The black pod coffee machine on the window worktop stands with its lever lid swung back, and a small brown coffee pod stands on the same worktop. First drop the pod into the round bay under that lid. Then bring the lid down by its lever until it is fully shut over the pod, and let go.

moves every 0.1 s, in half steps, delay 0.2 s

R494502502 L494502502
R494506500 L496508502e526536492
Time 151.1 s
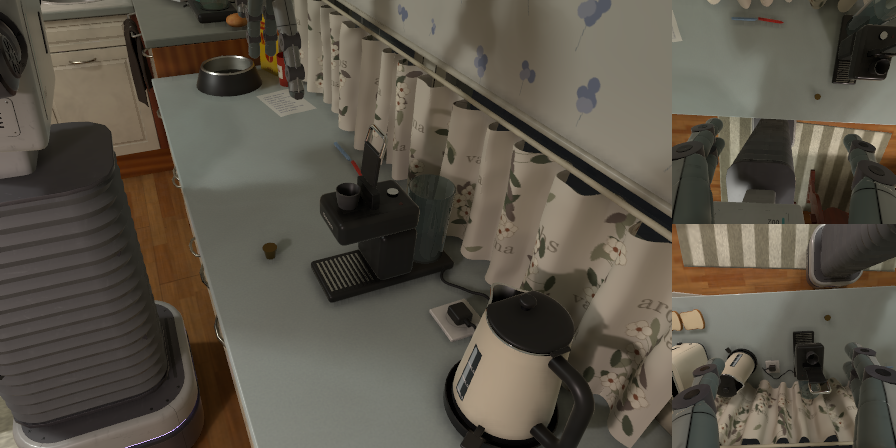C538 R483556407500600500461500592126t500425646i512574647m488574647e394510363 L451560504500600500539500408126t500575645i512426647m488426647e382516570

R496522500e530500536 L498526502e540570500
R498542500e528512540 L500544502e550600504
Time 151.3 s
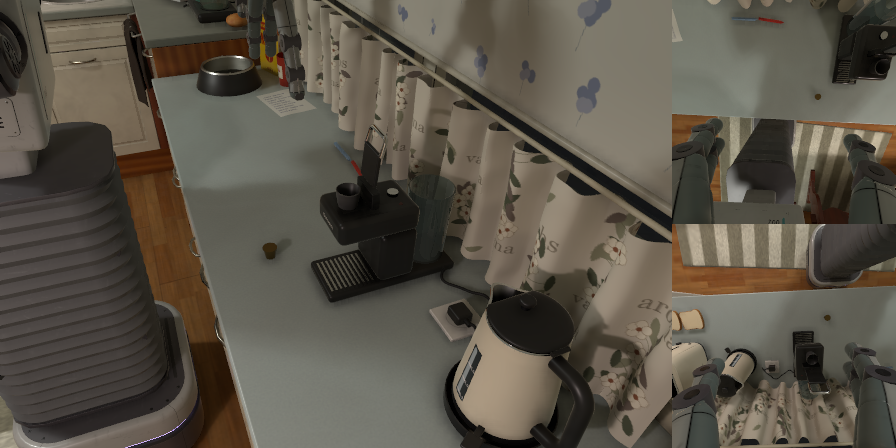C538 R483556407500600500461500592126t500425646i512574647m488574647e394510363 L451560505500600500539500408126t500575645i512426647m488426647e382517570

R498548502e528522540 L500552502e550606504
R496538500e528526532 L496540502e542592500
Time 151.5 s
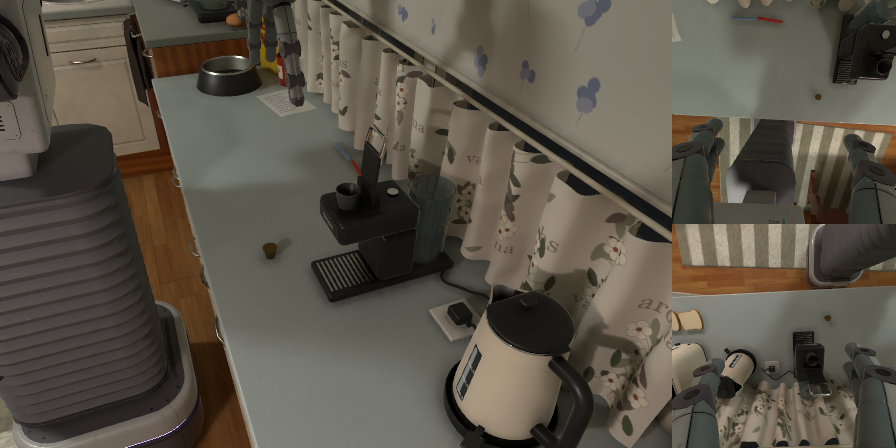C538 R483561407500600500461500592126t500425646i512574647m488574647e394511365 L452565505500600500538500408126t500575645i512426647m488426647e386526572

R490522498e526516530 L492524500e534572496
R488504496e526500528 L488504498e524544492
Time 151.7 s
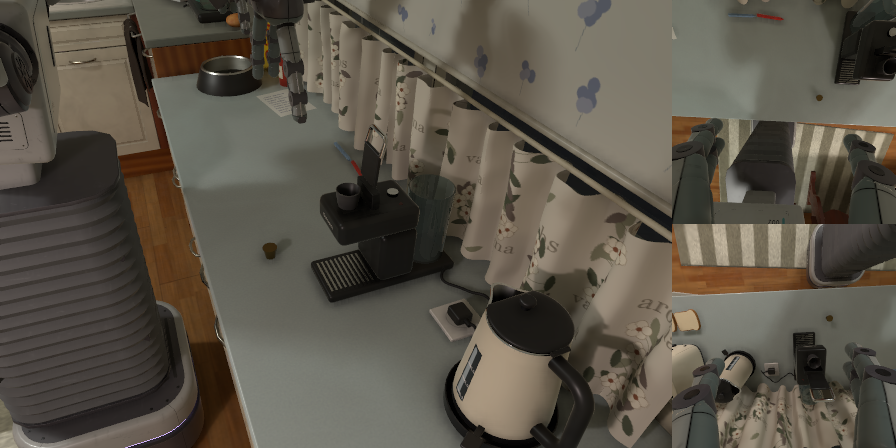C538 R484566408500600500461500592126t500425646i512574647m488574647e393515366 L452570505500600500539500408126t500575645i512426647m488426647e390535573

R488494498
hold
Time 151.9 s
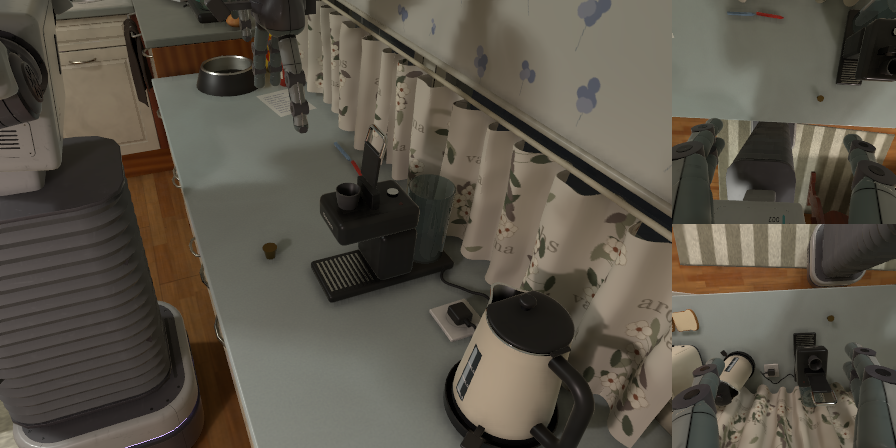C538 R483566408500600500461500592126t500425646i512574647m488574647e392516367 L452570505500600500539500408126t500575645i512426647m488426647e391539574

L496504500
hold
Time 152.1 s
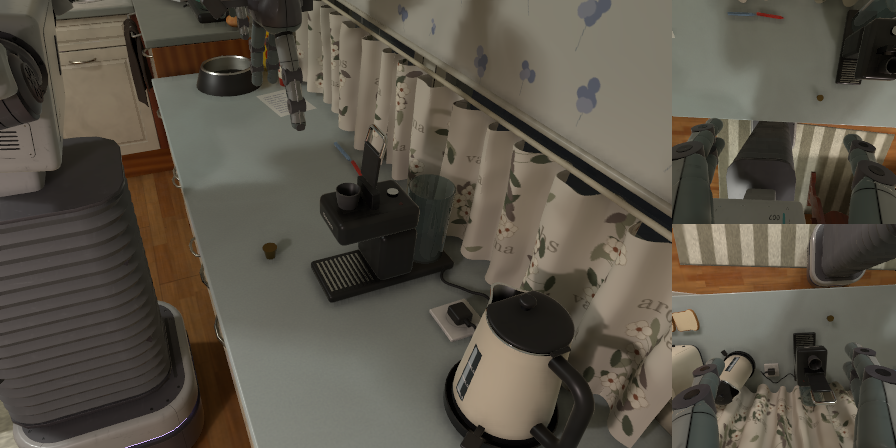C538 R483566407500600500461500592126t500425646i512574647m488574647e392516367 L451570504500600500539500408126t500575645i512426647m488426647e391539574

R496508504t500504500i500496500m500496500
R490522514t500510500i500490500m500490500e544512508
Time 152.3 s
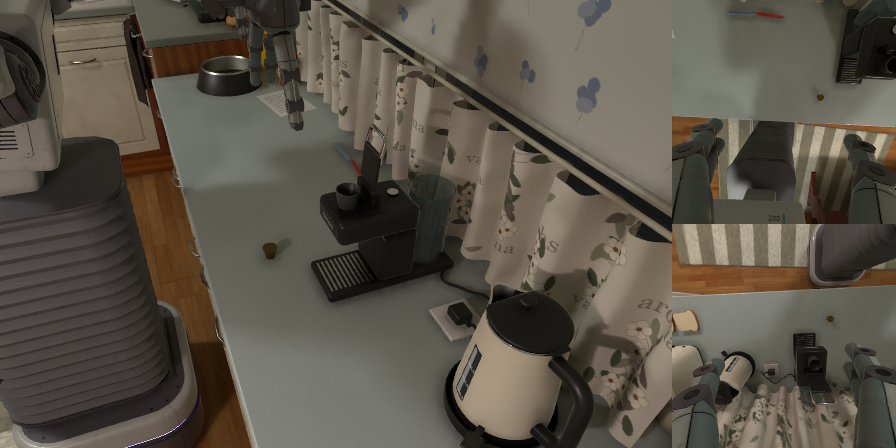C538 R483566407500600500461500592126t500425646i512574647m488574647e392516367 L451570504500600500539500408126t500575645i512426647m488426647e391539573

R484544528t500512500i500489500m500489500e550520500
R480568542t500510500i500489500m500489500e552518506 L494500500
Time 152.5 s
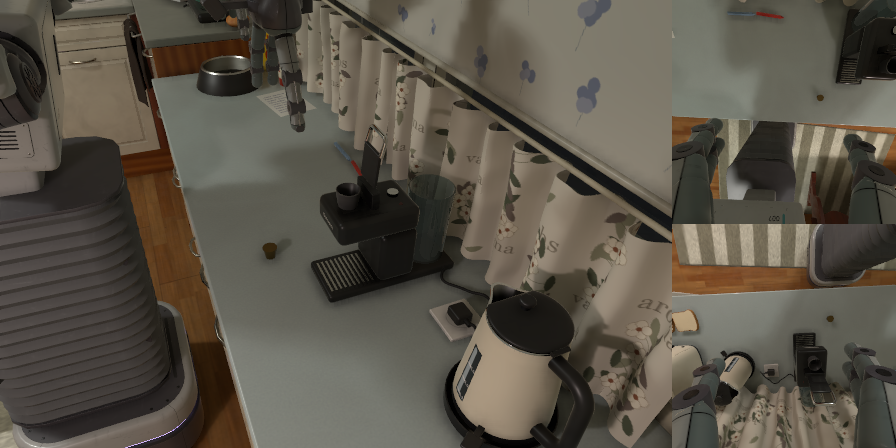C538 R483568409500600500461500592123t500429646i512569647m488569647e392517366 L452570505500600500539500408126t500575645i512426647m488426647e392539573

R478586554t500508500i500489500m500489500
R478594560t500506500i500489500m500489500
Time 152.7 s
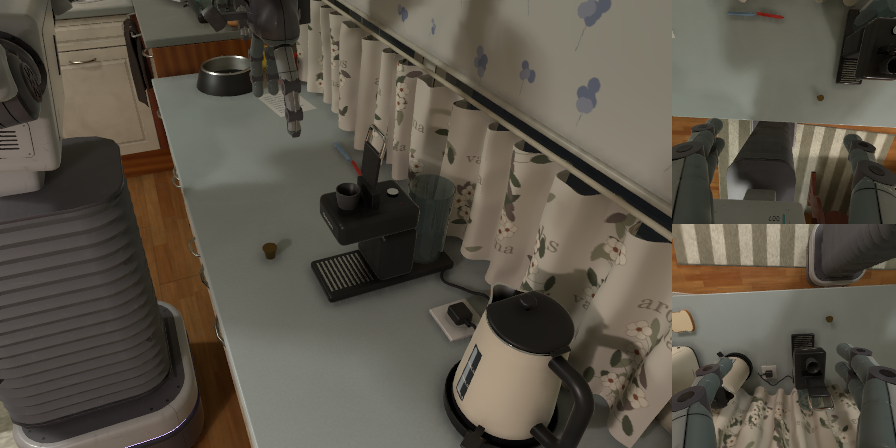C538 R481574413500600500461500592108t500437646i512562647m488562647e394519364 L451570504500600500539500408126t500575645i512426647m488426647e391538573

R478596562t500506500i500489500m500489500
R476600562t500506499i500489499m500489499
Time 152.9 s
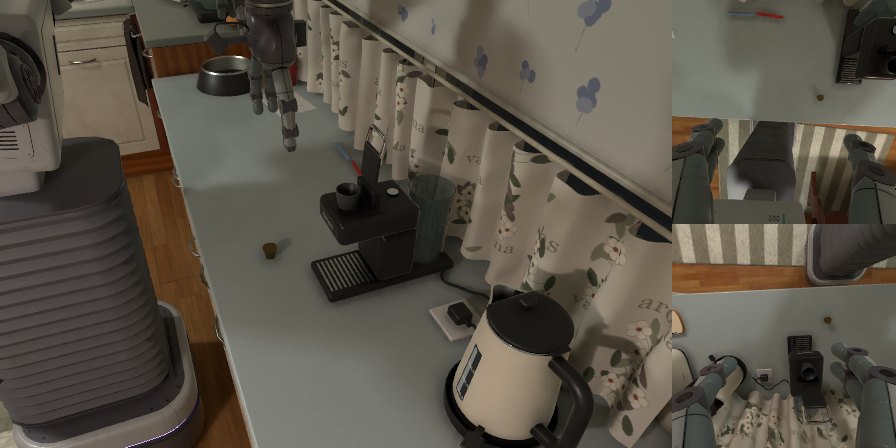C538 R480584419500600500461500592097t500441646i512555647m488555647e396520365 L451570504500600500539500408126t500575645i512426647m488426647e391539573

R476598560t500507500i500489500m500489500
R476596558t500507500i500489500m500489500
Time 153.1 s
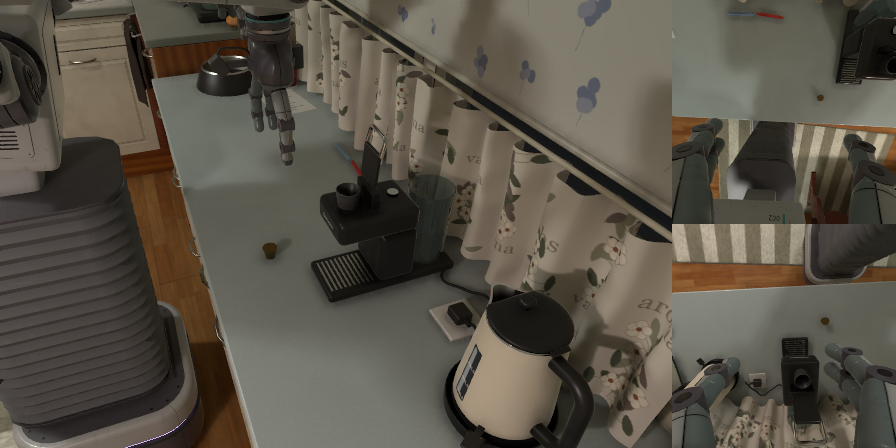C538 R478594425500600500462500592087t500445646i512549647m488549647e400520366 L451570505500600500539500408126t500575645i512426647m488426647e391539573

R476598558t500508500i500488500m500488500
R478598558t500509500i500488500m500488500
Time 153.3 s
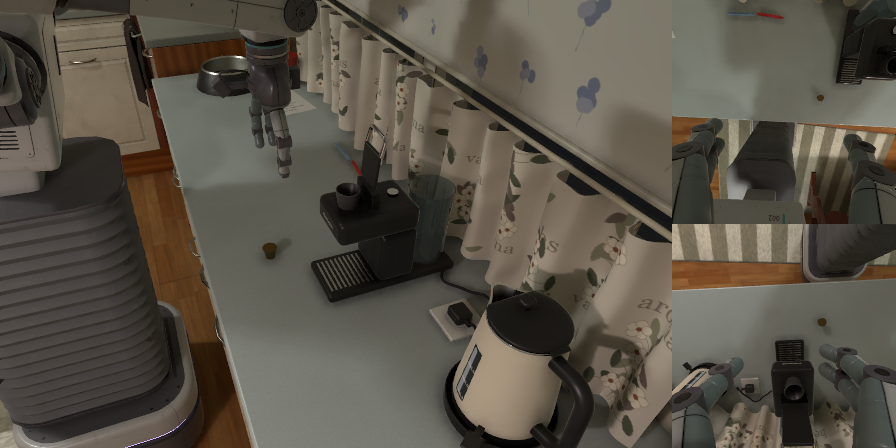C538 R476604431500600500461500592077t500449646i512543647m488543647e404520368 L451570505500600500539500408126t500575645i512426647m488426647e391539573

R478600558t500509500i500495500m500495500
R478602558t500509500i500495500m500495500e596530554
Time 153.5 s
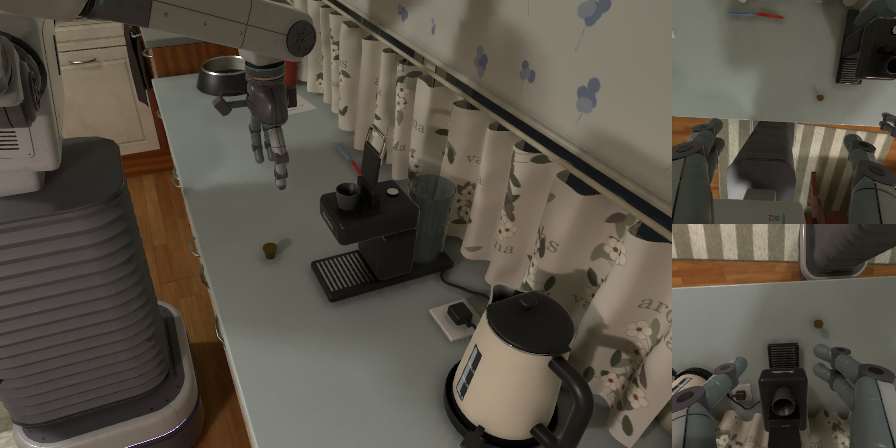C538 R474614437500600500461500592065t500454646i512536647m488536647e409520372 L451570504500600500539500408126t500575645i512426647m488426647e392539573

R478600554t500510500e596542552
R480604554t500502500e600556552
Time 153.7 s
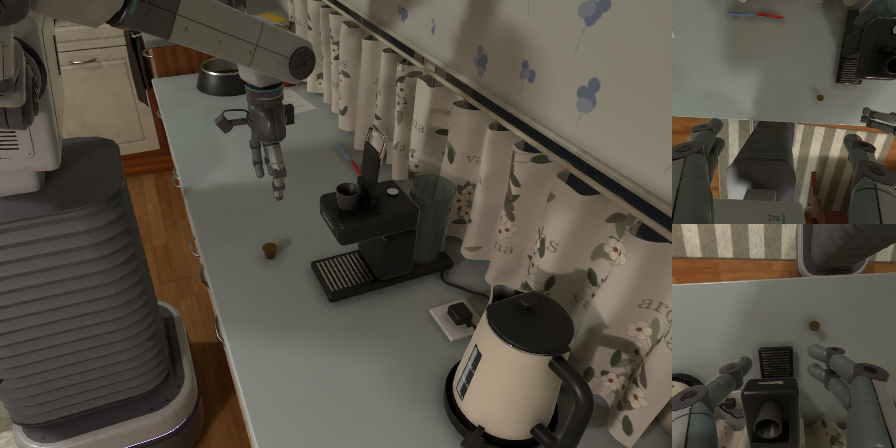C538 R472624443500600499461500592057t500459646i512533647m488533647e416521377 L451570505500600500539500408126t500575645i512426647m488426647e392539573

R480606552500498498500t500511498i500489498m500489498e598560560
R482602550t500504500i500499500m500499500e592568560
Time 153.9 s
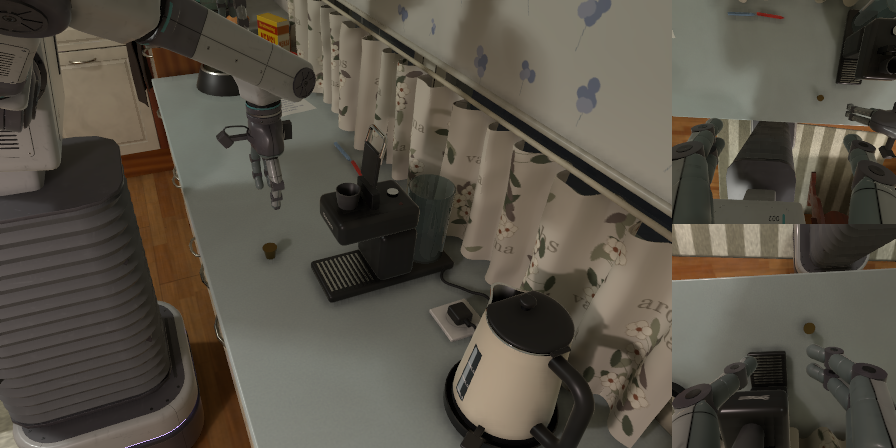C538 R470635449499600500461500592051t500464646i512531647m488531647e424525380 L451570505500600500539500408126t500575645i512426647m488426647e391539573

R482604546t500509498i500495499m500495499e586574560
R484598542t500500501i500504501m500504501e576578554
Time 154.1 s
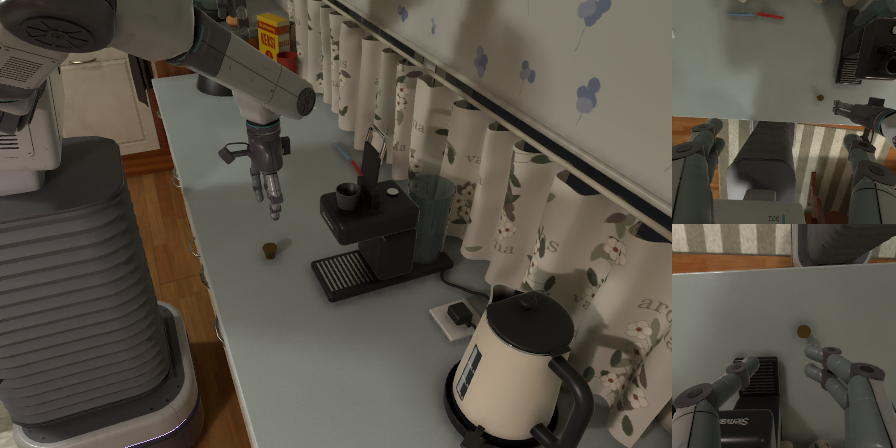C538 R468646454500600499461501592041t500468645i512526646m488526646e431531385 L451570504500600500539500408126t500575645i512426647m488426647e391538573

R486586534e564576548
R490562522t500498501e546556540
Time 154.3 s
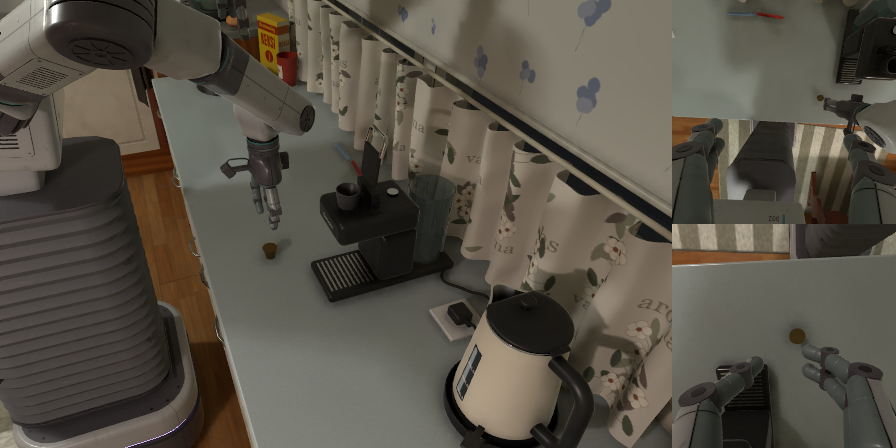C538 R467656459500600499461501592039t500470645i512527646m488527646e438537389 L451570505500600500539500408126t500575645i512426647m488426647e391538573

R492540512i500502500m500502500
R494518506
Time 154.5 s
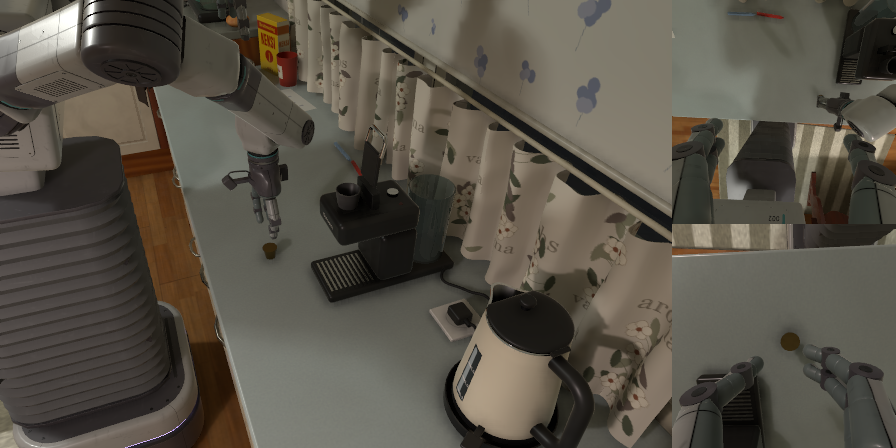C538 R466664461500600499461500592044t500468646i512529647m488529647e442542392 L452570505500600500539500408126t500575645i512426647m488426647e391538573

R496506502
hold
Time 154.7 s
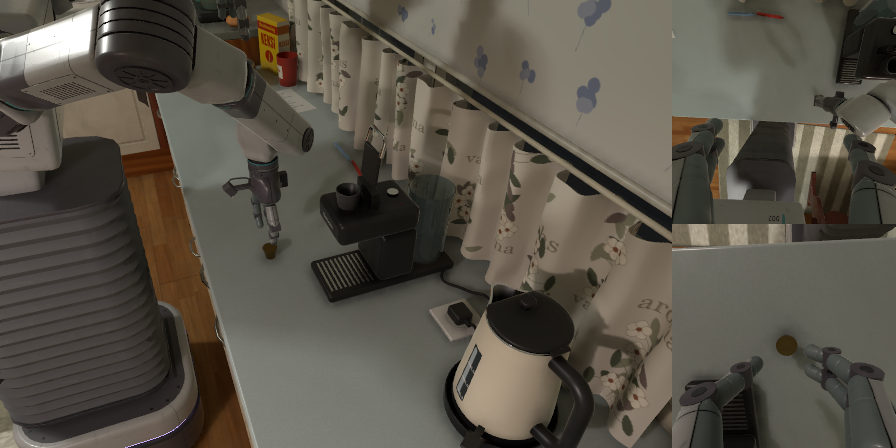C538 R466666462500600500461500592045t500468646i512530647m488530647e443543394 L451570505500600500539500408126t500575645i512426647m488426647e391538573

hold
hold
hold
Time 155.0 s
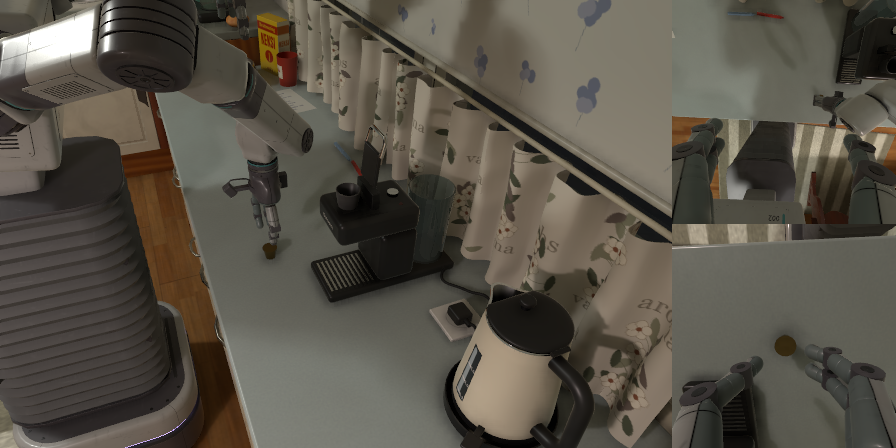C538 R466666462500600500461500592045t500468646i512530647m488530647e443543394 L451570505500600500539500408126t500575645i512426647m488426647e391538573

hold
R494500500
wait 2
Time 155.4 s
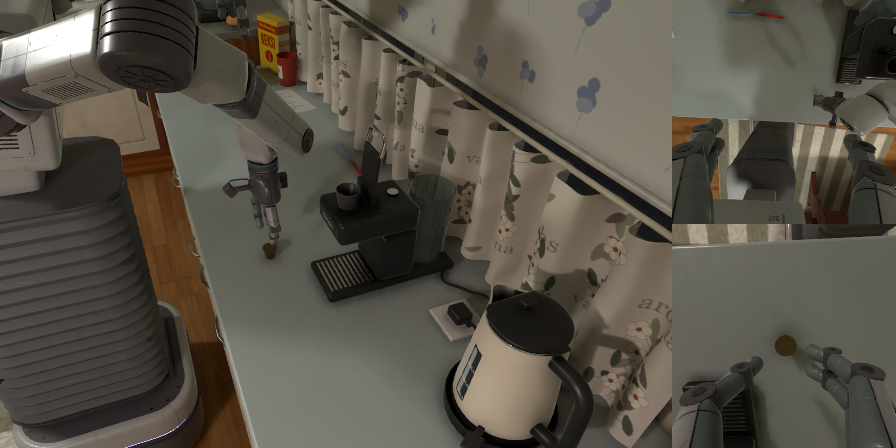C538 R466666462500600500461500592045t500468646i512530647m488530647e443543394 L451570505500600500539500408126t500575645i512426647m488426647e391539573

hold
R494518500
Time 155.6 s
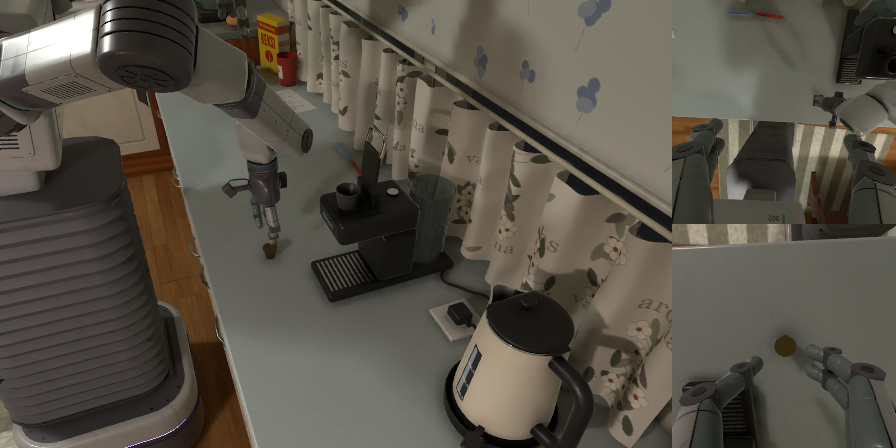C538 R466666462500600500461500592045t500468646i512530647m488530647e443543394 L451570505500600500539500408126t500575645i512426647m488426647e391539573

R494536500
R494550500
R496548500
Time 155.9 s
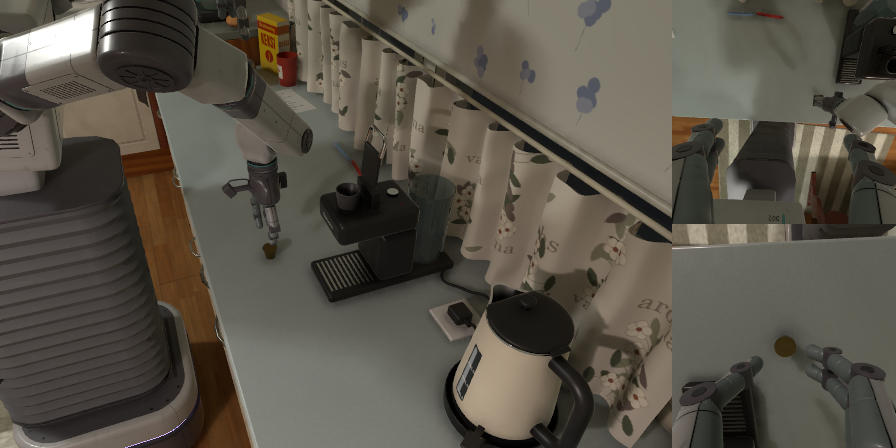C538 R465668462500600500461500592045t500468646i512530647m488530647e444545395 L451570505500600500539500408126t500575645i512426647m488426647e391538573

R496544500
R496534498
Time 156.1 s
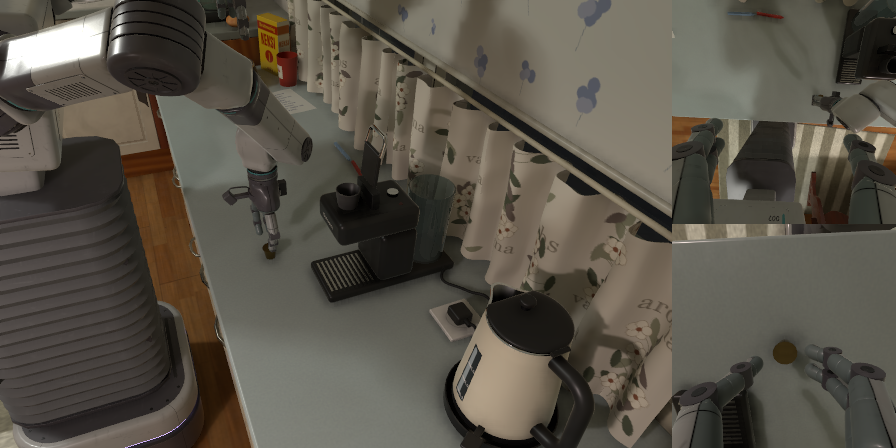C538 R465673462500600500461500592045t500468646i512530647m488530647e446547398 L451570505500600500539500408126t500575645i512426647m488426647e392539573

R496520498
R496506500
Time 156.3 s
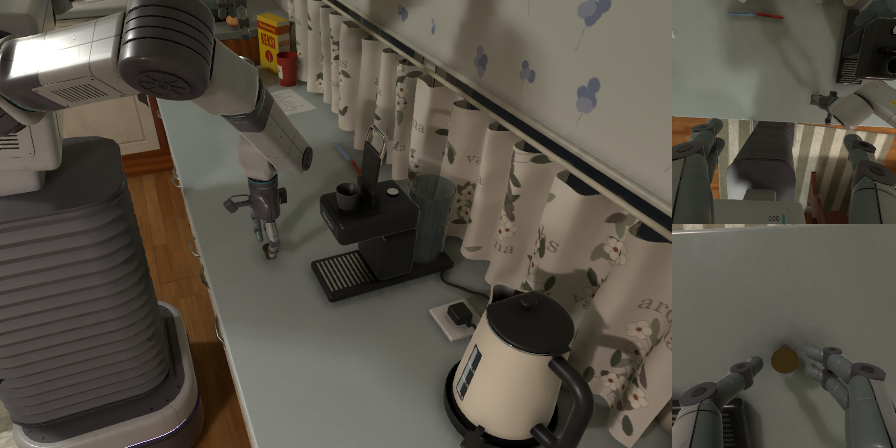C538 R465678462500600500461500592045t500468646i512530647m488530647e447549400 L451570505500600500539500408126t500575645i512426647m488426647e392538573

hold
hold
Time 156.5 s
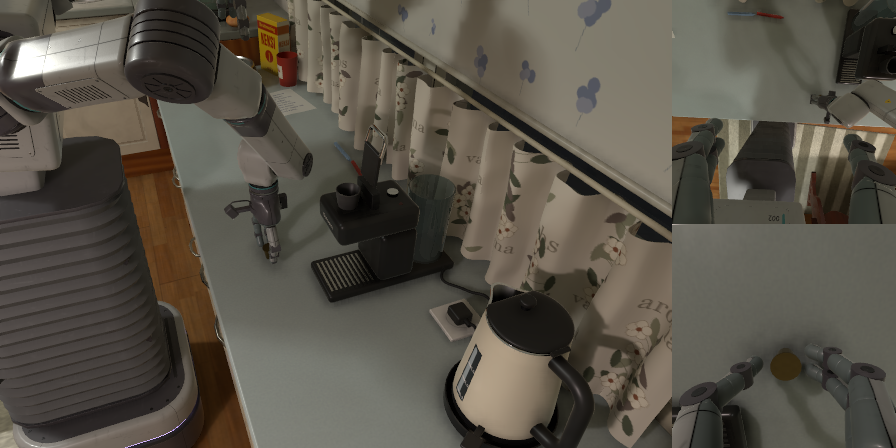C538 R465679462500600500461500592045t500468646i512530647m488530647e447549400 L451570505500600500539500408126t500575645i512426647m488426647e391538573

Rt500506500i500495500m500495500
hold
Ri500495500m500495500
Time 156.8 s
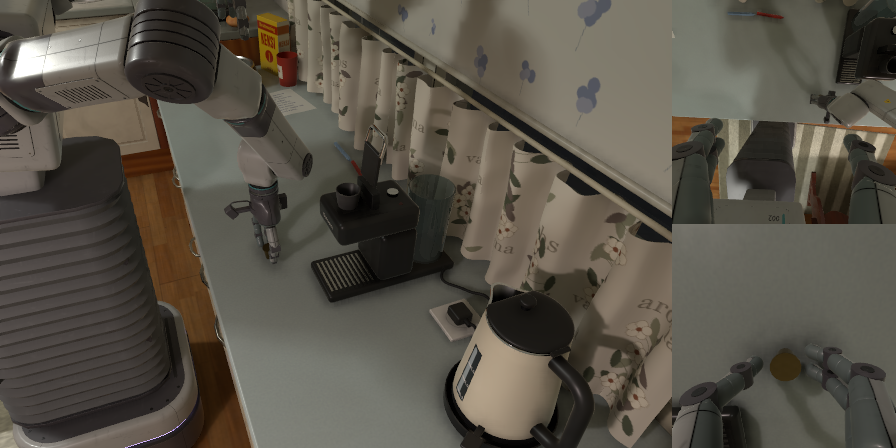C538 R465679462500600500461500592045t500469646i512530647m488530647e447549400 L451570505500600500539500408126t500575645i512426647m488426647e391538573

Rt500506500i500495500m500495500
Rt500506500i500495500m500495500
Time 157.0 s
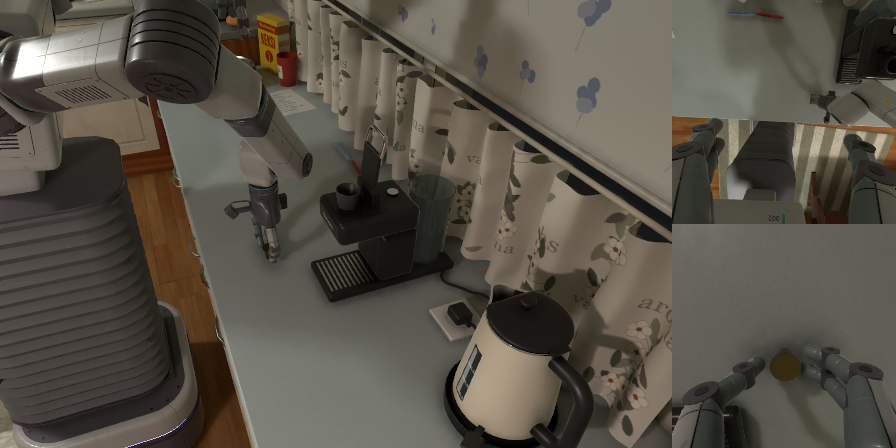C538 R465679462500600500461500592036t500473646i512527647m488527647e447549400 L451570505500600500539500408126t500575645i512426647m488426647e391538573

Rt500506500i500495500m500495500
Rt500506500i500495500m500495500
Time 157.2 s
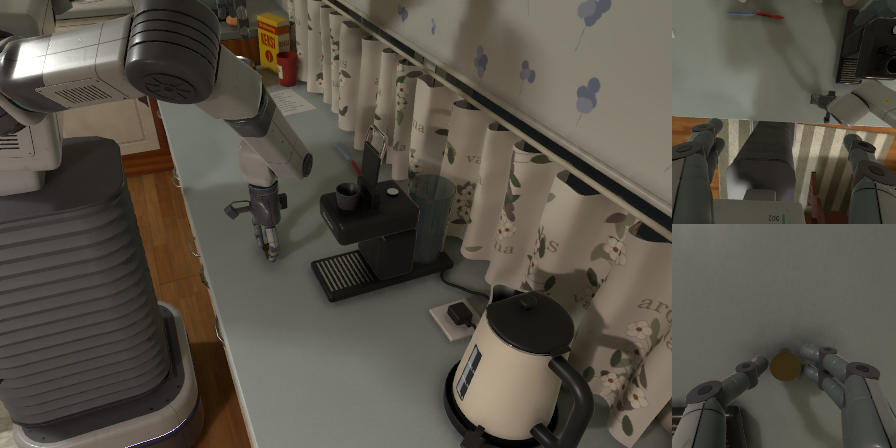C538 R465679462500600500461500592031t500476646i512524647m488524647e447549400 L451570505500600500539500408126t500575645i512426647m488426647e391538573

Rt500506500i500495500m500495500
Rt500501500i500495500m500499500
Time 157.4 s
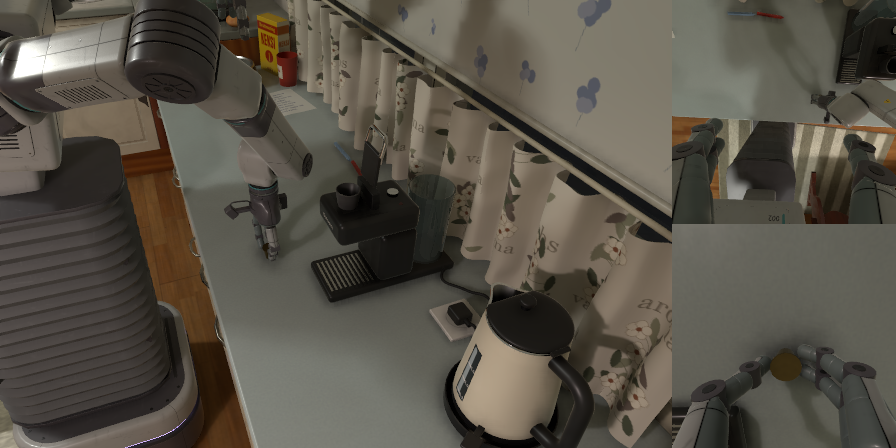C538 R465679462500600500461500592025t500479646i512521647m488522647e447549400 L451570505500600500539500408126t500575645i512426647m488426647e391538573

Rt500502499i500499500m500498499
Rt500507497i500496498m500494498
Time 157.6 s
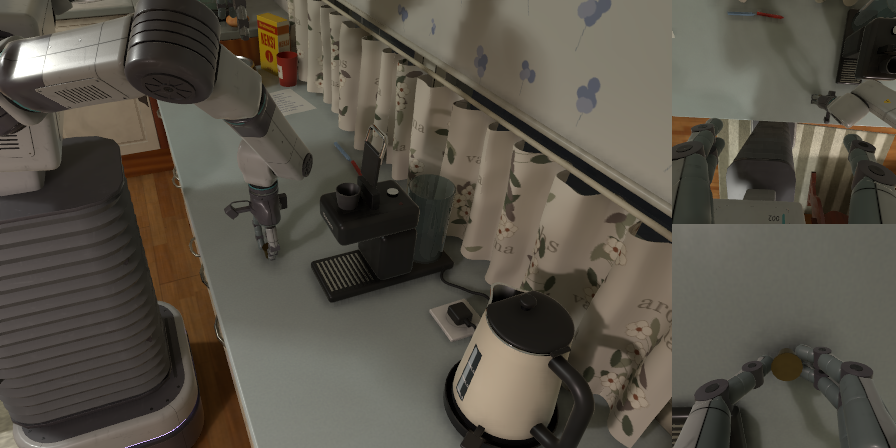C538 R465679462500600500461500592022t500481646i512519647m488521647e447549400 L451570505500600500539500408126t500575645i512426647m488426647e391538573

Rt500513495i500493497m500491497
Rt500515494i500491496m500489496
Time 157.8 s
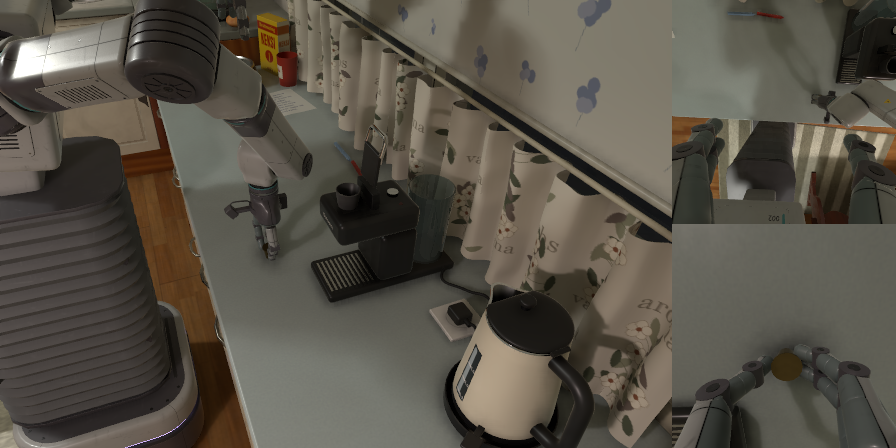C538 R465679462500600500461500592022t500480646i512519647m488521647e447549400 L451570505500600500539500408126t500575645i512426647m488426647e391538573

hold
R498490500m500488496
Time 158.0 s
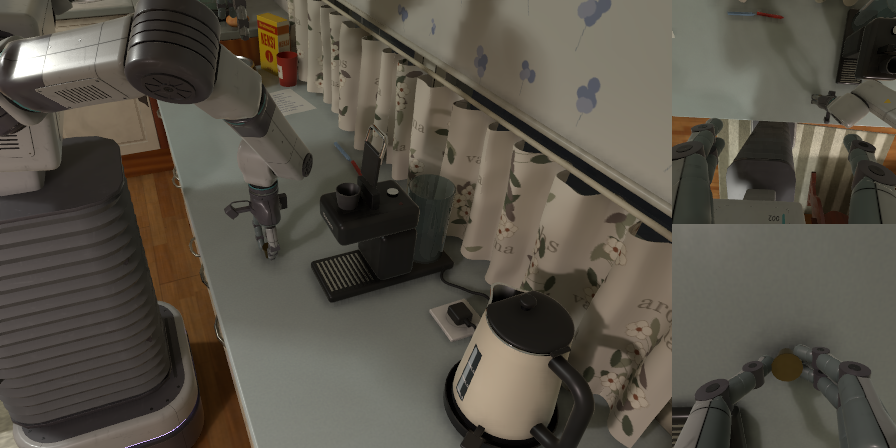C538 R465679462500600500461500592020t500482645i512518646m488521647e447549400 L451570505500600500539500408126t500575645i512426647m488426647e391538573

R498470500i500492498
R500444498e492496480
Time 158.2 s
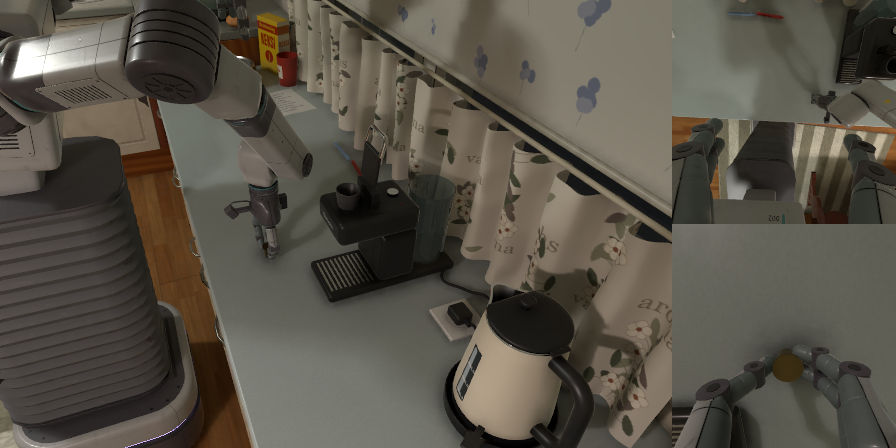C538 R465679462500600500461500592019t500483645i512518646m488521646e447549400 L451570505500600500539500408126t500575645i512426647m488426647e391539573

R504416496
R512398494
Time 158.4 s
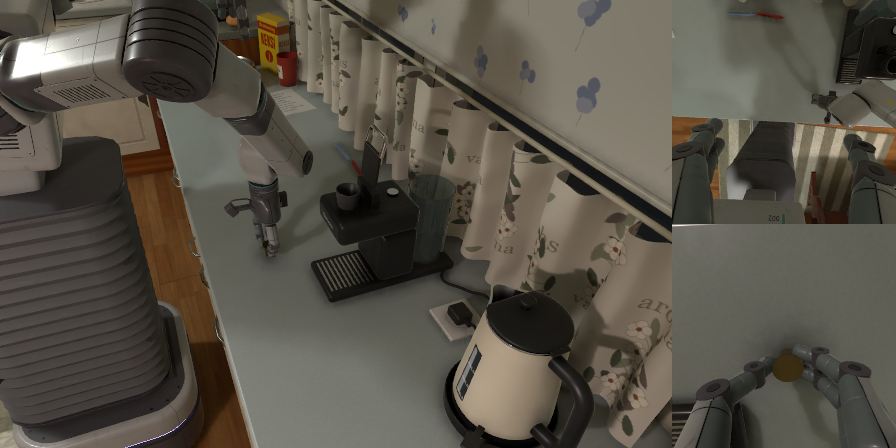C538 R465675462500600500461500592019t500483645i512518646m488520646e445546397 L451570505500600500539500408126t500575645i512426647m488426647e391538573

R518388492
R522390488
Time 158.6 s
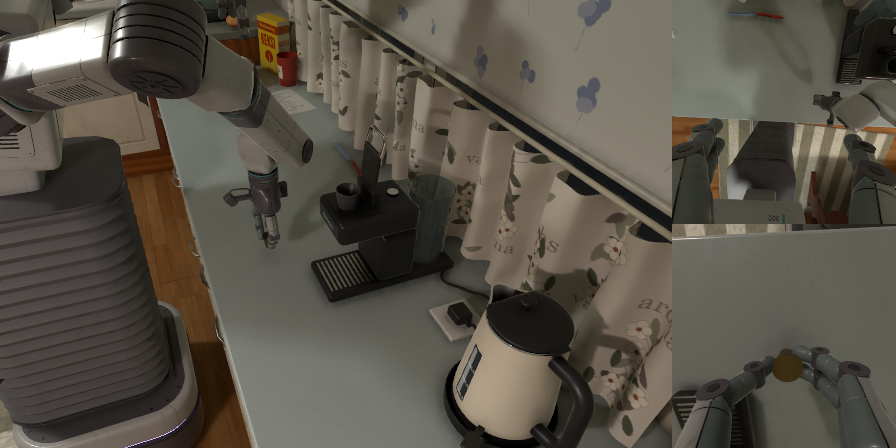C538 R466666462500600500461500592019t500483645i512518646m488520646e441542392 L451570505500600500539500408126t500575645i512426647m488426647e391538573

R526390486e480486476
R532390486
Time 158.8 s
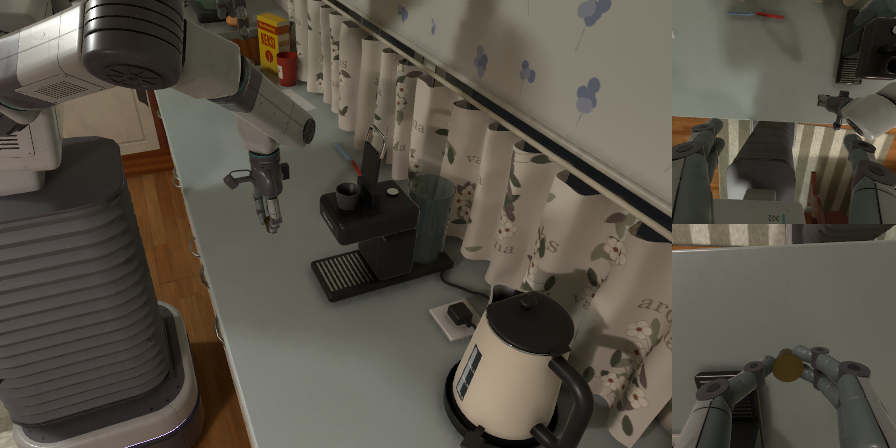C538 R468655461500600500461500592019t500483645i512518646m488520646e437539387 L451570504500600500539500408126t500575645i512426647m488426647e391538573

R536394484
R544396480
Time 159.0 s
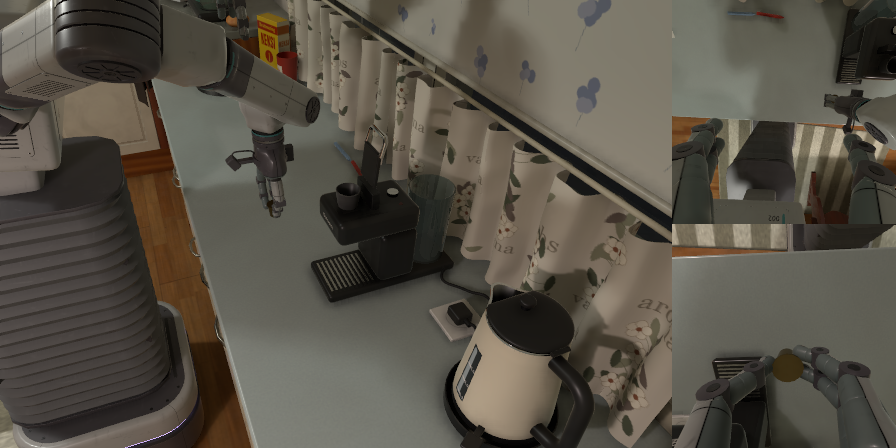C538 R472643460500600500461500592019t500483645i512518646m488520646e433537382 L451570505500600500539500408126t500575645i512426647m488426647e391538573

R554402474
R564416470
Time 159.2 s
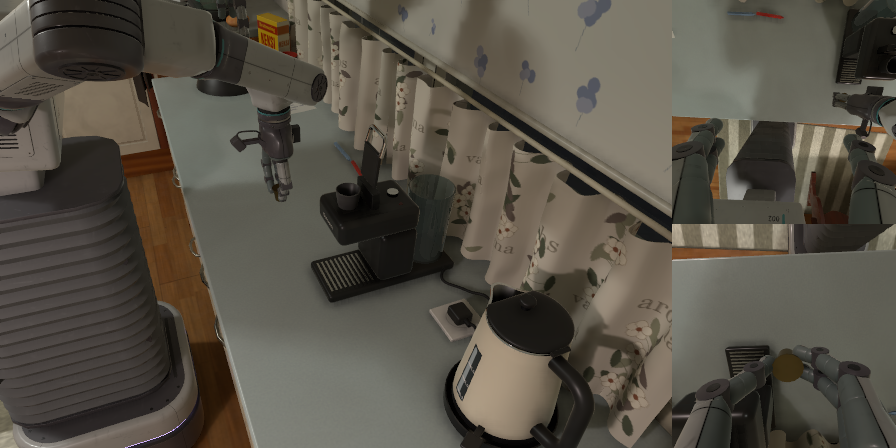C538 R476632458500600500461500592019t500483645i512518646m488520646e430535379 L451570504500600500539500408126t500575645i512426647m488426647e391538573

R578428464e522504528
R584450460
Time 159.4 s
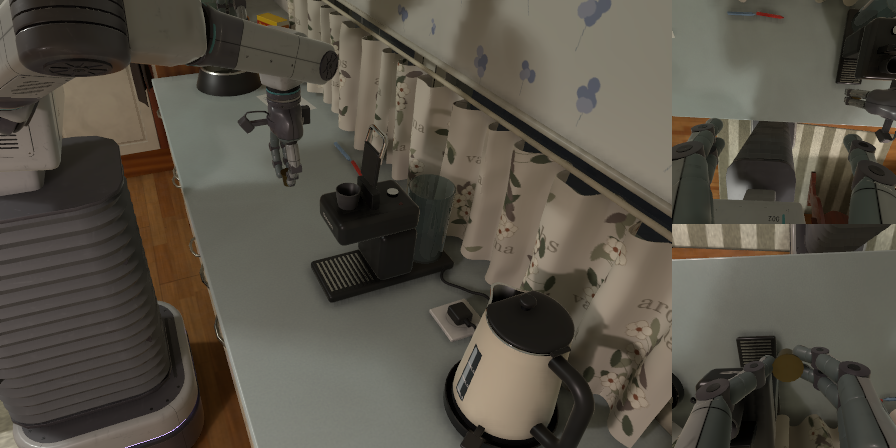C538 R482623455500600500461500592019t500483645i512518646m488520646e429534378 L451570505500600500539500408126t500575645i512426647m488426647e391538573

R586470458
R576480466
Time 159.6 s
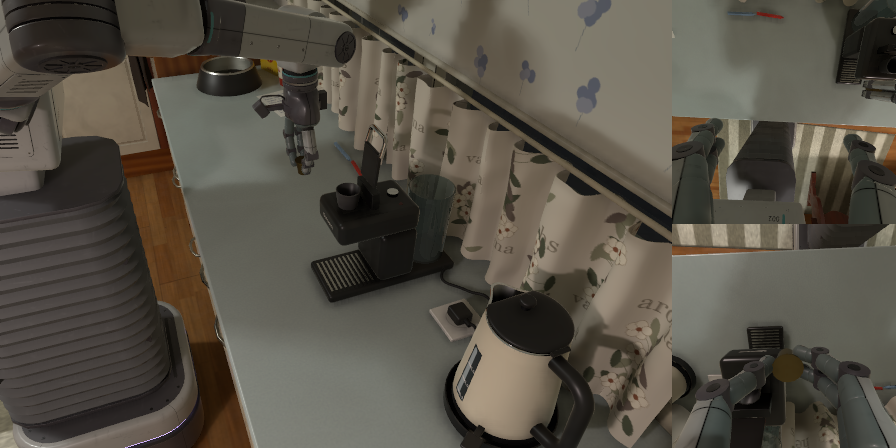C538 R491616452500600500461500592019t500483645i512518646m488520646e429535379 L451570505500600500539500408126t500575645i512426647m488426647e392539573

R552492474
R524496486
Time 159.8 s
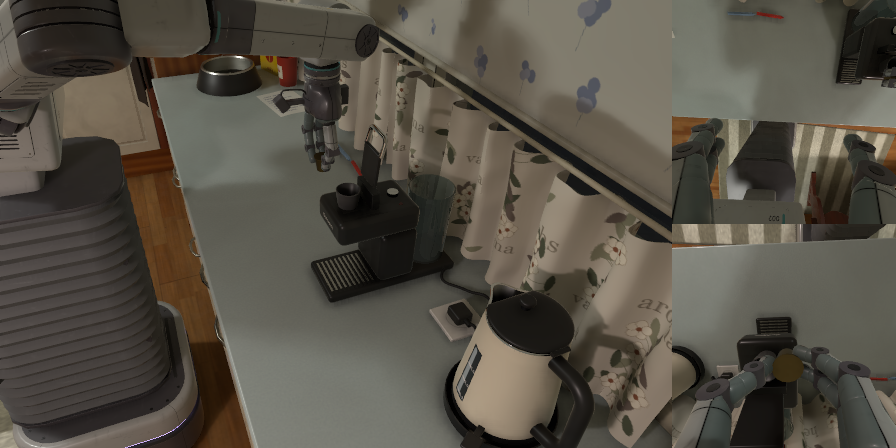C538 R500613448500600500461500592019t500483645i512518646m488520646e431535381 L452570505500600500539500408126t500575645i512426647m488426647e391539573

R508500492
R500500498
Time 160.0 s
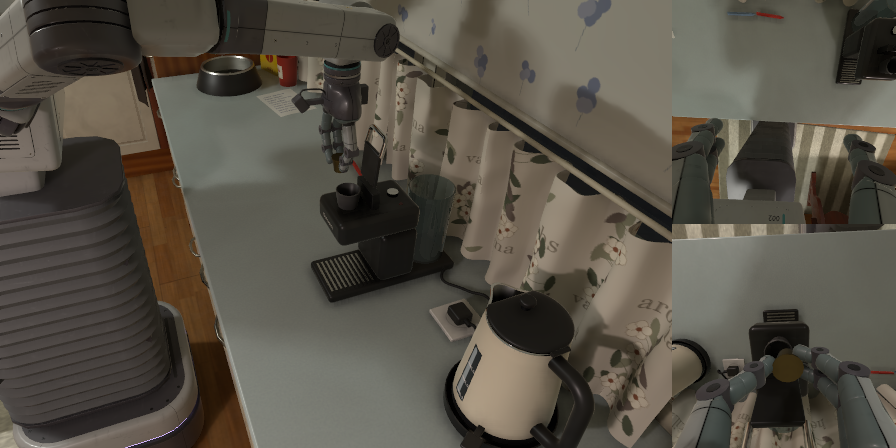C538 R505613446500600500461500592019t500483645i512518646m488520646e432535382 L452570505500600500539500408126t500575645i512426647m488426647e391539573

R498500498
hold
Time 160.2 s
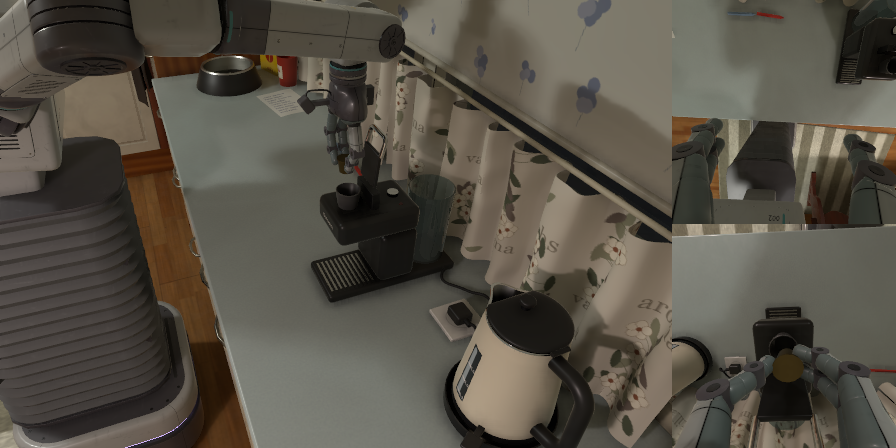C538 R506613445500600500461500592019t500483645i512518646m488520646e432535382 L451570505500600500539500408126t500575645i512426647m488426647e391539573

Rt500512495i500492497
hold
hold
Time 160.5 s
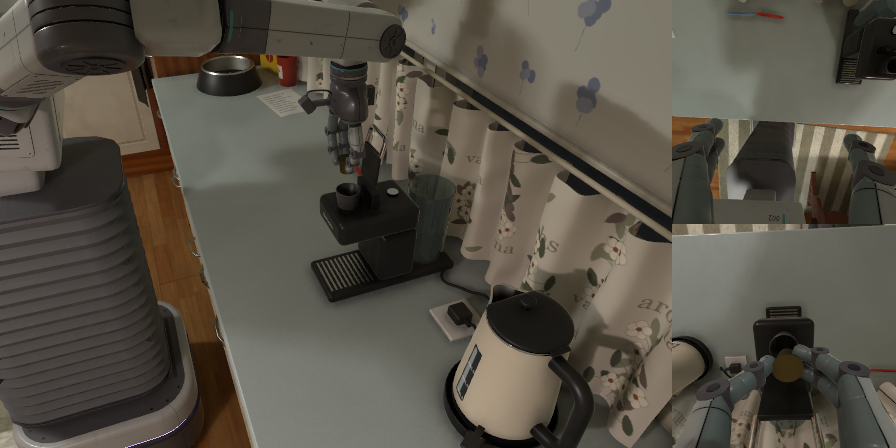C538 R506613445500600500461500592019t500483645i512518646m488520646e432535382 L451570505500600500539500408126t500575645i512426647m488426647e391539573

R500516498
R504532496
R504544496
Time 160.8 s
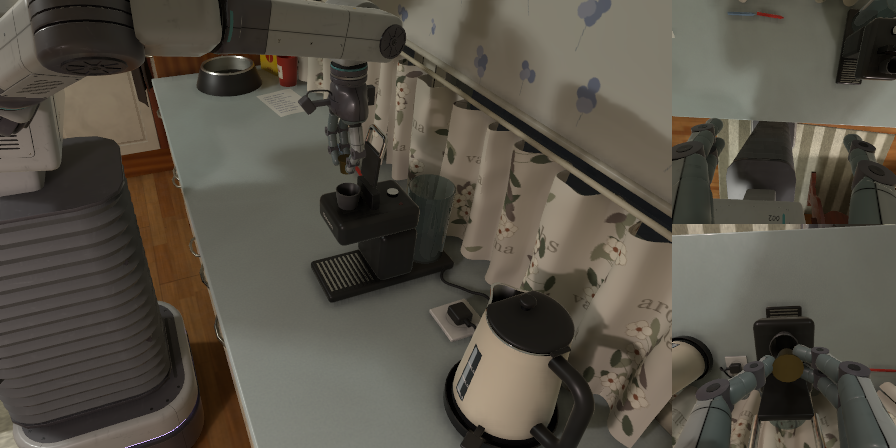C538 R506613445500600500461500592019t500483645i512518646m488520646e432535382 L451570505500600500539500408126t500575645i512426647m488426647e391539573

R500540498
R498538498
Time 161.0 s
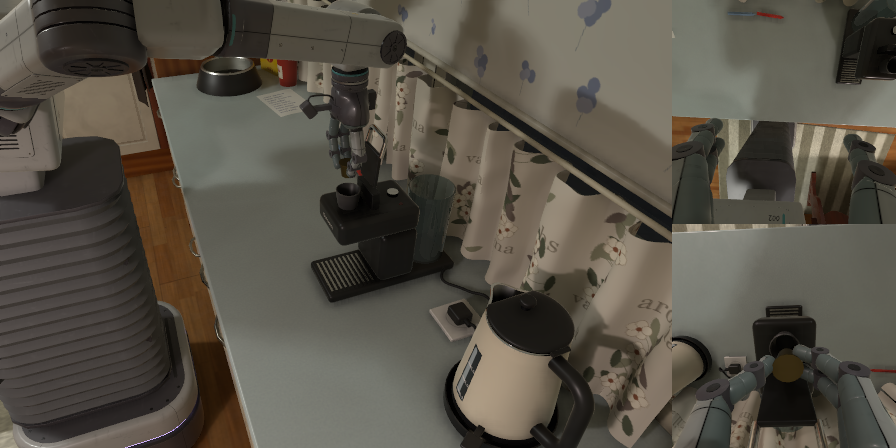C538 R507617445500600500461500592019t500483645i512518646m488520646e434537383 L451570505500600500539500408126t500575645i512426647m488426647e391539573

R494530498
R494516498
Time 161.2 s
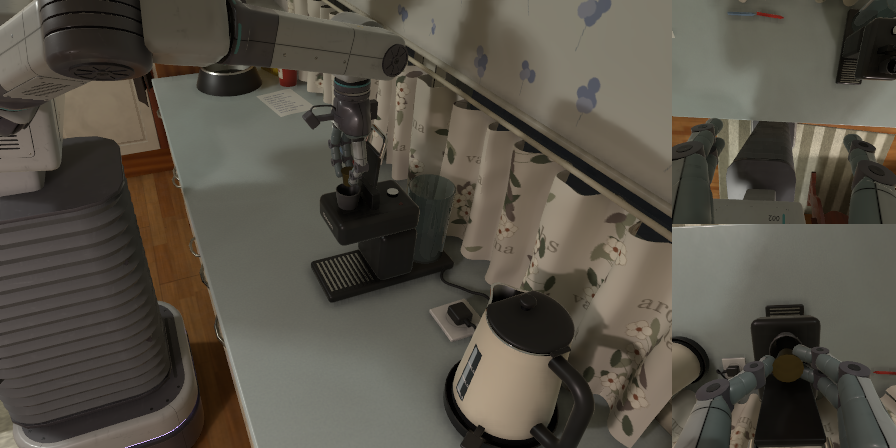C538 R508621445500600500461500592019t500483645i512518646m488520646e434538383 L452570505500600500539500408126t500575645i512426647m488426647e391539573

hold
hold
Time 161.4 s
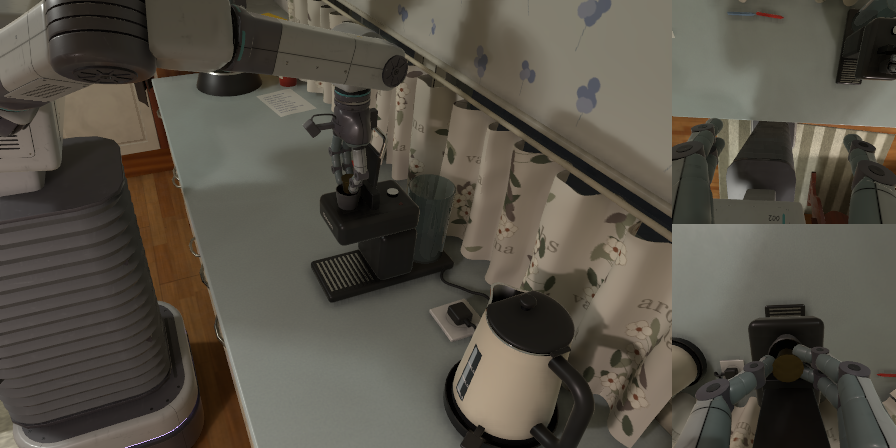C538 R508624445500600500461500592019t500483645i512518646m488520646e435538383 L451570505500600500539500408126t500575645i512426647m488426647e391539573

Rt500509497i500494498m500491497
Rt500503499i500498499m500497499
Rt500499500i500501500m500501500
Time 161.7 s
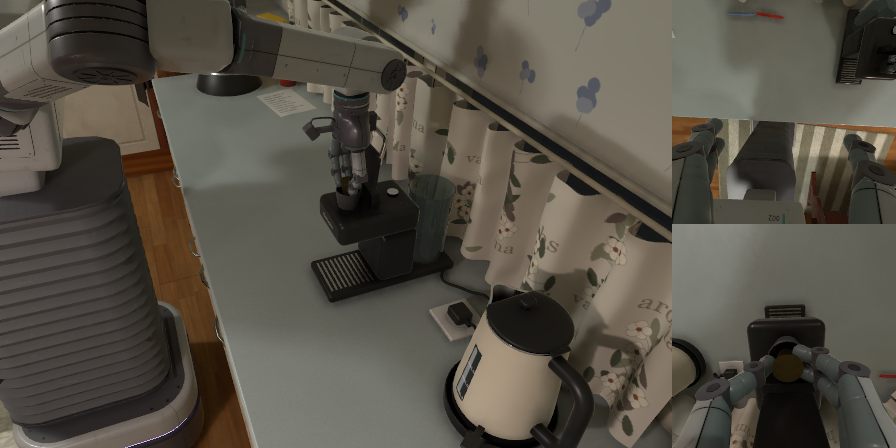C538 R508624445500600500461500592019t500483645i512518646m488520646e435538383 L451570505500600500539500408126t500575645i512426647m488426647e391539573

Rt500499500i500501500m500501500
Rt500498500i500502500m500502500
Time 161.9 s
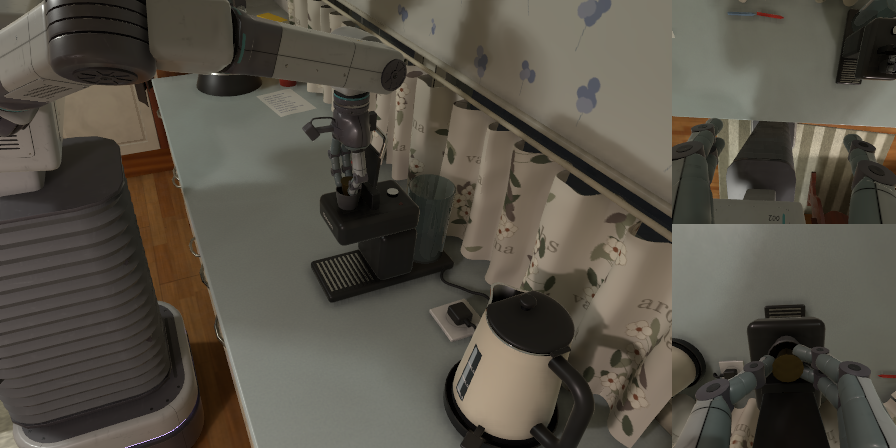C538 R508624445500600500461500592020t500482645i512518646m488521647e435538383 L451570505500600500539500408126t500575645i512426647m488426647e391539573

Rt500498500i500503500m500502500
Rt500493500i500506500m500505500
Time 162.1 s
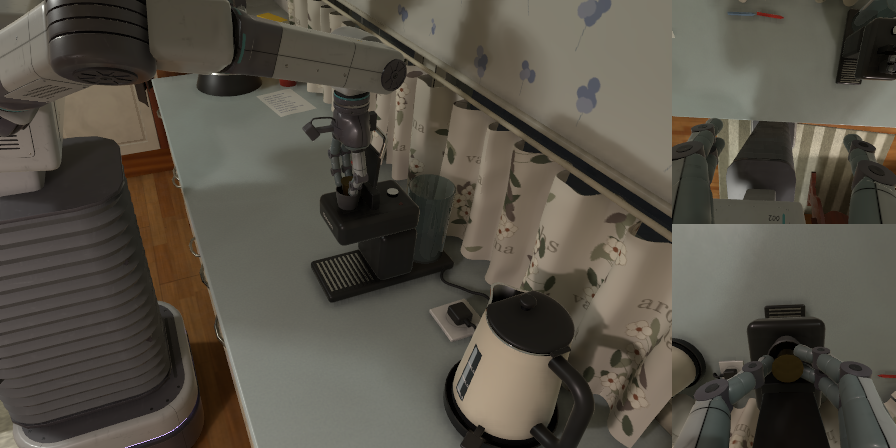C538 R508624445500600500461500592023t500481645i512519646m488522647e435538383 L451570505500600500539500408126t500575645i512426647m488426647e391539573

Rm500505500
Rm500503500
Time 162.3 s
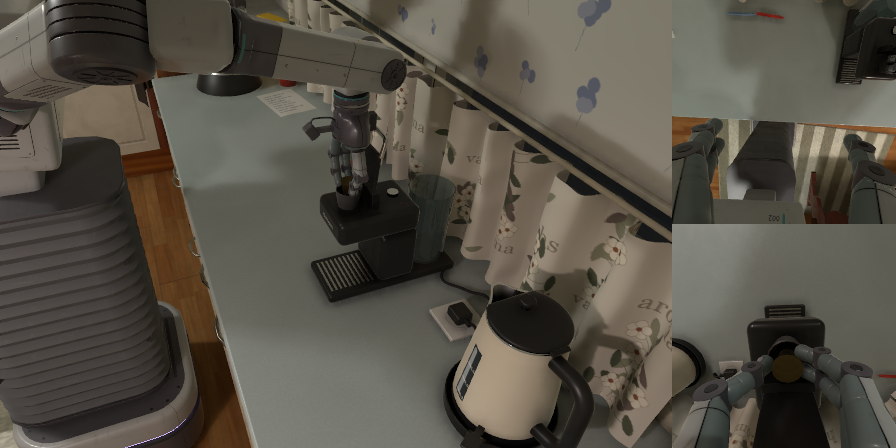C538 R508624445500600500461500592025t500480645i512521646m488523647e435538383 L451570505500600500539500408126t500575645i512426647m488426647e391539573

Rm500499500
hold
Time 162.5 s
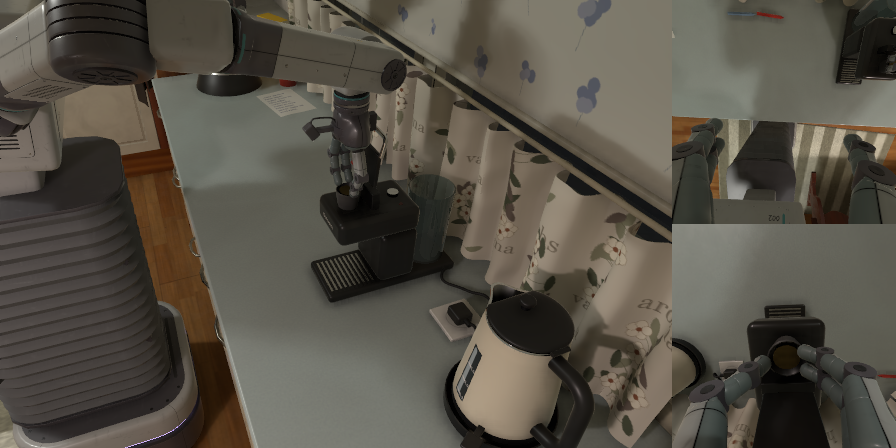C538 R508624445500600500461500592033t500475645i512524646m488527647e435538383 L451570505500600500539500408126t500575645i512426647m488426647e391539573

hold
R496486502502502496500t500505500i500496500m500495500
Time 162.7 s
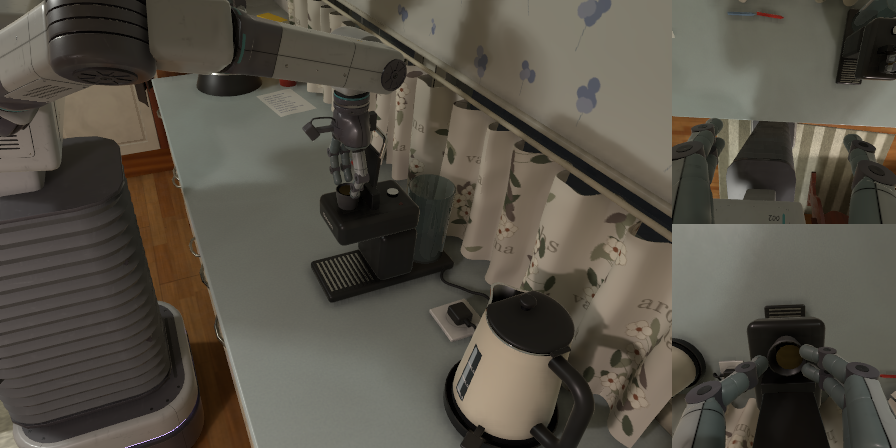C538 R508624445500600500461500592035t500474645i512525646m488526647e435538383 L451570505500600500539500408126t500575645i512426647m488426647e391539573

R496470504504500492500m500495500e512506514
R494450504506492484500i500496500
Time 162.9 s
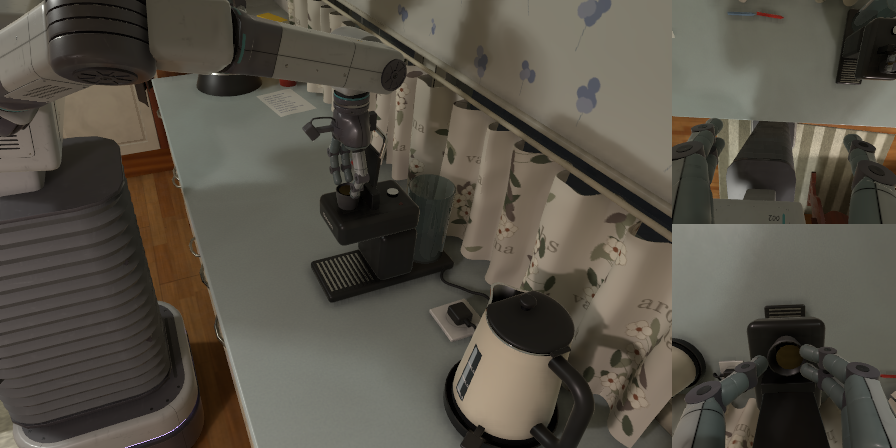C538 R508624445501600500461500592033t500475645i512525646m488525647e434538383 L451570505500600500539500408126t500575645i512426647m488426647e391539573

R492438500506480476500i500499500
R494428498504464472500t500506498i500496499m500495499
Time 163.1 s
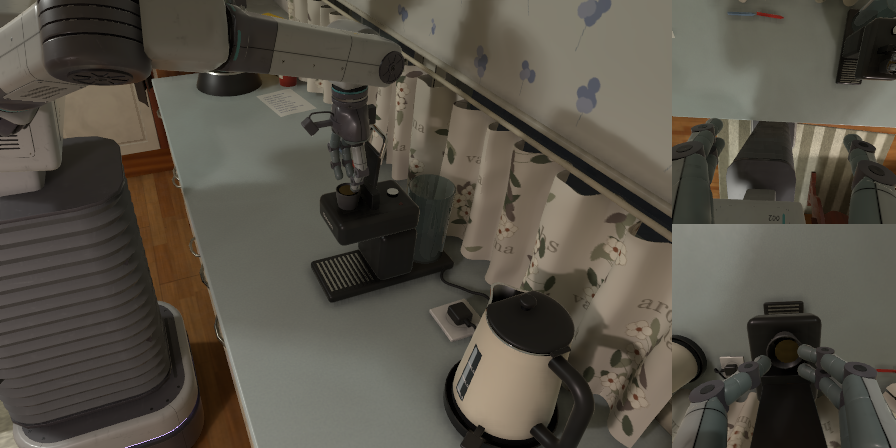C538 R508619446506600503459500591026t500478645i512522646m488521647e432538380 L451570505500600500539500408126t500575645i512426647m488426647e391538573

R494426498502448472500t500501500i500499500m500499500
R500430500496436472500t500499500
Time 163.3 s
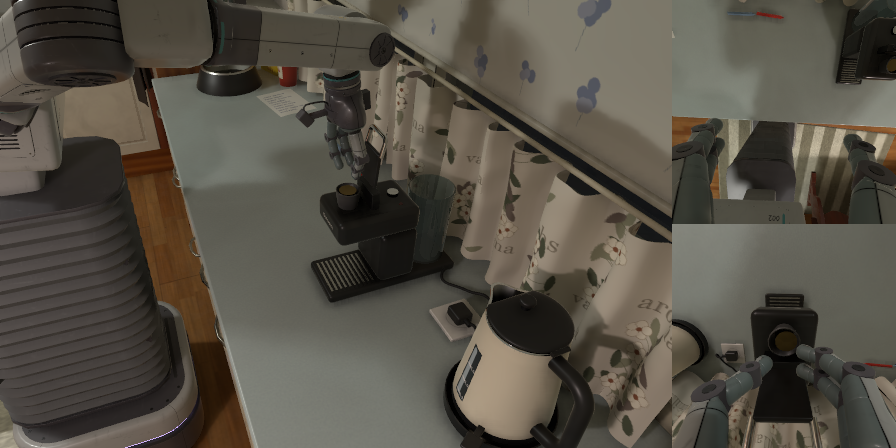C538 R508612446515599506449503586024t500480645i512521646m488520647e428537375 L451570505500600500539500408126t500575645i512426647m488426647e391538573

R504440502492430472500e502506498
R510452504486428474500e514506510
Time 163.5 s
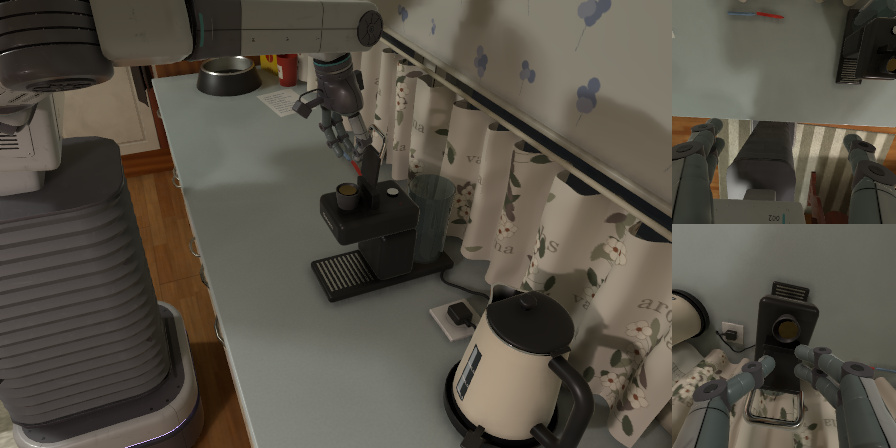C538 R508604446524597510432509572022t500481645i512520646m488519646e425537371 L451570504500600500539500408126t500575645i512426647m488426647e391539573

R514462506482426476500e520504518
R516474508478426480500e528496532
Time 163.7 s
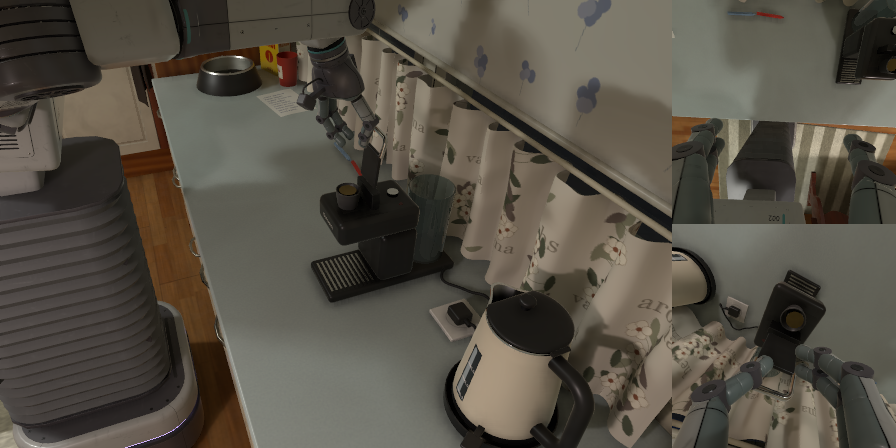C538 R510599447530595513417519552024t500479645i512520646m488519646e423538369 L451570505500600500539500408126t500575645i512426647m488426647e391539573

R520482510476426484500e534496538
R522490512474430488500e540494546
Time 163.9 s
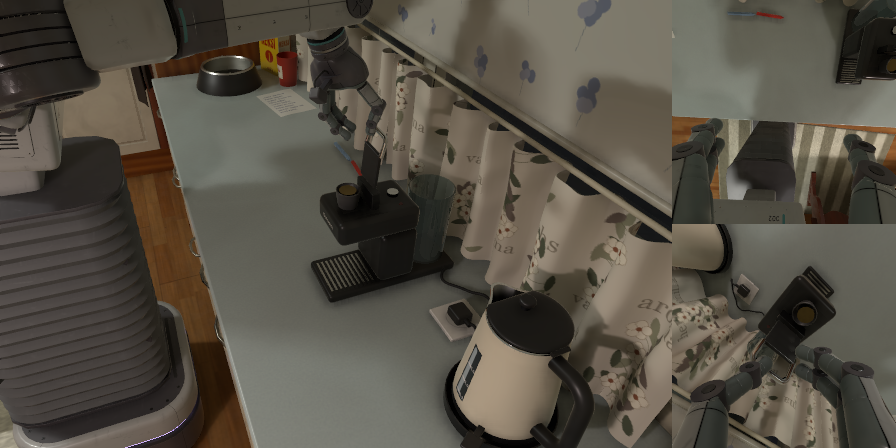C538 R512596447533593514408529527024t500479645i512520646m488519647e424539369 L451570505500600500539500408126t500575645i512426647m488426647e391539573

R522500510474434490500
R518510510480444492500
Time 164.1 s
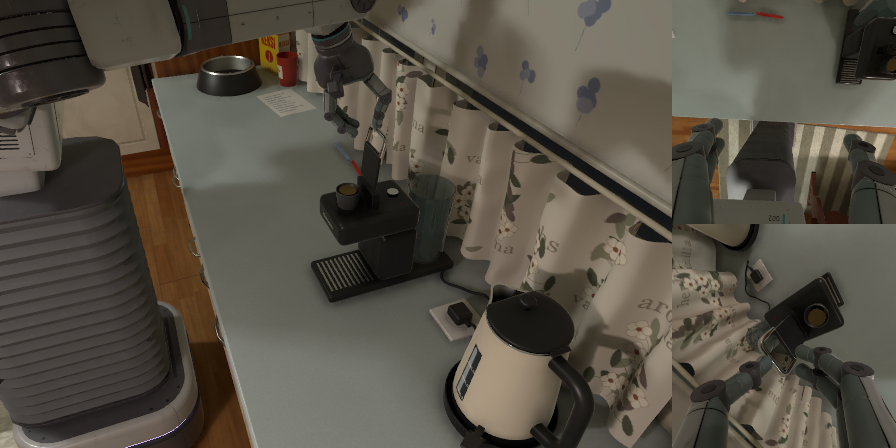C538 R515595449534593514406534501024t500479645i512520646m488519647e425539371 L451570505500600500539500408126t500575645i512426647m488426647e391538573

R516514508484456492500
R512516506490472494500
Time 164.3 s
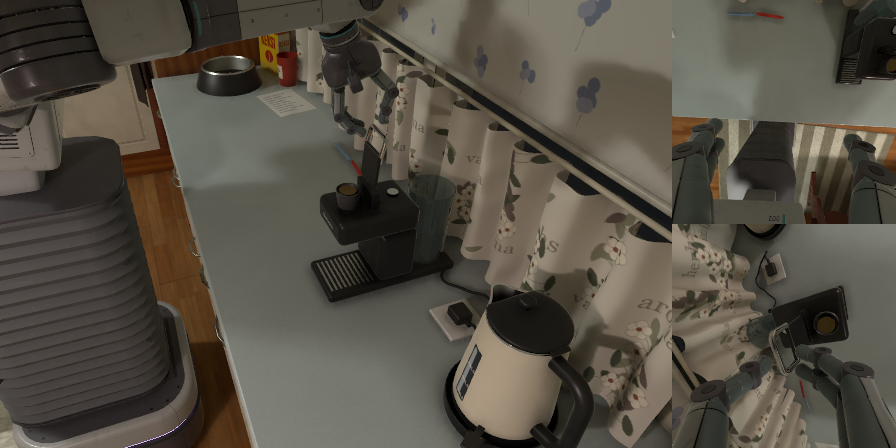C538 R517596450534593514409536479024t500479645i512520646m488519647e427538373 L451570505500600500539500408126t500575645i512426647m488426647e391538573

R506518504494484496500
R500514500
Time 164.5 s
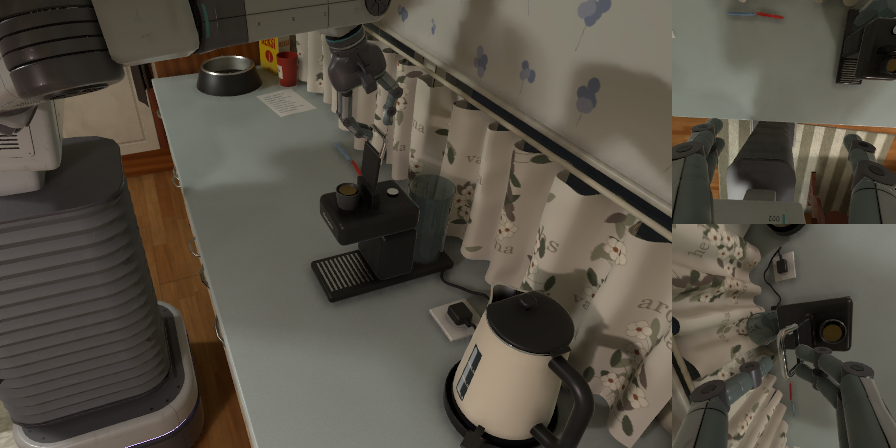C538 R519598451534593514413537467024t500479645i512520646m488519647e428539374 L451570505500600500539500408126t500575645i512426647m488426647e391538573

R498508500
R496504500500500500500
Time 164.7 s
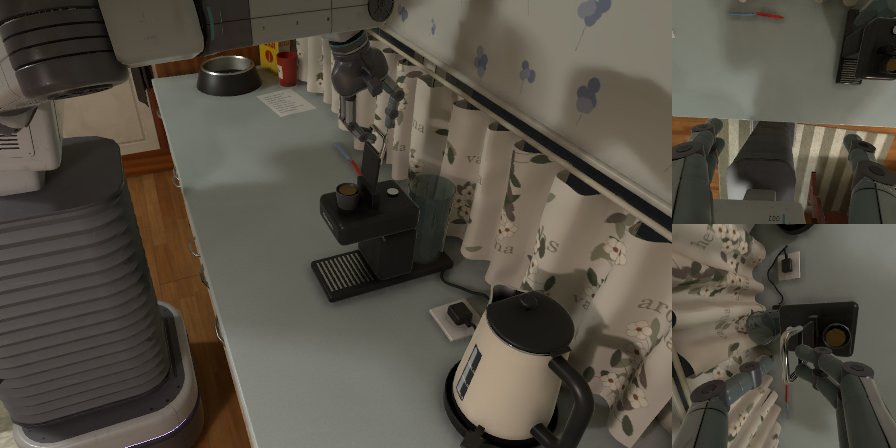C538 R520599451534593514414537464024t500479645i512520646m488519647e429539374 L451570505500600500539500408126t500575645i512426647m488426647e391538573

hold
hold
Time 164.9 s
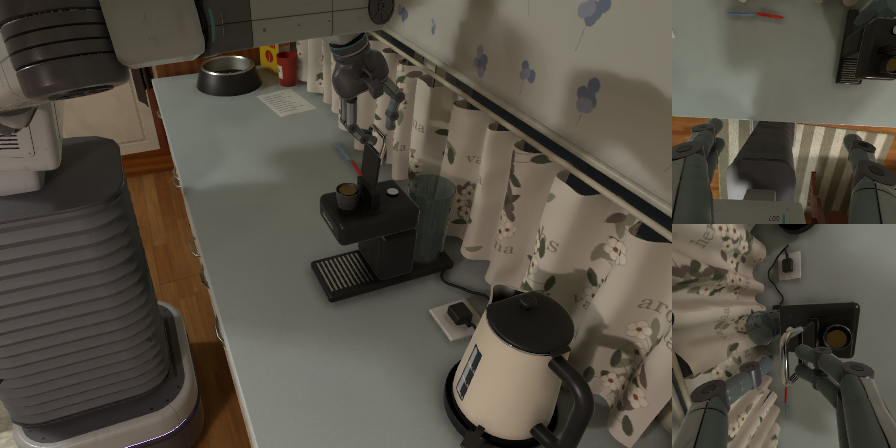C538 R520600451534593514414537464024t500479645i512520646m488519647e429539374 L451570505500600500539500408126t500575645i512426647m488426647e391538573

hold
Rt500505500i500496500m500495500
Rt500509500i500491500
Rt500504500i500496500m500495500
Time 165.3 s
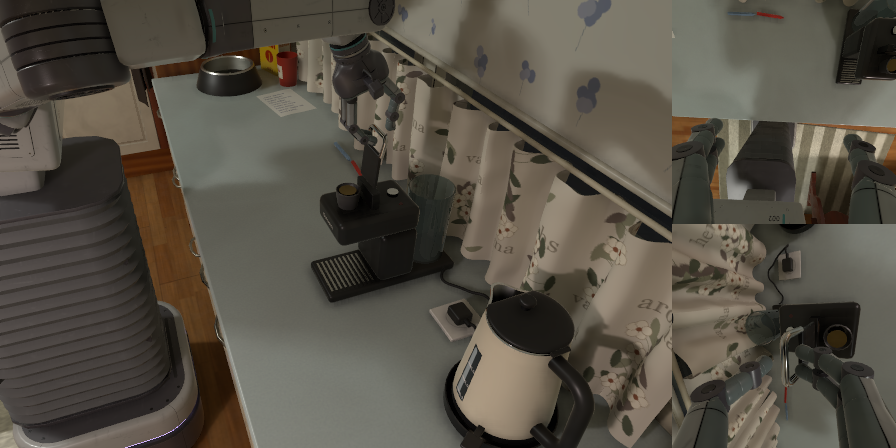C538 R520600451534593514414537464023t500479645i512520646m488519647e429539374 L451570505500600500539500408126t500575645i512426647m488426647e391538573

Rt500504500i500496500m500495500
Rt500501500i500500501m500499500
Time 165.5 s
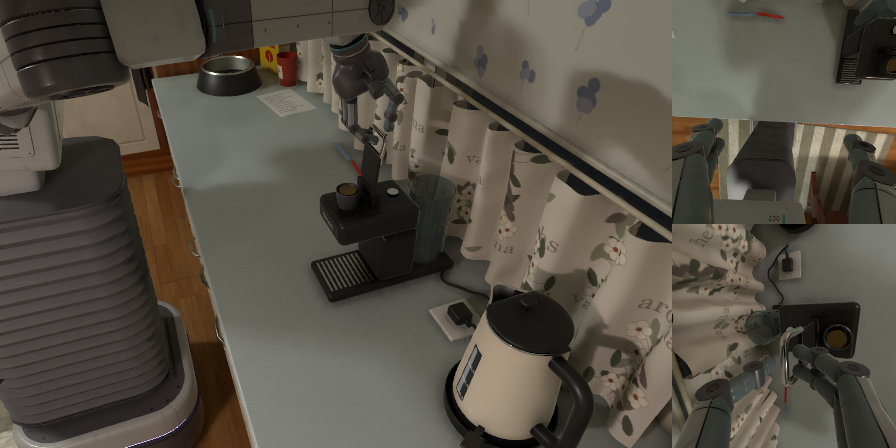C538 R520600451534593514414537464013t500485645i512515646m488515647e429539374 L451570505500600500539500408126t500575645i512426647m488426647e391538573

Rt500508497i500494498m500494498
Rt500501500i500498500m500498500
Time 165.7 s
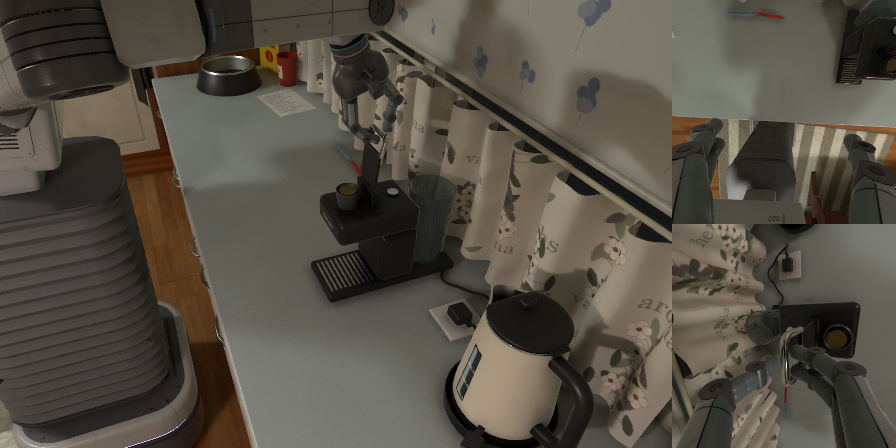C538 R520600451534593514414537464011t500486645i512514646m488513647e429539374 L451570505500600500539500408126t500575645i512426647m488426647e391538573

Rt500505498i500495498m500495498
Rt500514494i500488495m500487495
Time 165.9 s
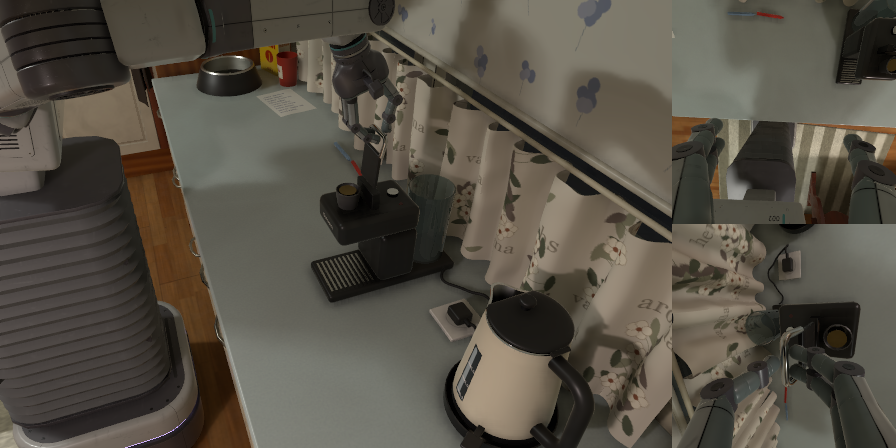C538 R520600451534593514414537464005t500489644i512512646m488511646e429539374 L451570505500600500539500408126t500575645i512426647m488426647e391538573

Rt500523487i500481491m500481491
R492498498500500498500t500520489i500483492
R486496494502500496500t500519490i500484493m500483493
R476494490504500492500t500517491m500484493
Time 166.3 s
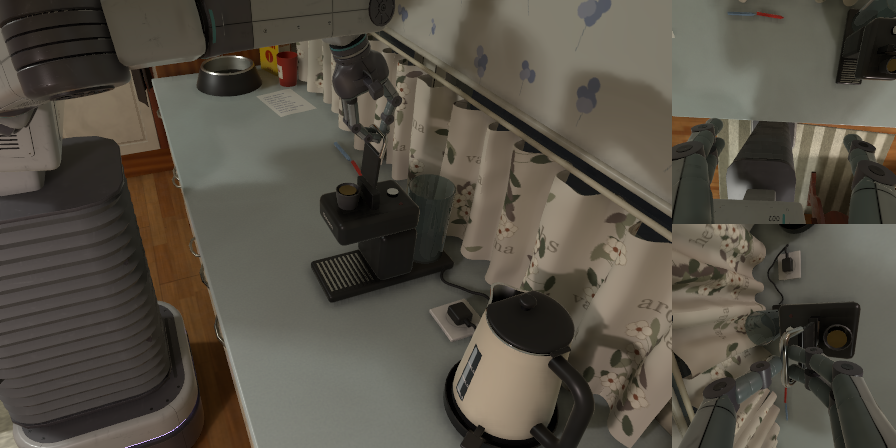C538 R520600451535593514415537464003t500491643i512511646m488511646e429539374 L451570505500600500539500408126t500575645i512426647m488426647e391538573

R464494486504500488500t500516492i500485494
R454498480506500486500m500485493
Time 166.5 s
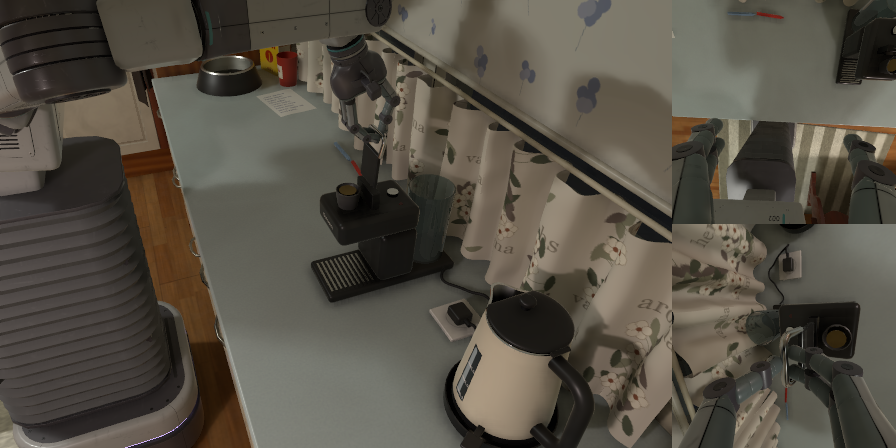C538 R519600450537592516415540464003t500491643i512511646m488511646e427540372 L452570505500600500539500408126t500575645i512426647m488426647e391538573

R446502478506500482500t500515493i500486494m500486494
R444508476508502480500t500514493e476544458
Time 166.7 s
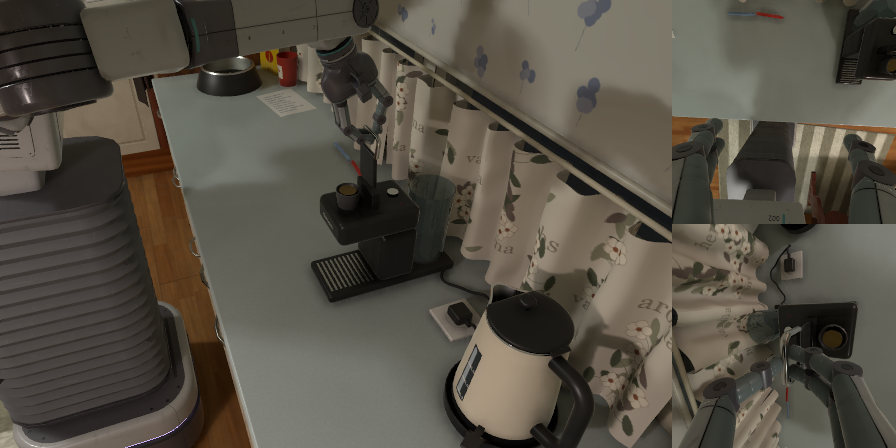C538 R515600449541589517418545465003t500491643i512511646m488511646e423543366 L451570505500600500539500408126t500575645i512426647m488426647e391538573

R440516474508502478500t500513494i500487494m500487494
R440524474508500478500t500511495i500488495
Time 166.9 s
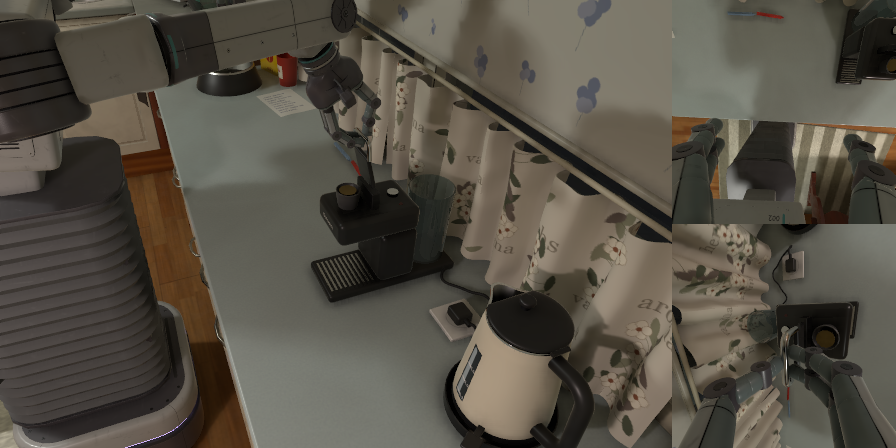C538 R510601447548586520421552467003t500491643i512512646m488511647e419548360 L451570505500600500539500408126t500575645i512426647m488426647e391538573

R440530474508500480500t500510496m500488494
R444538476508500480500t500509496i500489495m500488495
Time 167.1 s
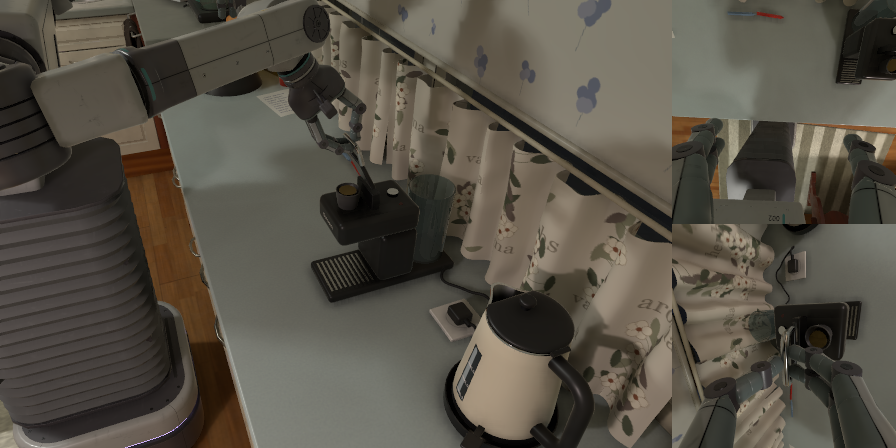C538 R505603445555581522426559469003t500491643i512512646m488511647e414559353 L451570505500600500539500408126t500575645i512426647m488426647e391538573

R450544480508498480500t500509496i500491496m500489495
R458548484508498480500t500509496i500493497m500492497
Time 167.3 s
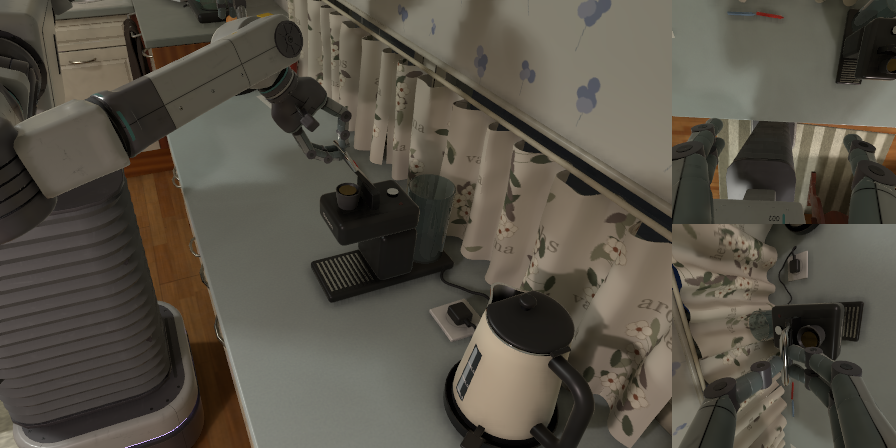C538 R500606442561575525430566471003t500490644i512510646m488510646e409573349 L451570505500600500539500408126t500575645i512426647m488426647e391538573

R464550488510500482500t500508497i500494498
R472548492508500482500m500493497
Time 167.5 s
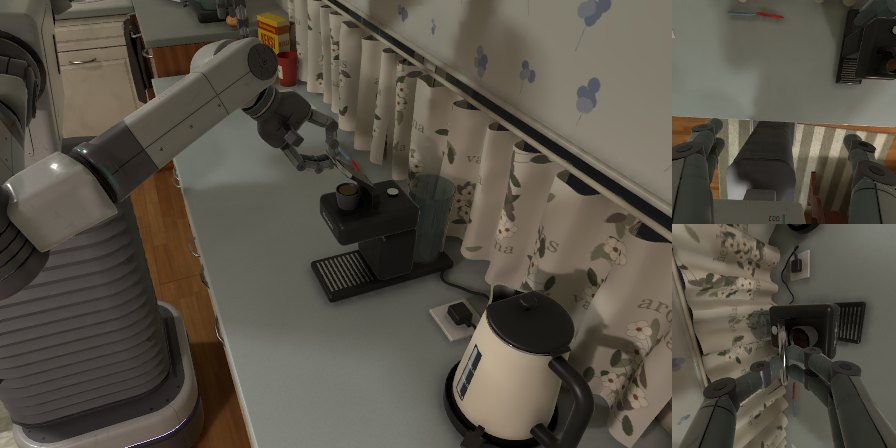C538 R497610441566570527436572473003t500490644i512510646m488510646e403589347 L451570505500600500539500408126t500575645i512426647m488426647e391539573

R478544496506500484500t500507497i500495498
R484538498506498486500t500506497m500493497
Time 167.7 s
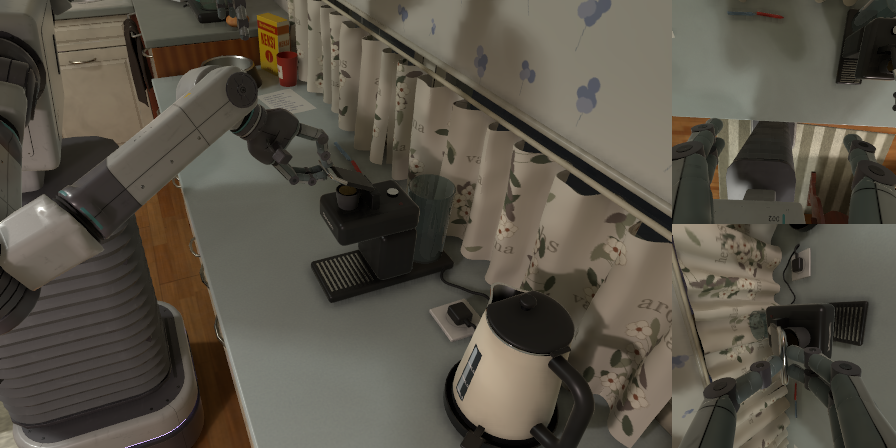C538 R494615440571565529440576475003t500490644i512510646m488511646e396600347 L451570505500600500539500408126t500575645i512426647m488426647e391539573

R490534498506498488500i500495498
R492530500506500490500t500505498m500493497
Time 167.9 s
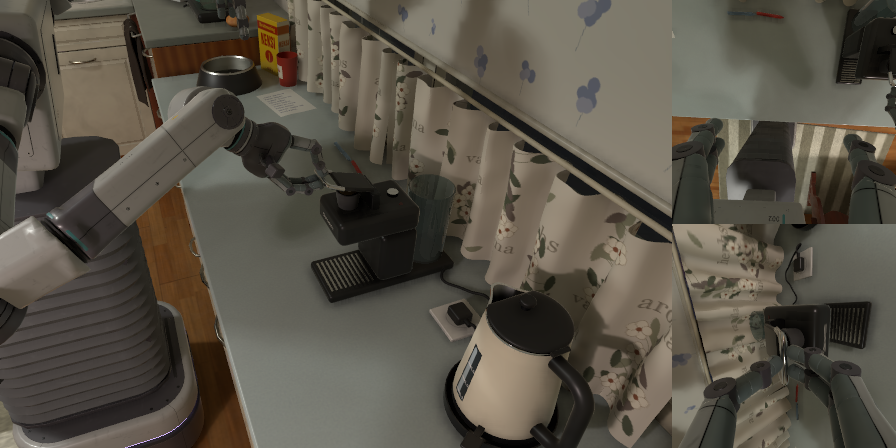C538 R493619439574560530444580477003t500490644i512511646m488511646e390605348 L451570505500600500539500408126t500575645i512426647m488426647e391539573

R494526500504500492500
R494520500504500494500t500507497i500493497m500491496
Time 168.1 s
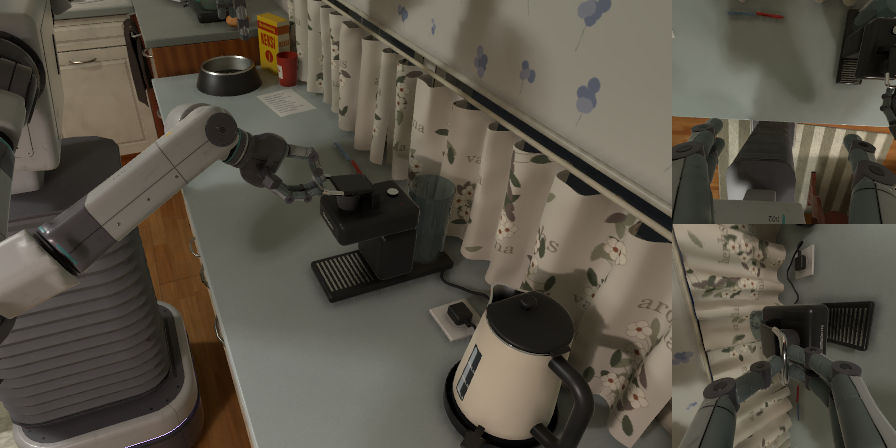C538 R492622439576557531447582478003t500491644i512511646m488511646e386609348 L451570504500600500539500408126t500575645i512426647m488426647e392539573

R496514502e526484498
R496510502t500508497i500492497m500490496
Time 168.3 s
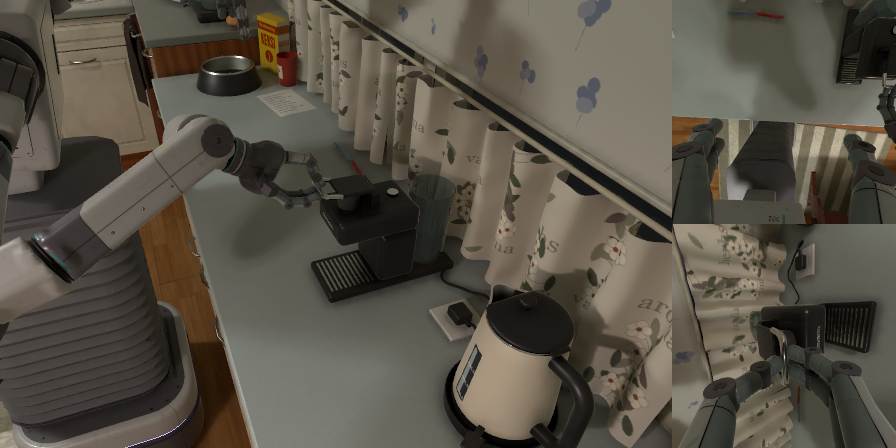C538 R492624439577555532449584479003t500490644i512511646m488511646e384610348 L451570505500600500539500408126t500575645i512426647m488426647e392539573

R498510502500498500500t500510496m500490496
Rt500512495i500492497m500489496
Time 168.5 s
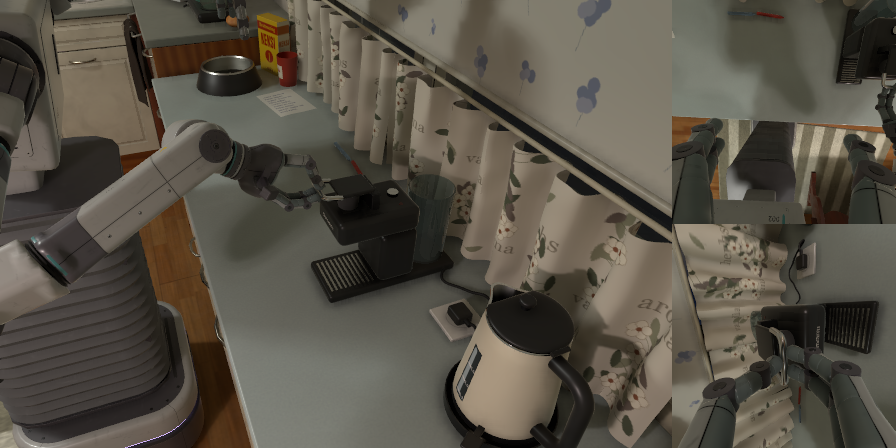C538 R492624439578554532450584479003t500490644i512510646m488510646e384610348 L451570505500600500539500408126t500575645i512426647m488426647e392539573

R498508502t500512495m500490496
hold
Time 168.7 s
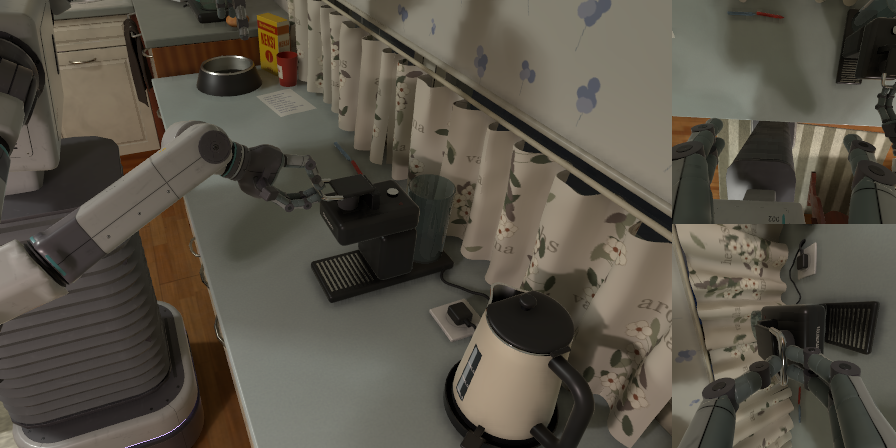C538 R492624439578553532451585479003t500490644i512509646m488509646e383610348 L451570504500600500539500408126t500575645i512426647m488426647e392539573

Rt500506498i500496499m500495498
Rt500499500i500500501m500500499
Ri500501500m500501500
Rt500499500i500502500m500502500
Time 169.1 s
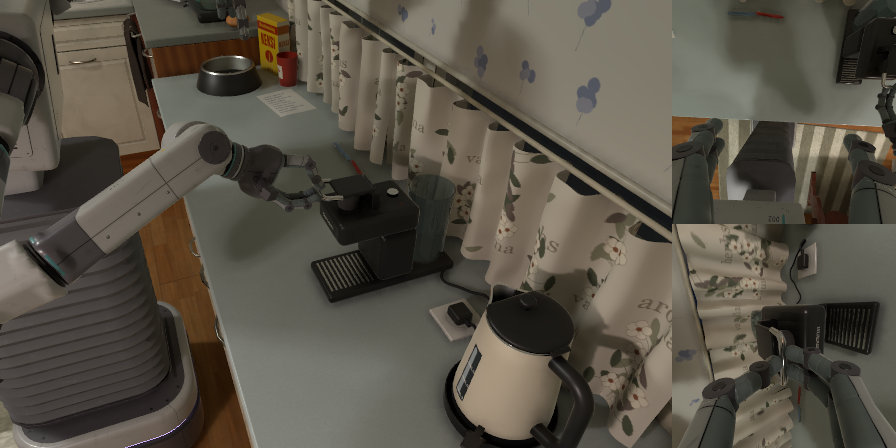C538 R492624439578553532451585479003t500489644i512510646m488510646e383610348 L451570505500600500539500408126t500575645i512426647m488426647e392539573

Rt500499499i500503499m500503500
Rt500499499i500504500m500504500
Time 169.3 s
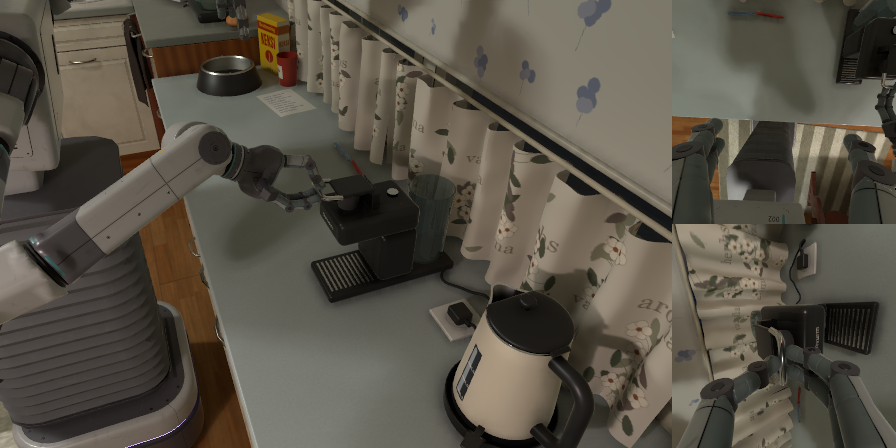C538 R492625439578554532451584479007t500486645i512510646m488510646e384610348 L451570505500600500539500408126t500575645i512426647m488426647e392539573

Rt500493500i500509500m500509500
Rt500492501i500508501m500508501
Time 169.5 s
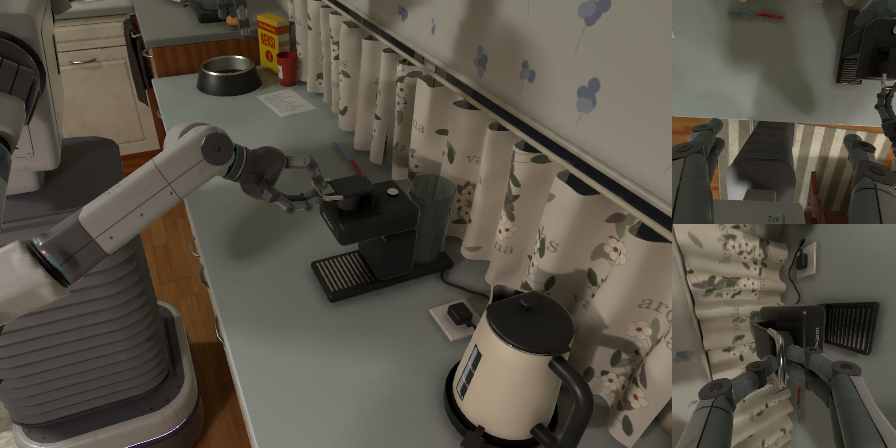C538 R493625439578554532450584479010t500485644i512511646m488512646e384610348 L452570505500600500539500408126t500575645i512426647m488426647e392539573

Rt500492501m500507501
Rt500497501i500503501
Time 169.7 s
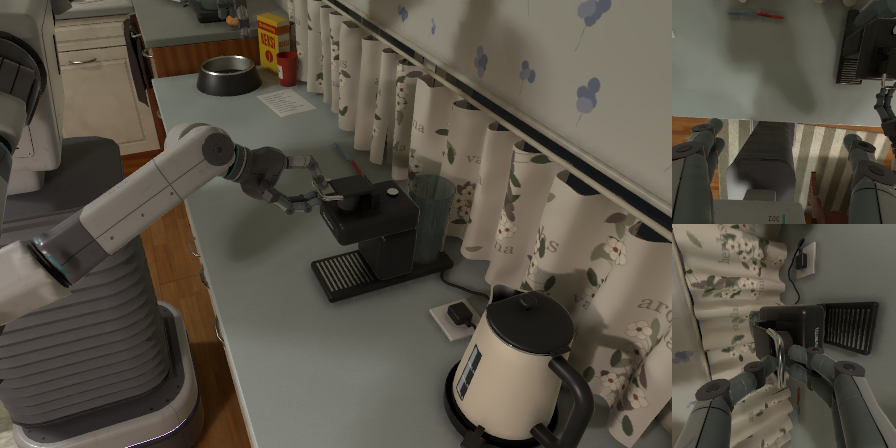C538 R493625439578554532450584479017t500482644i512516646m488516646e384610348 L451570505500600500539500408126t500575645i512426647m488426647e391539573

R490494498i500502500
R484488496t500501500
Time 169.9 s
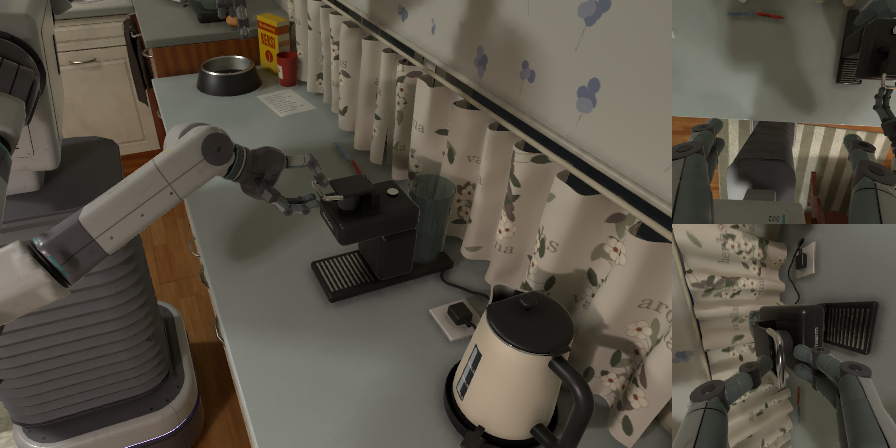C538 R493625439578554532450584479025t500477645i512519646m488520646e384610348 L451570505500600500539500408126t500575645i512426647m488426647e391539573

R472474492500500504500i500501500
R458456486496500510500t500501500
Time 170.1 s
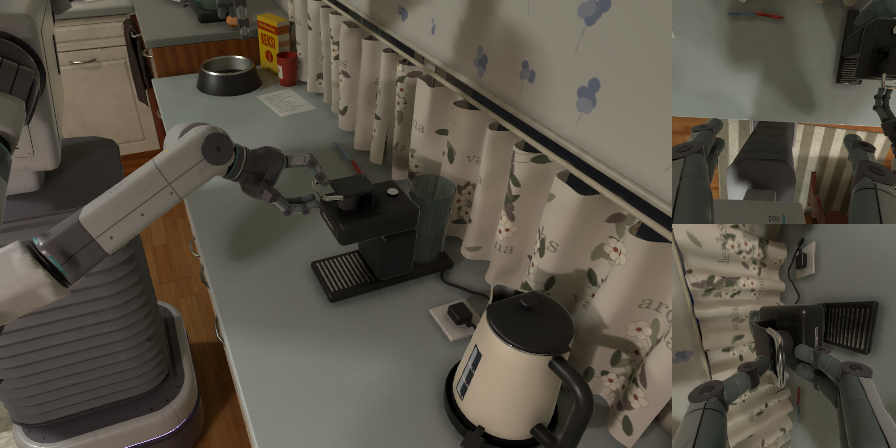C538 R492625439578554532450584479026t500477645i512520647m488520646e383611348 L451570505500600500539500408126t500575645i512426647m488426647e391539573

R454440484492500518500
R458428484490500526500
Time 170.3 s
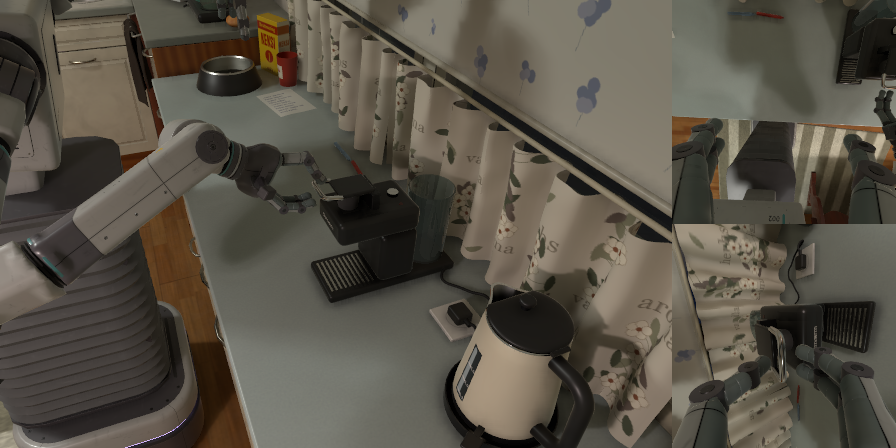C538 R489622438577556532449583479026t500477645i512521646m488521646e381611348 L451570505500600500539500408126t500575645i512426647m488426647e391539573

R468430490490500528500
R478444494492500522500
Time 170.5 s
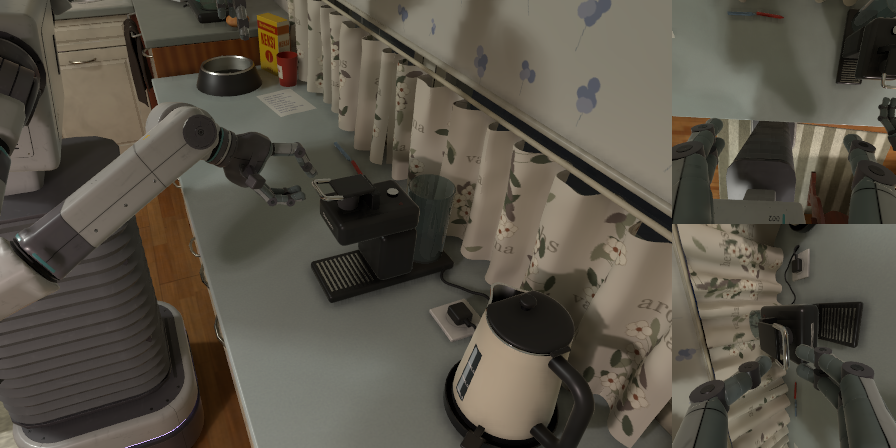C538 R485615436572562530443578476026t500478645i512521647m488521646e385608348 L451570504500600500539500408126t500575645i512426647m488426647e391539573

R486462496494500514500
R490482498
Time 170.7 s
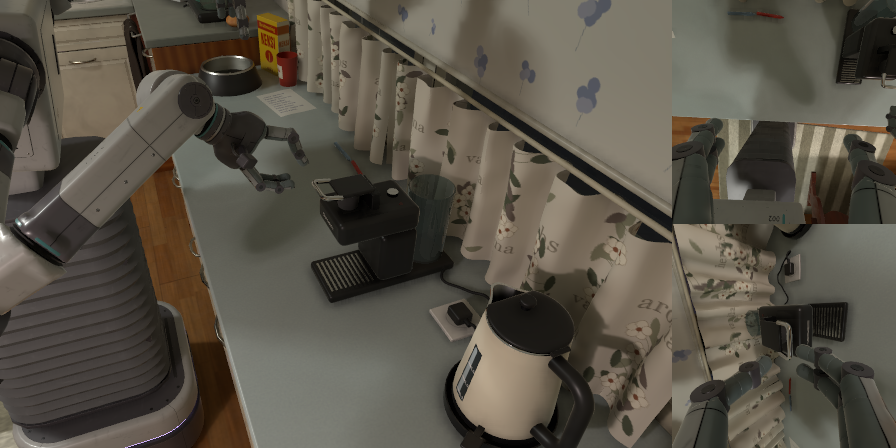C538 R482609435566570528436572473026t500478645i512521647m488521646e390603347 L451570505500600500539500408126t500575645i512426647m488426647e391539573

hold
hold
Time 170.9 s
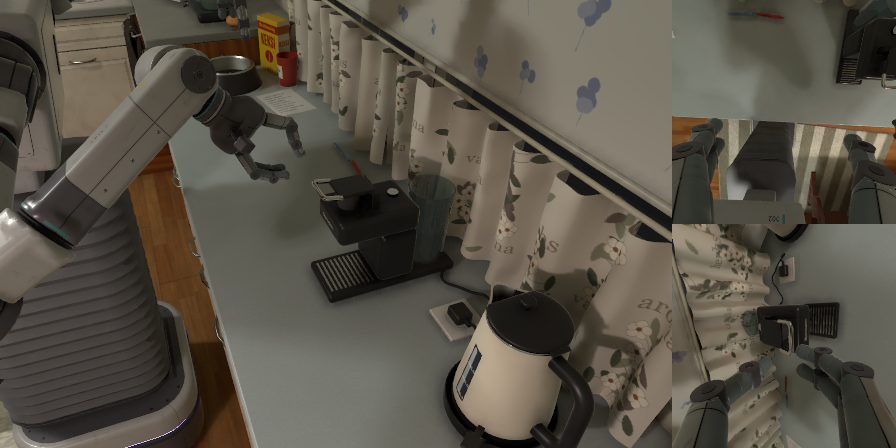C538 R481606434563573526433569472026t500478645i512521647m488521646e393601347 L452570505500600500539500408126t500575645i512426647m488426647e392539573

hold
hold
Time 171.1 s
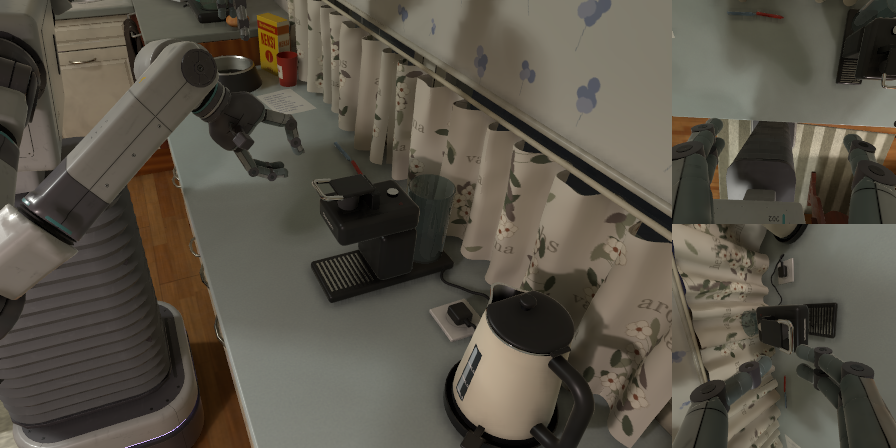C538 R481605434563573526433568472026t500478645i512521647m488521646e393601347 L451570504500600500539500408126t500575645i512426647m488426647e391539573

hold
R496502502
hold
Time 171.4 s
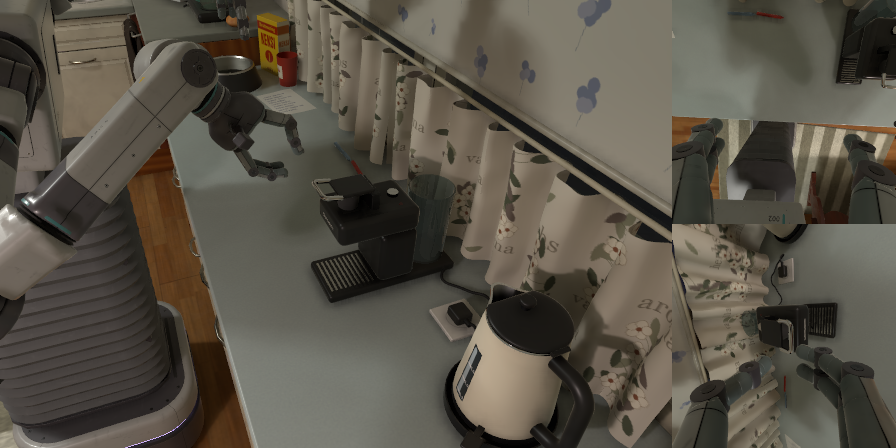C538 R481605434563573526433568472026t500478645i512521647m488521646e393601347 L451570505500600500539500408126t500575645i512426647m488426647e391539573

hold
hold
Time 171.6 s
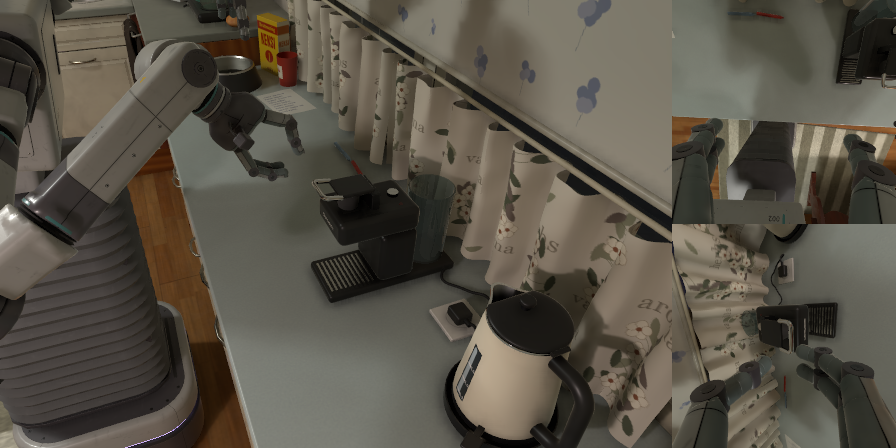C538 R481606434563573526433568472026t500478645i512521647m488521646e393601347 L451570505500600500539500408126t500575645i512426647m488426647e391539573

hold
hold
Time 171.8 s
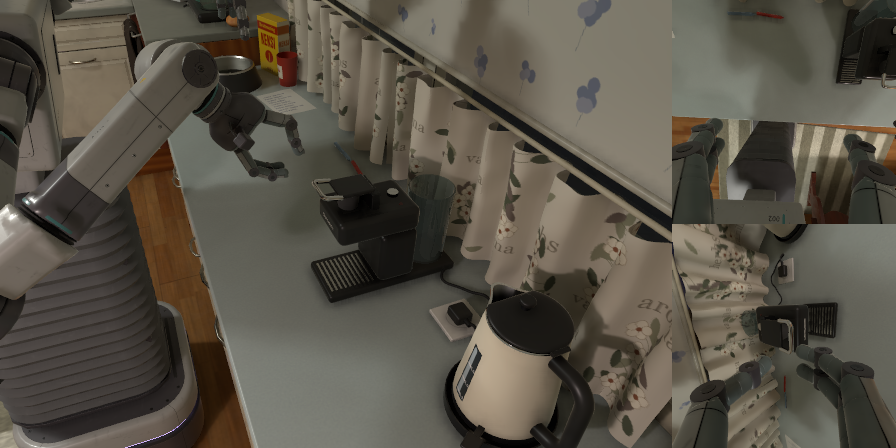C538 R481606434563573526433568472026t500478645i512521647m488521646e393601347 L451570505500600500539500408126t500575645i512426647m488426647e391539573

hold
hold
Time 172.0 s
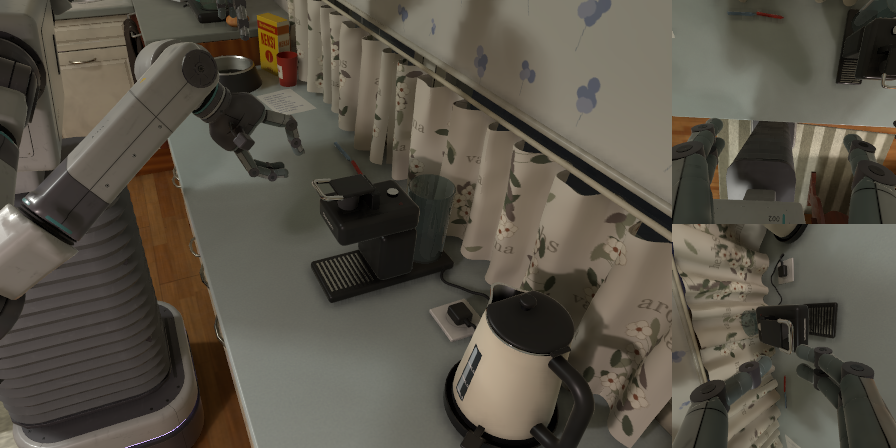C538 R481606434563573526433568472026t500478645i512521647m488521646e393601347 L451570505500600500539500408126t500575645i512426647m488426647e391539573

hold
hold
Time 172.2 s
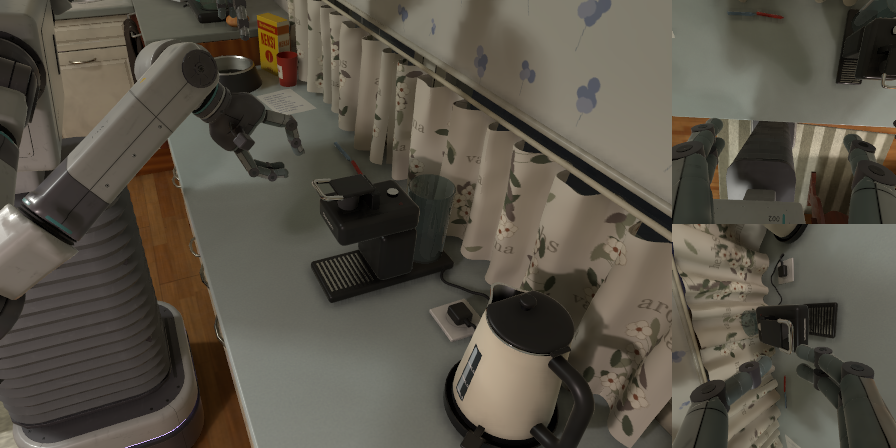C538 R481606434563573526433568472026t500478645i512521647m488521646e393601347 L451570505500600500539500408126t500575645i512426647m488426647e391539573

hold
hold
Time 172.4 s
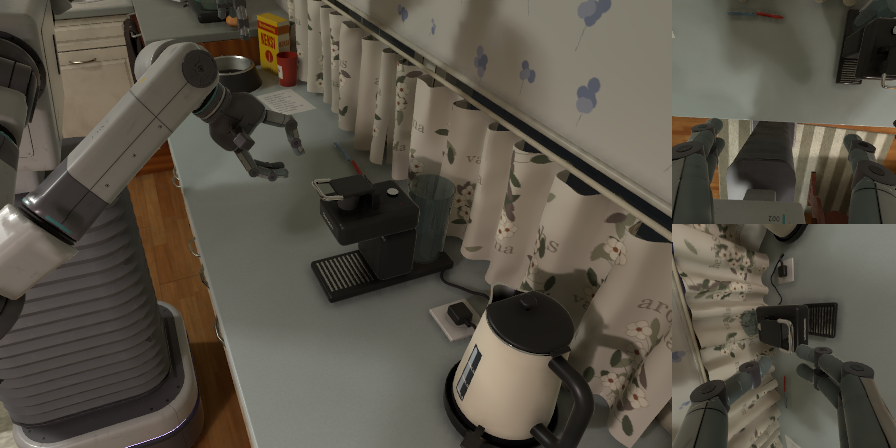C538 R481606434563573526433568472026t500478645i512521647m488521646e393601347 L451570505500600500539500408126t500575645i512426647m488426647e391539573

done
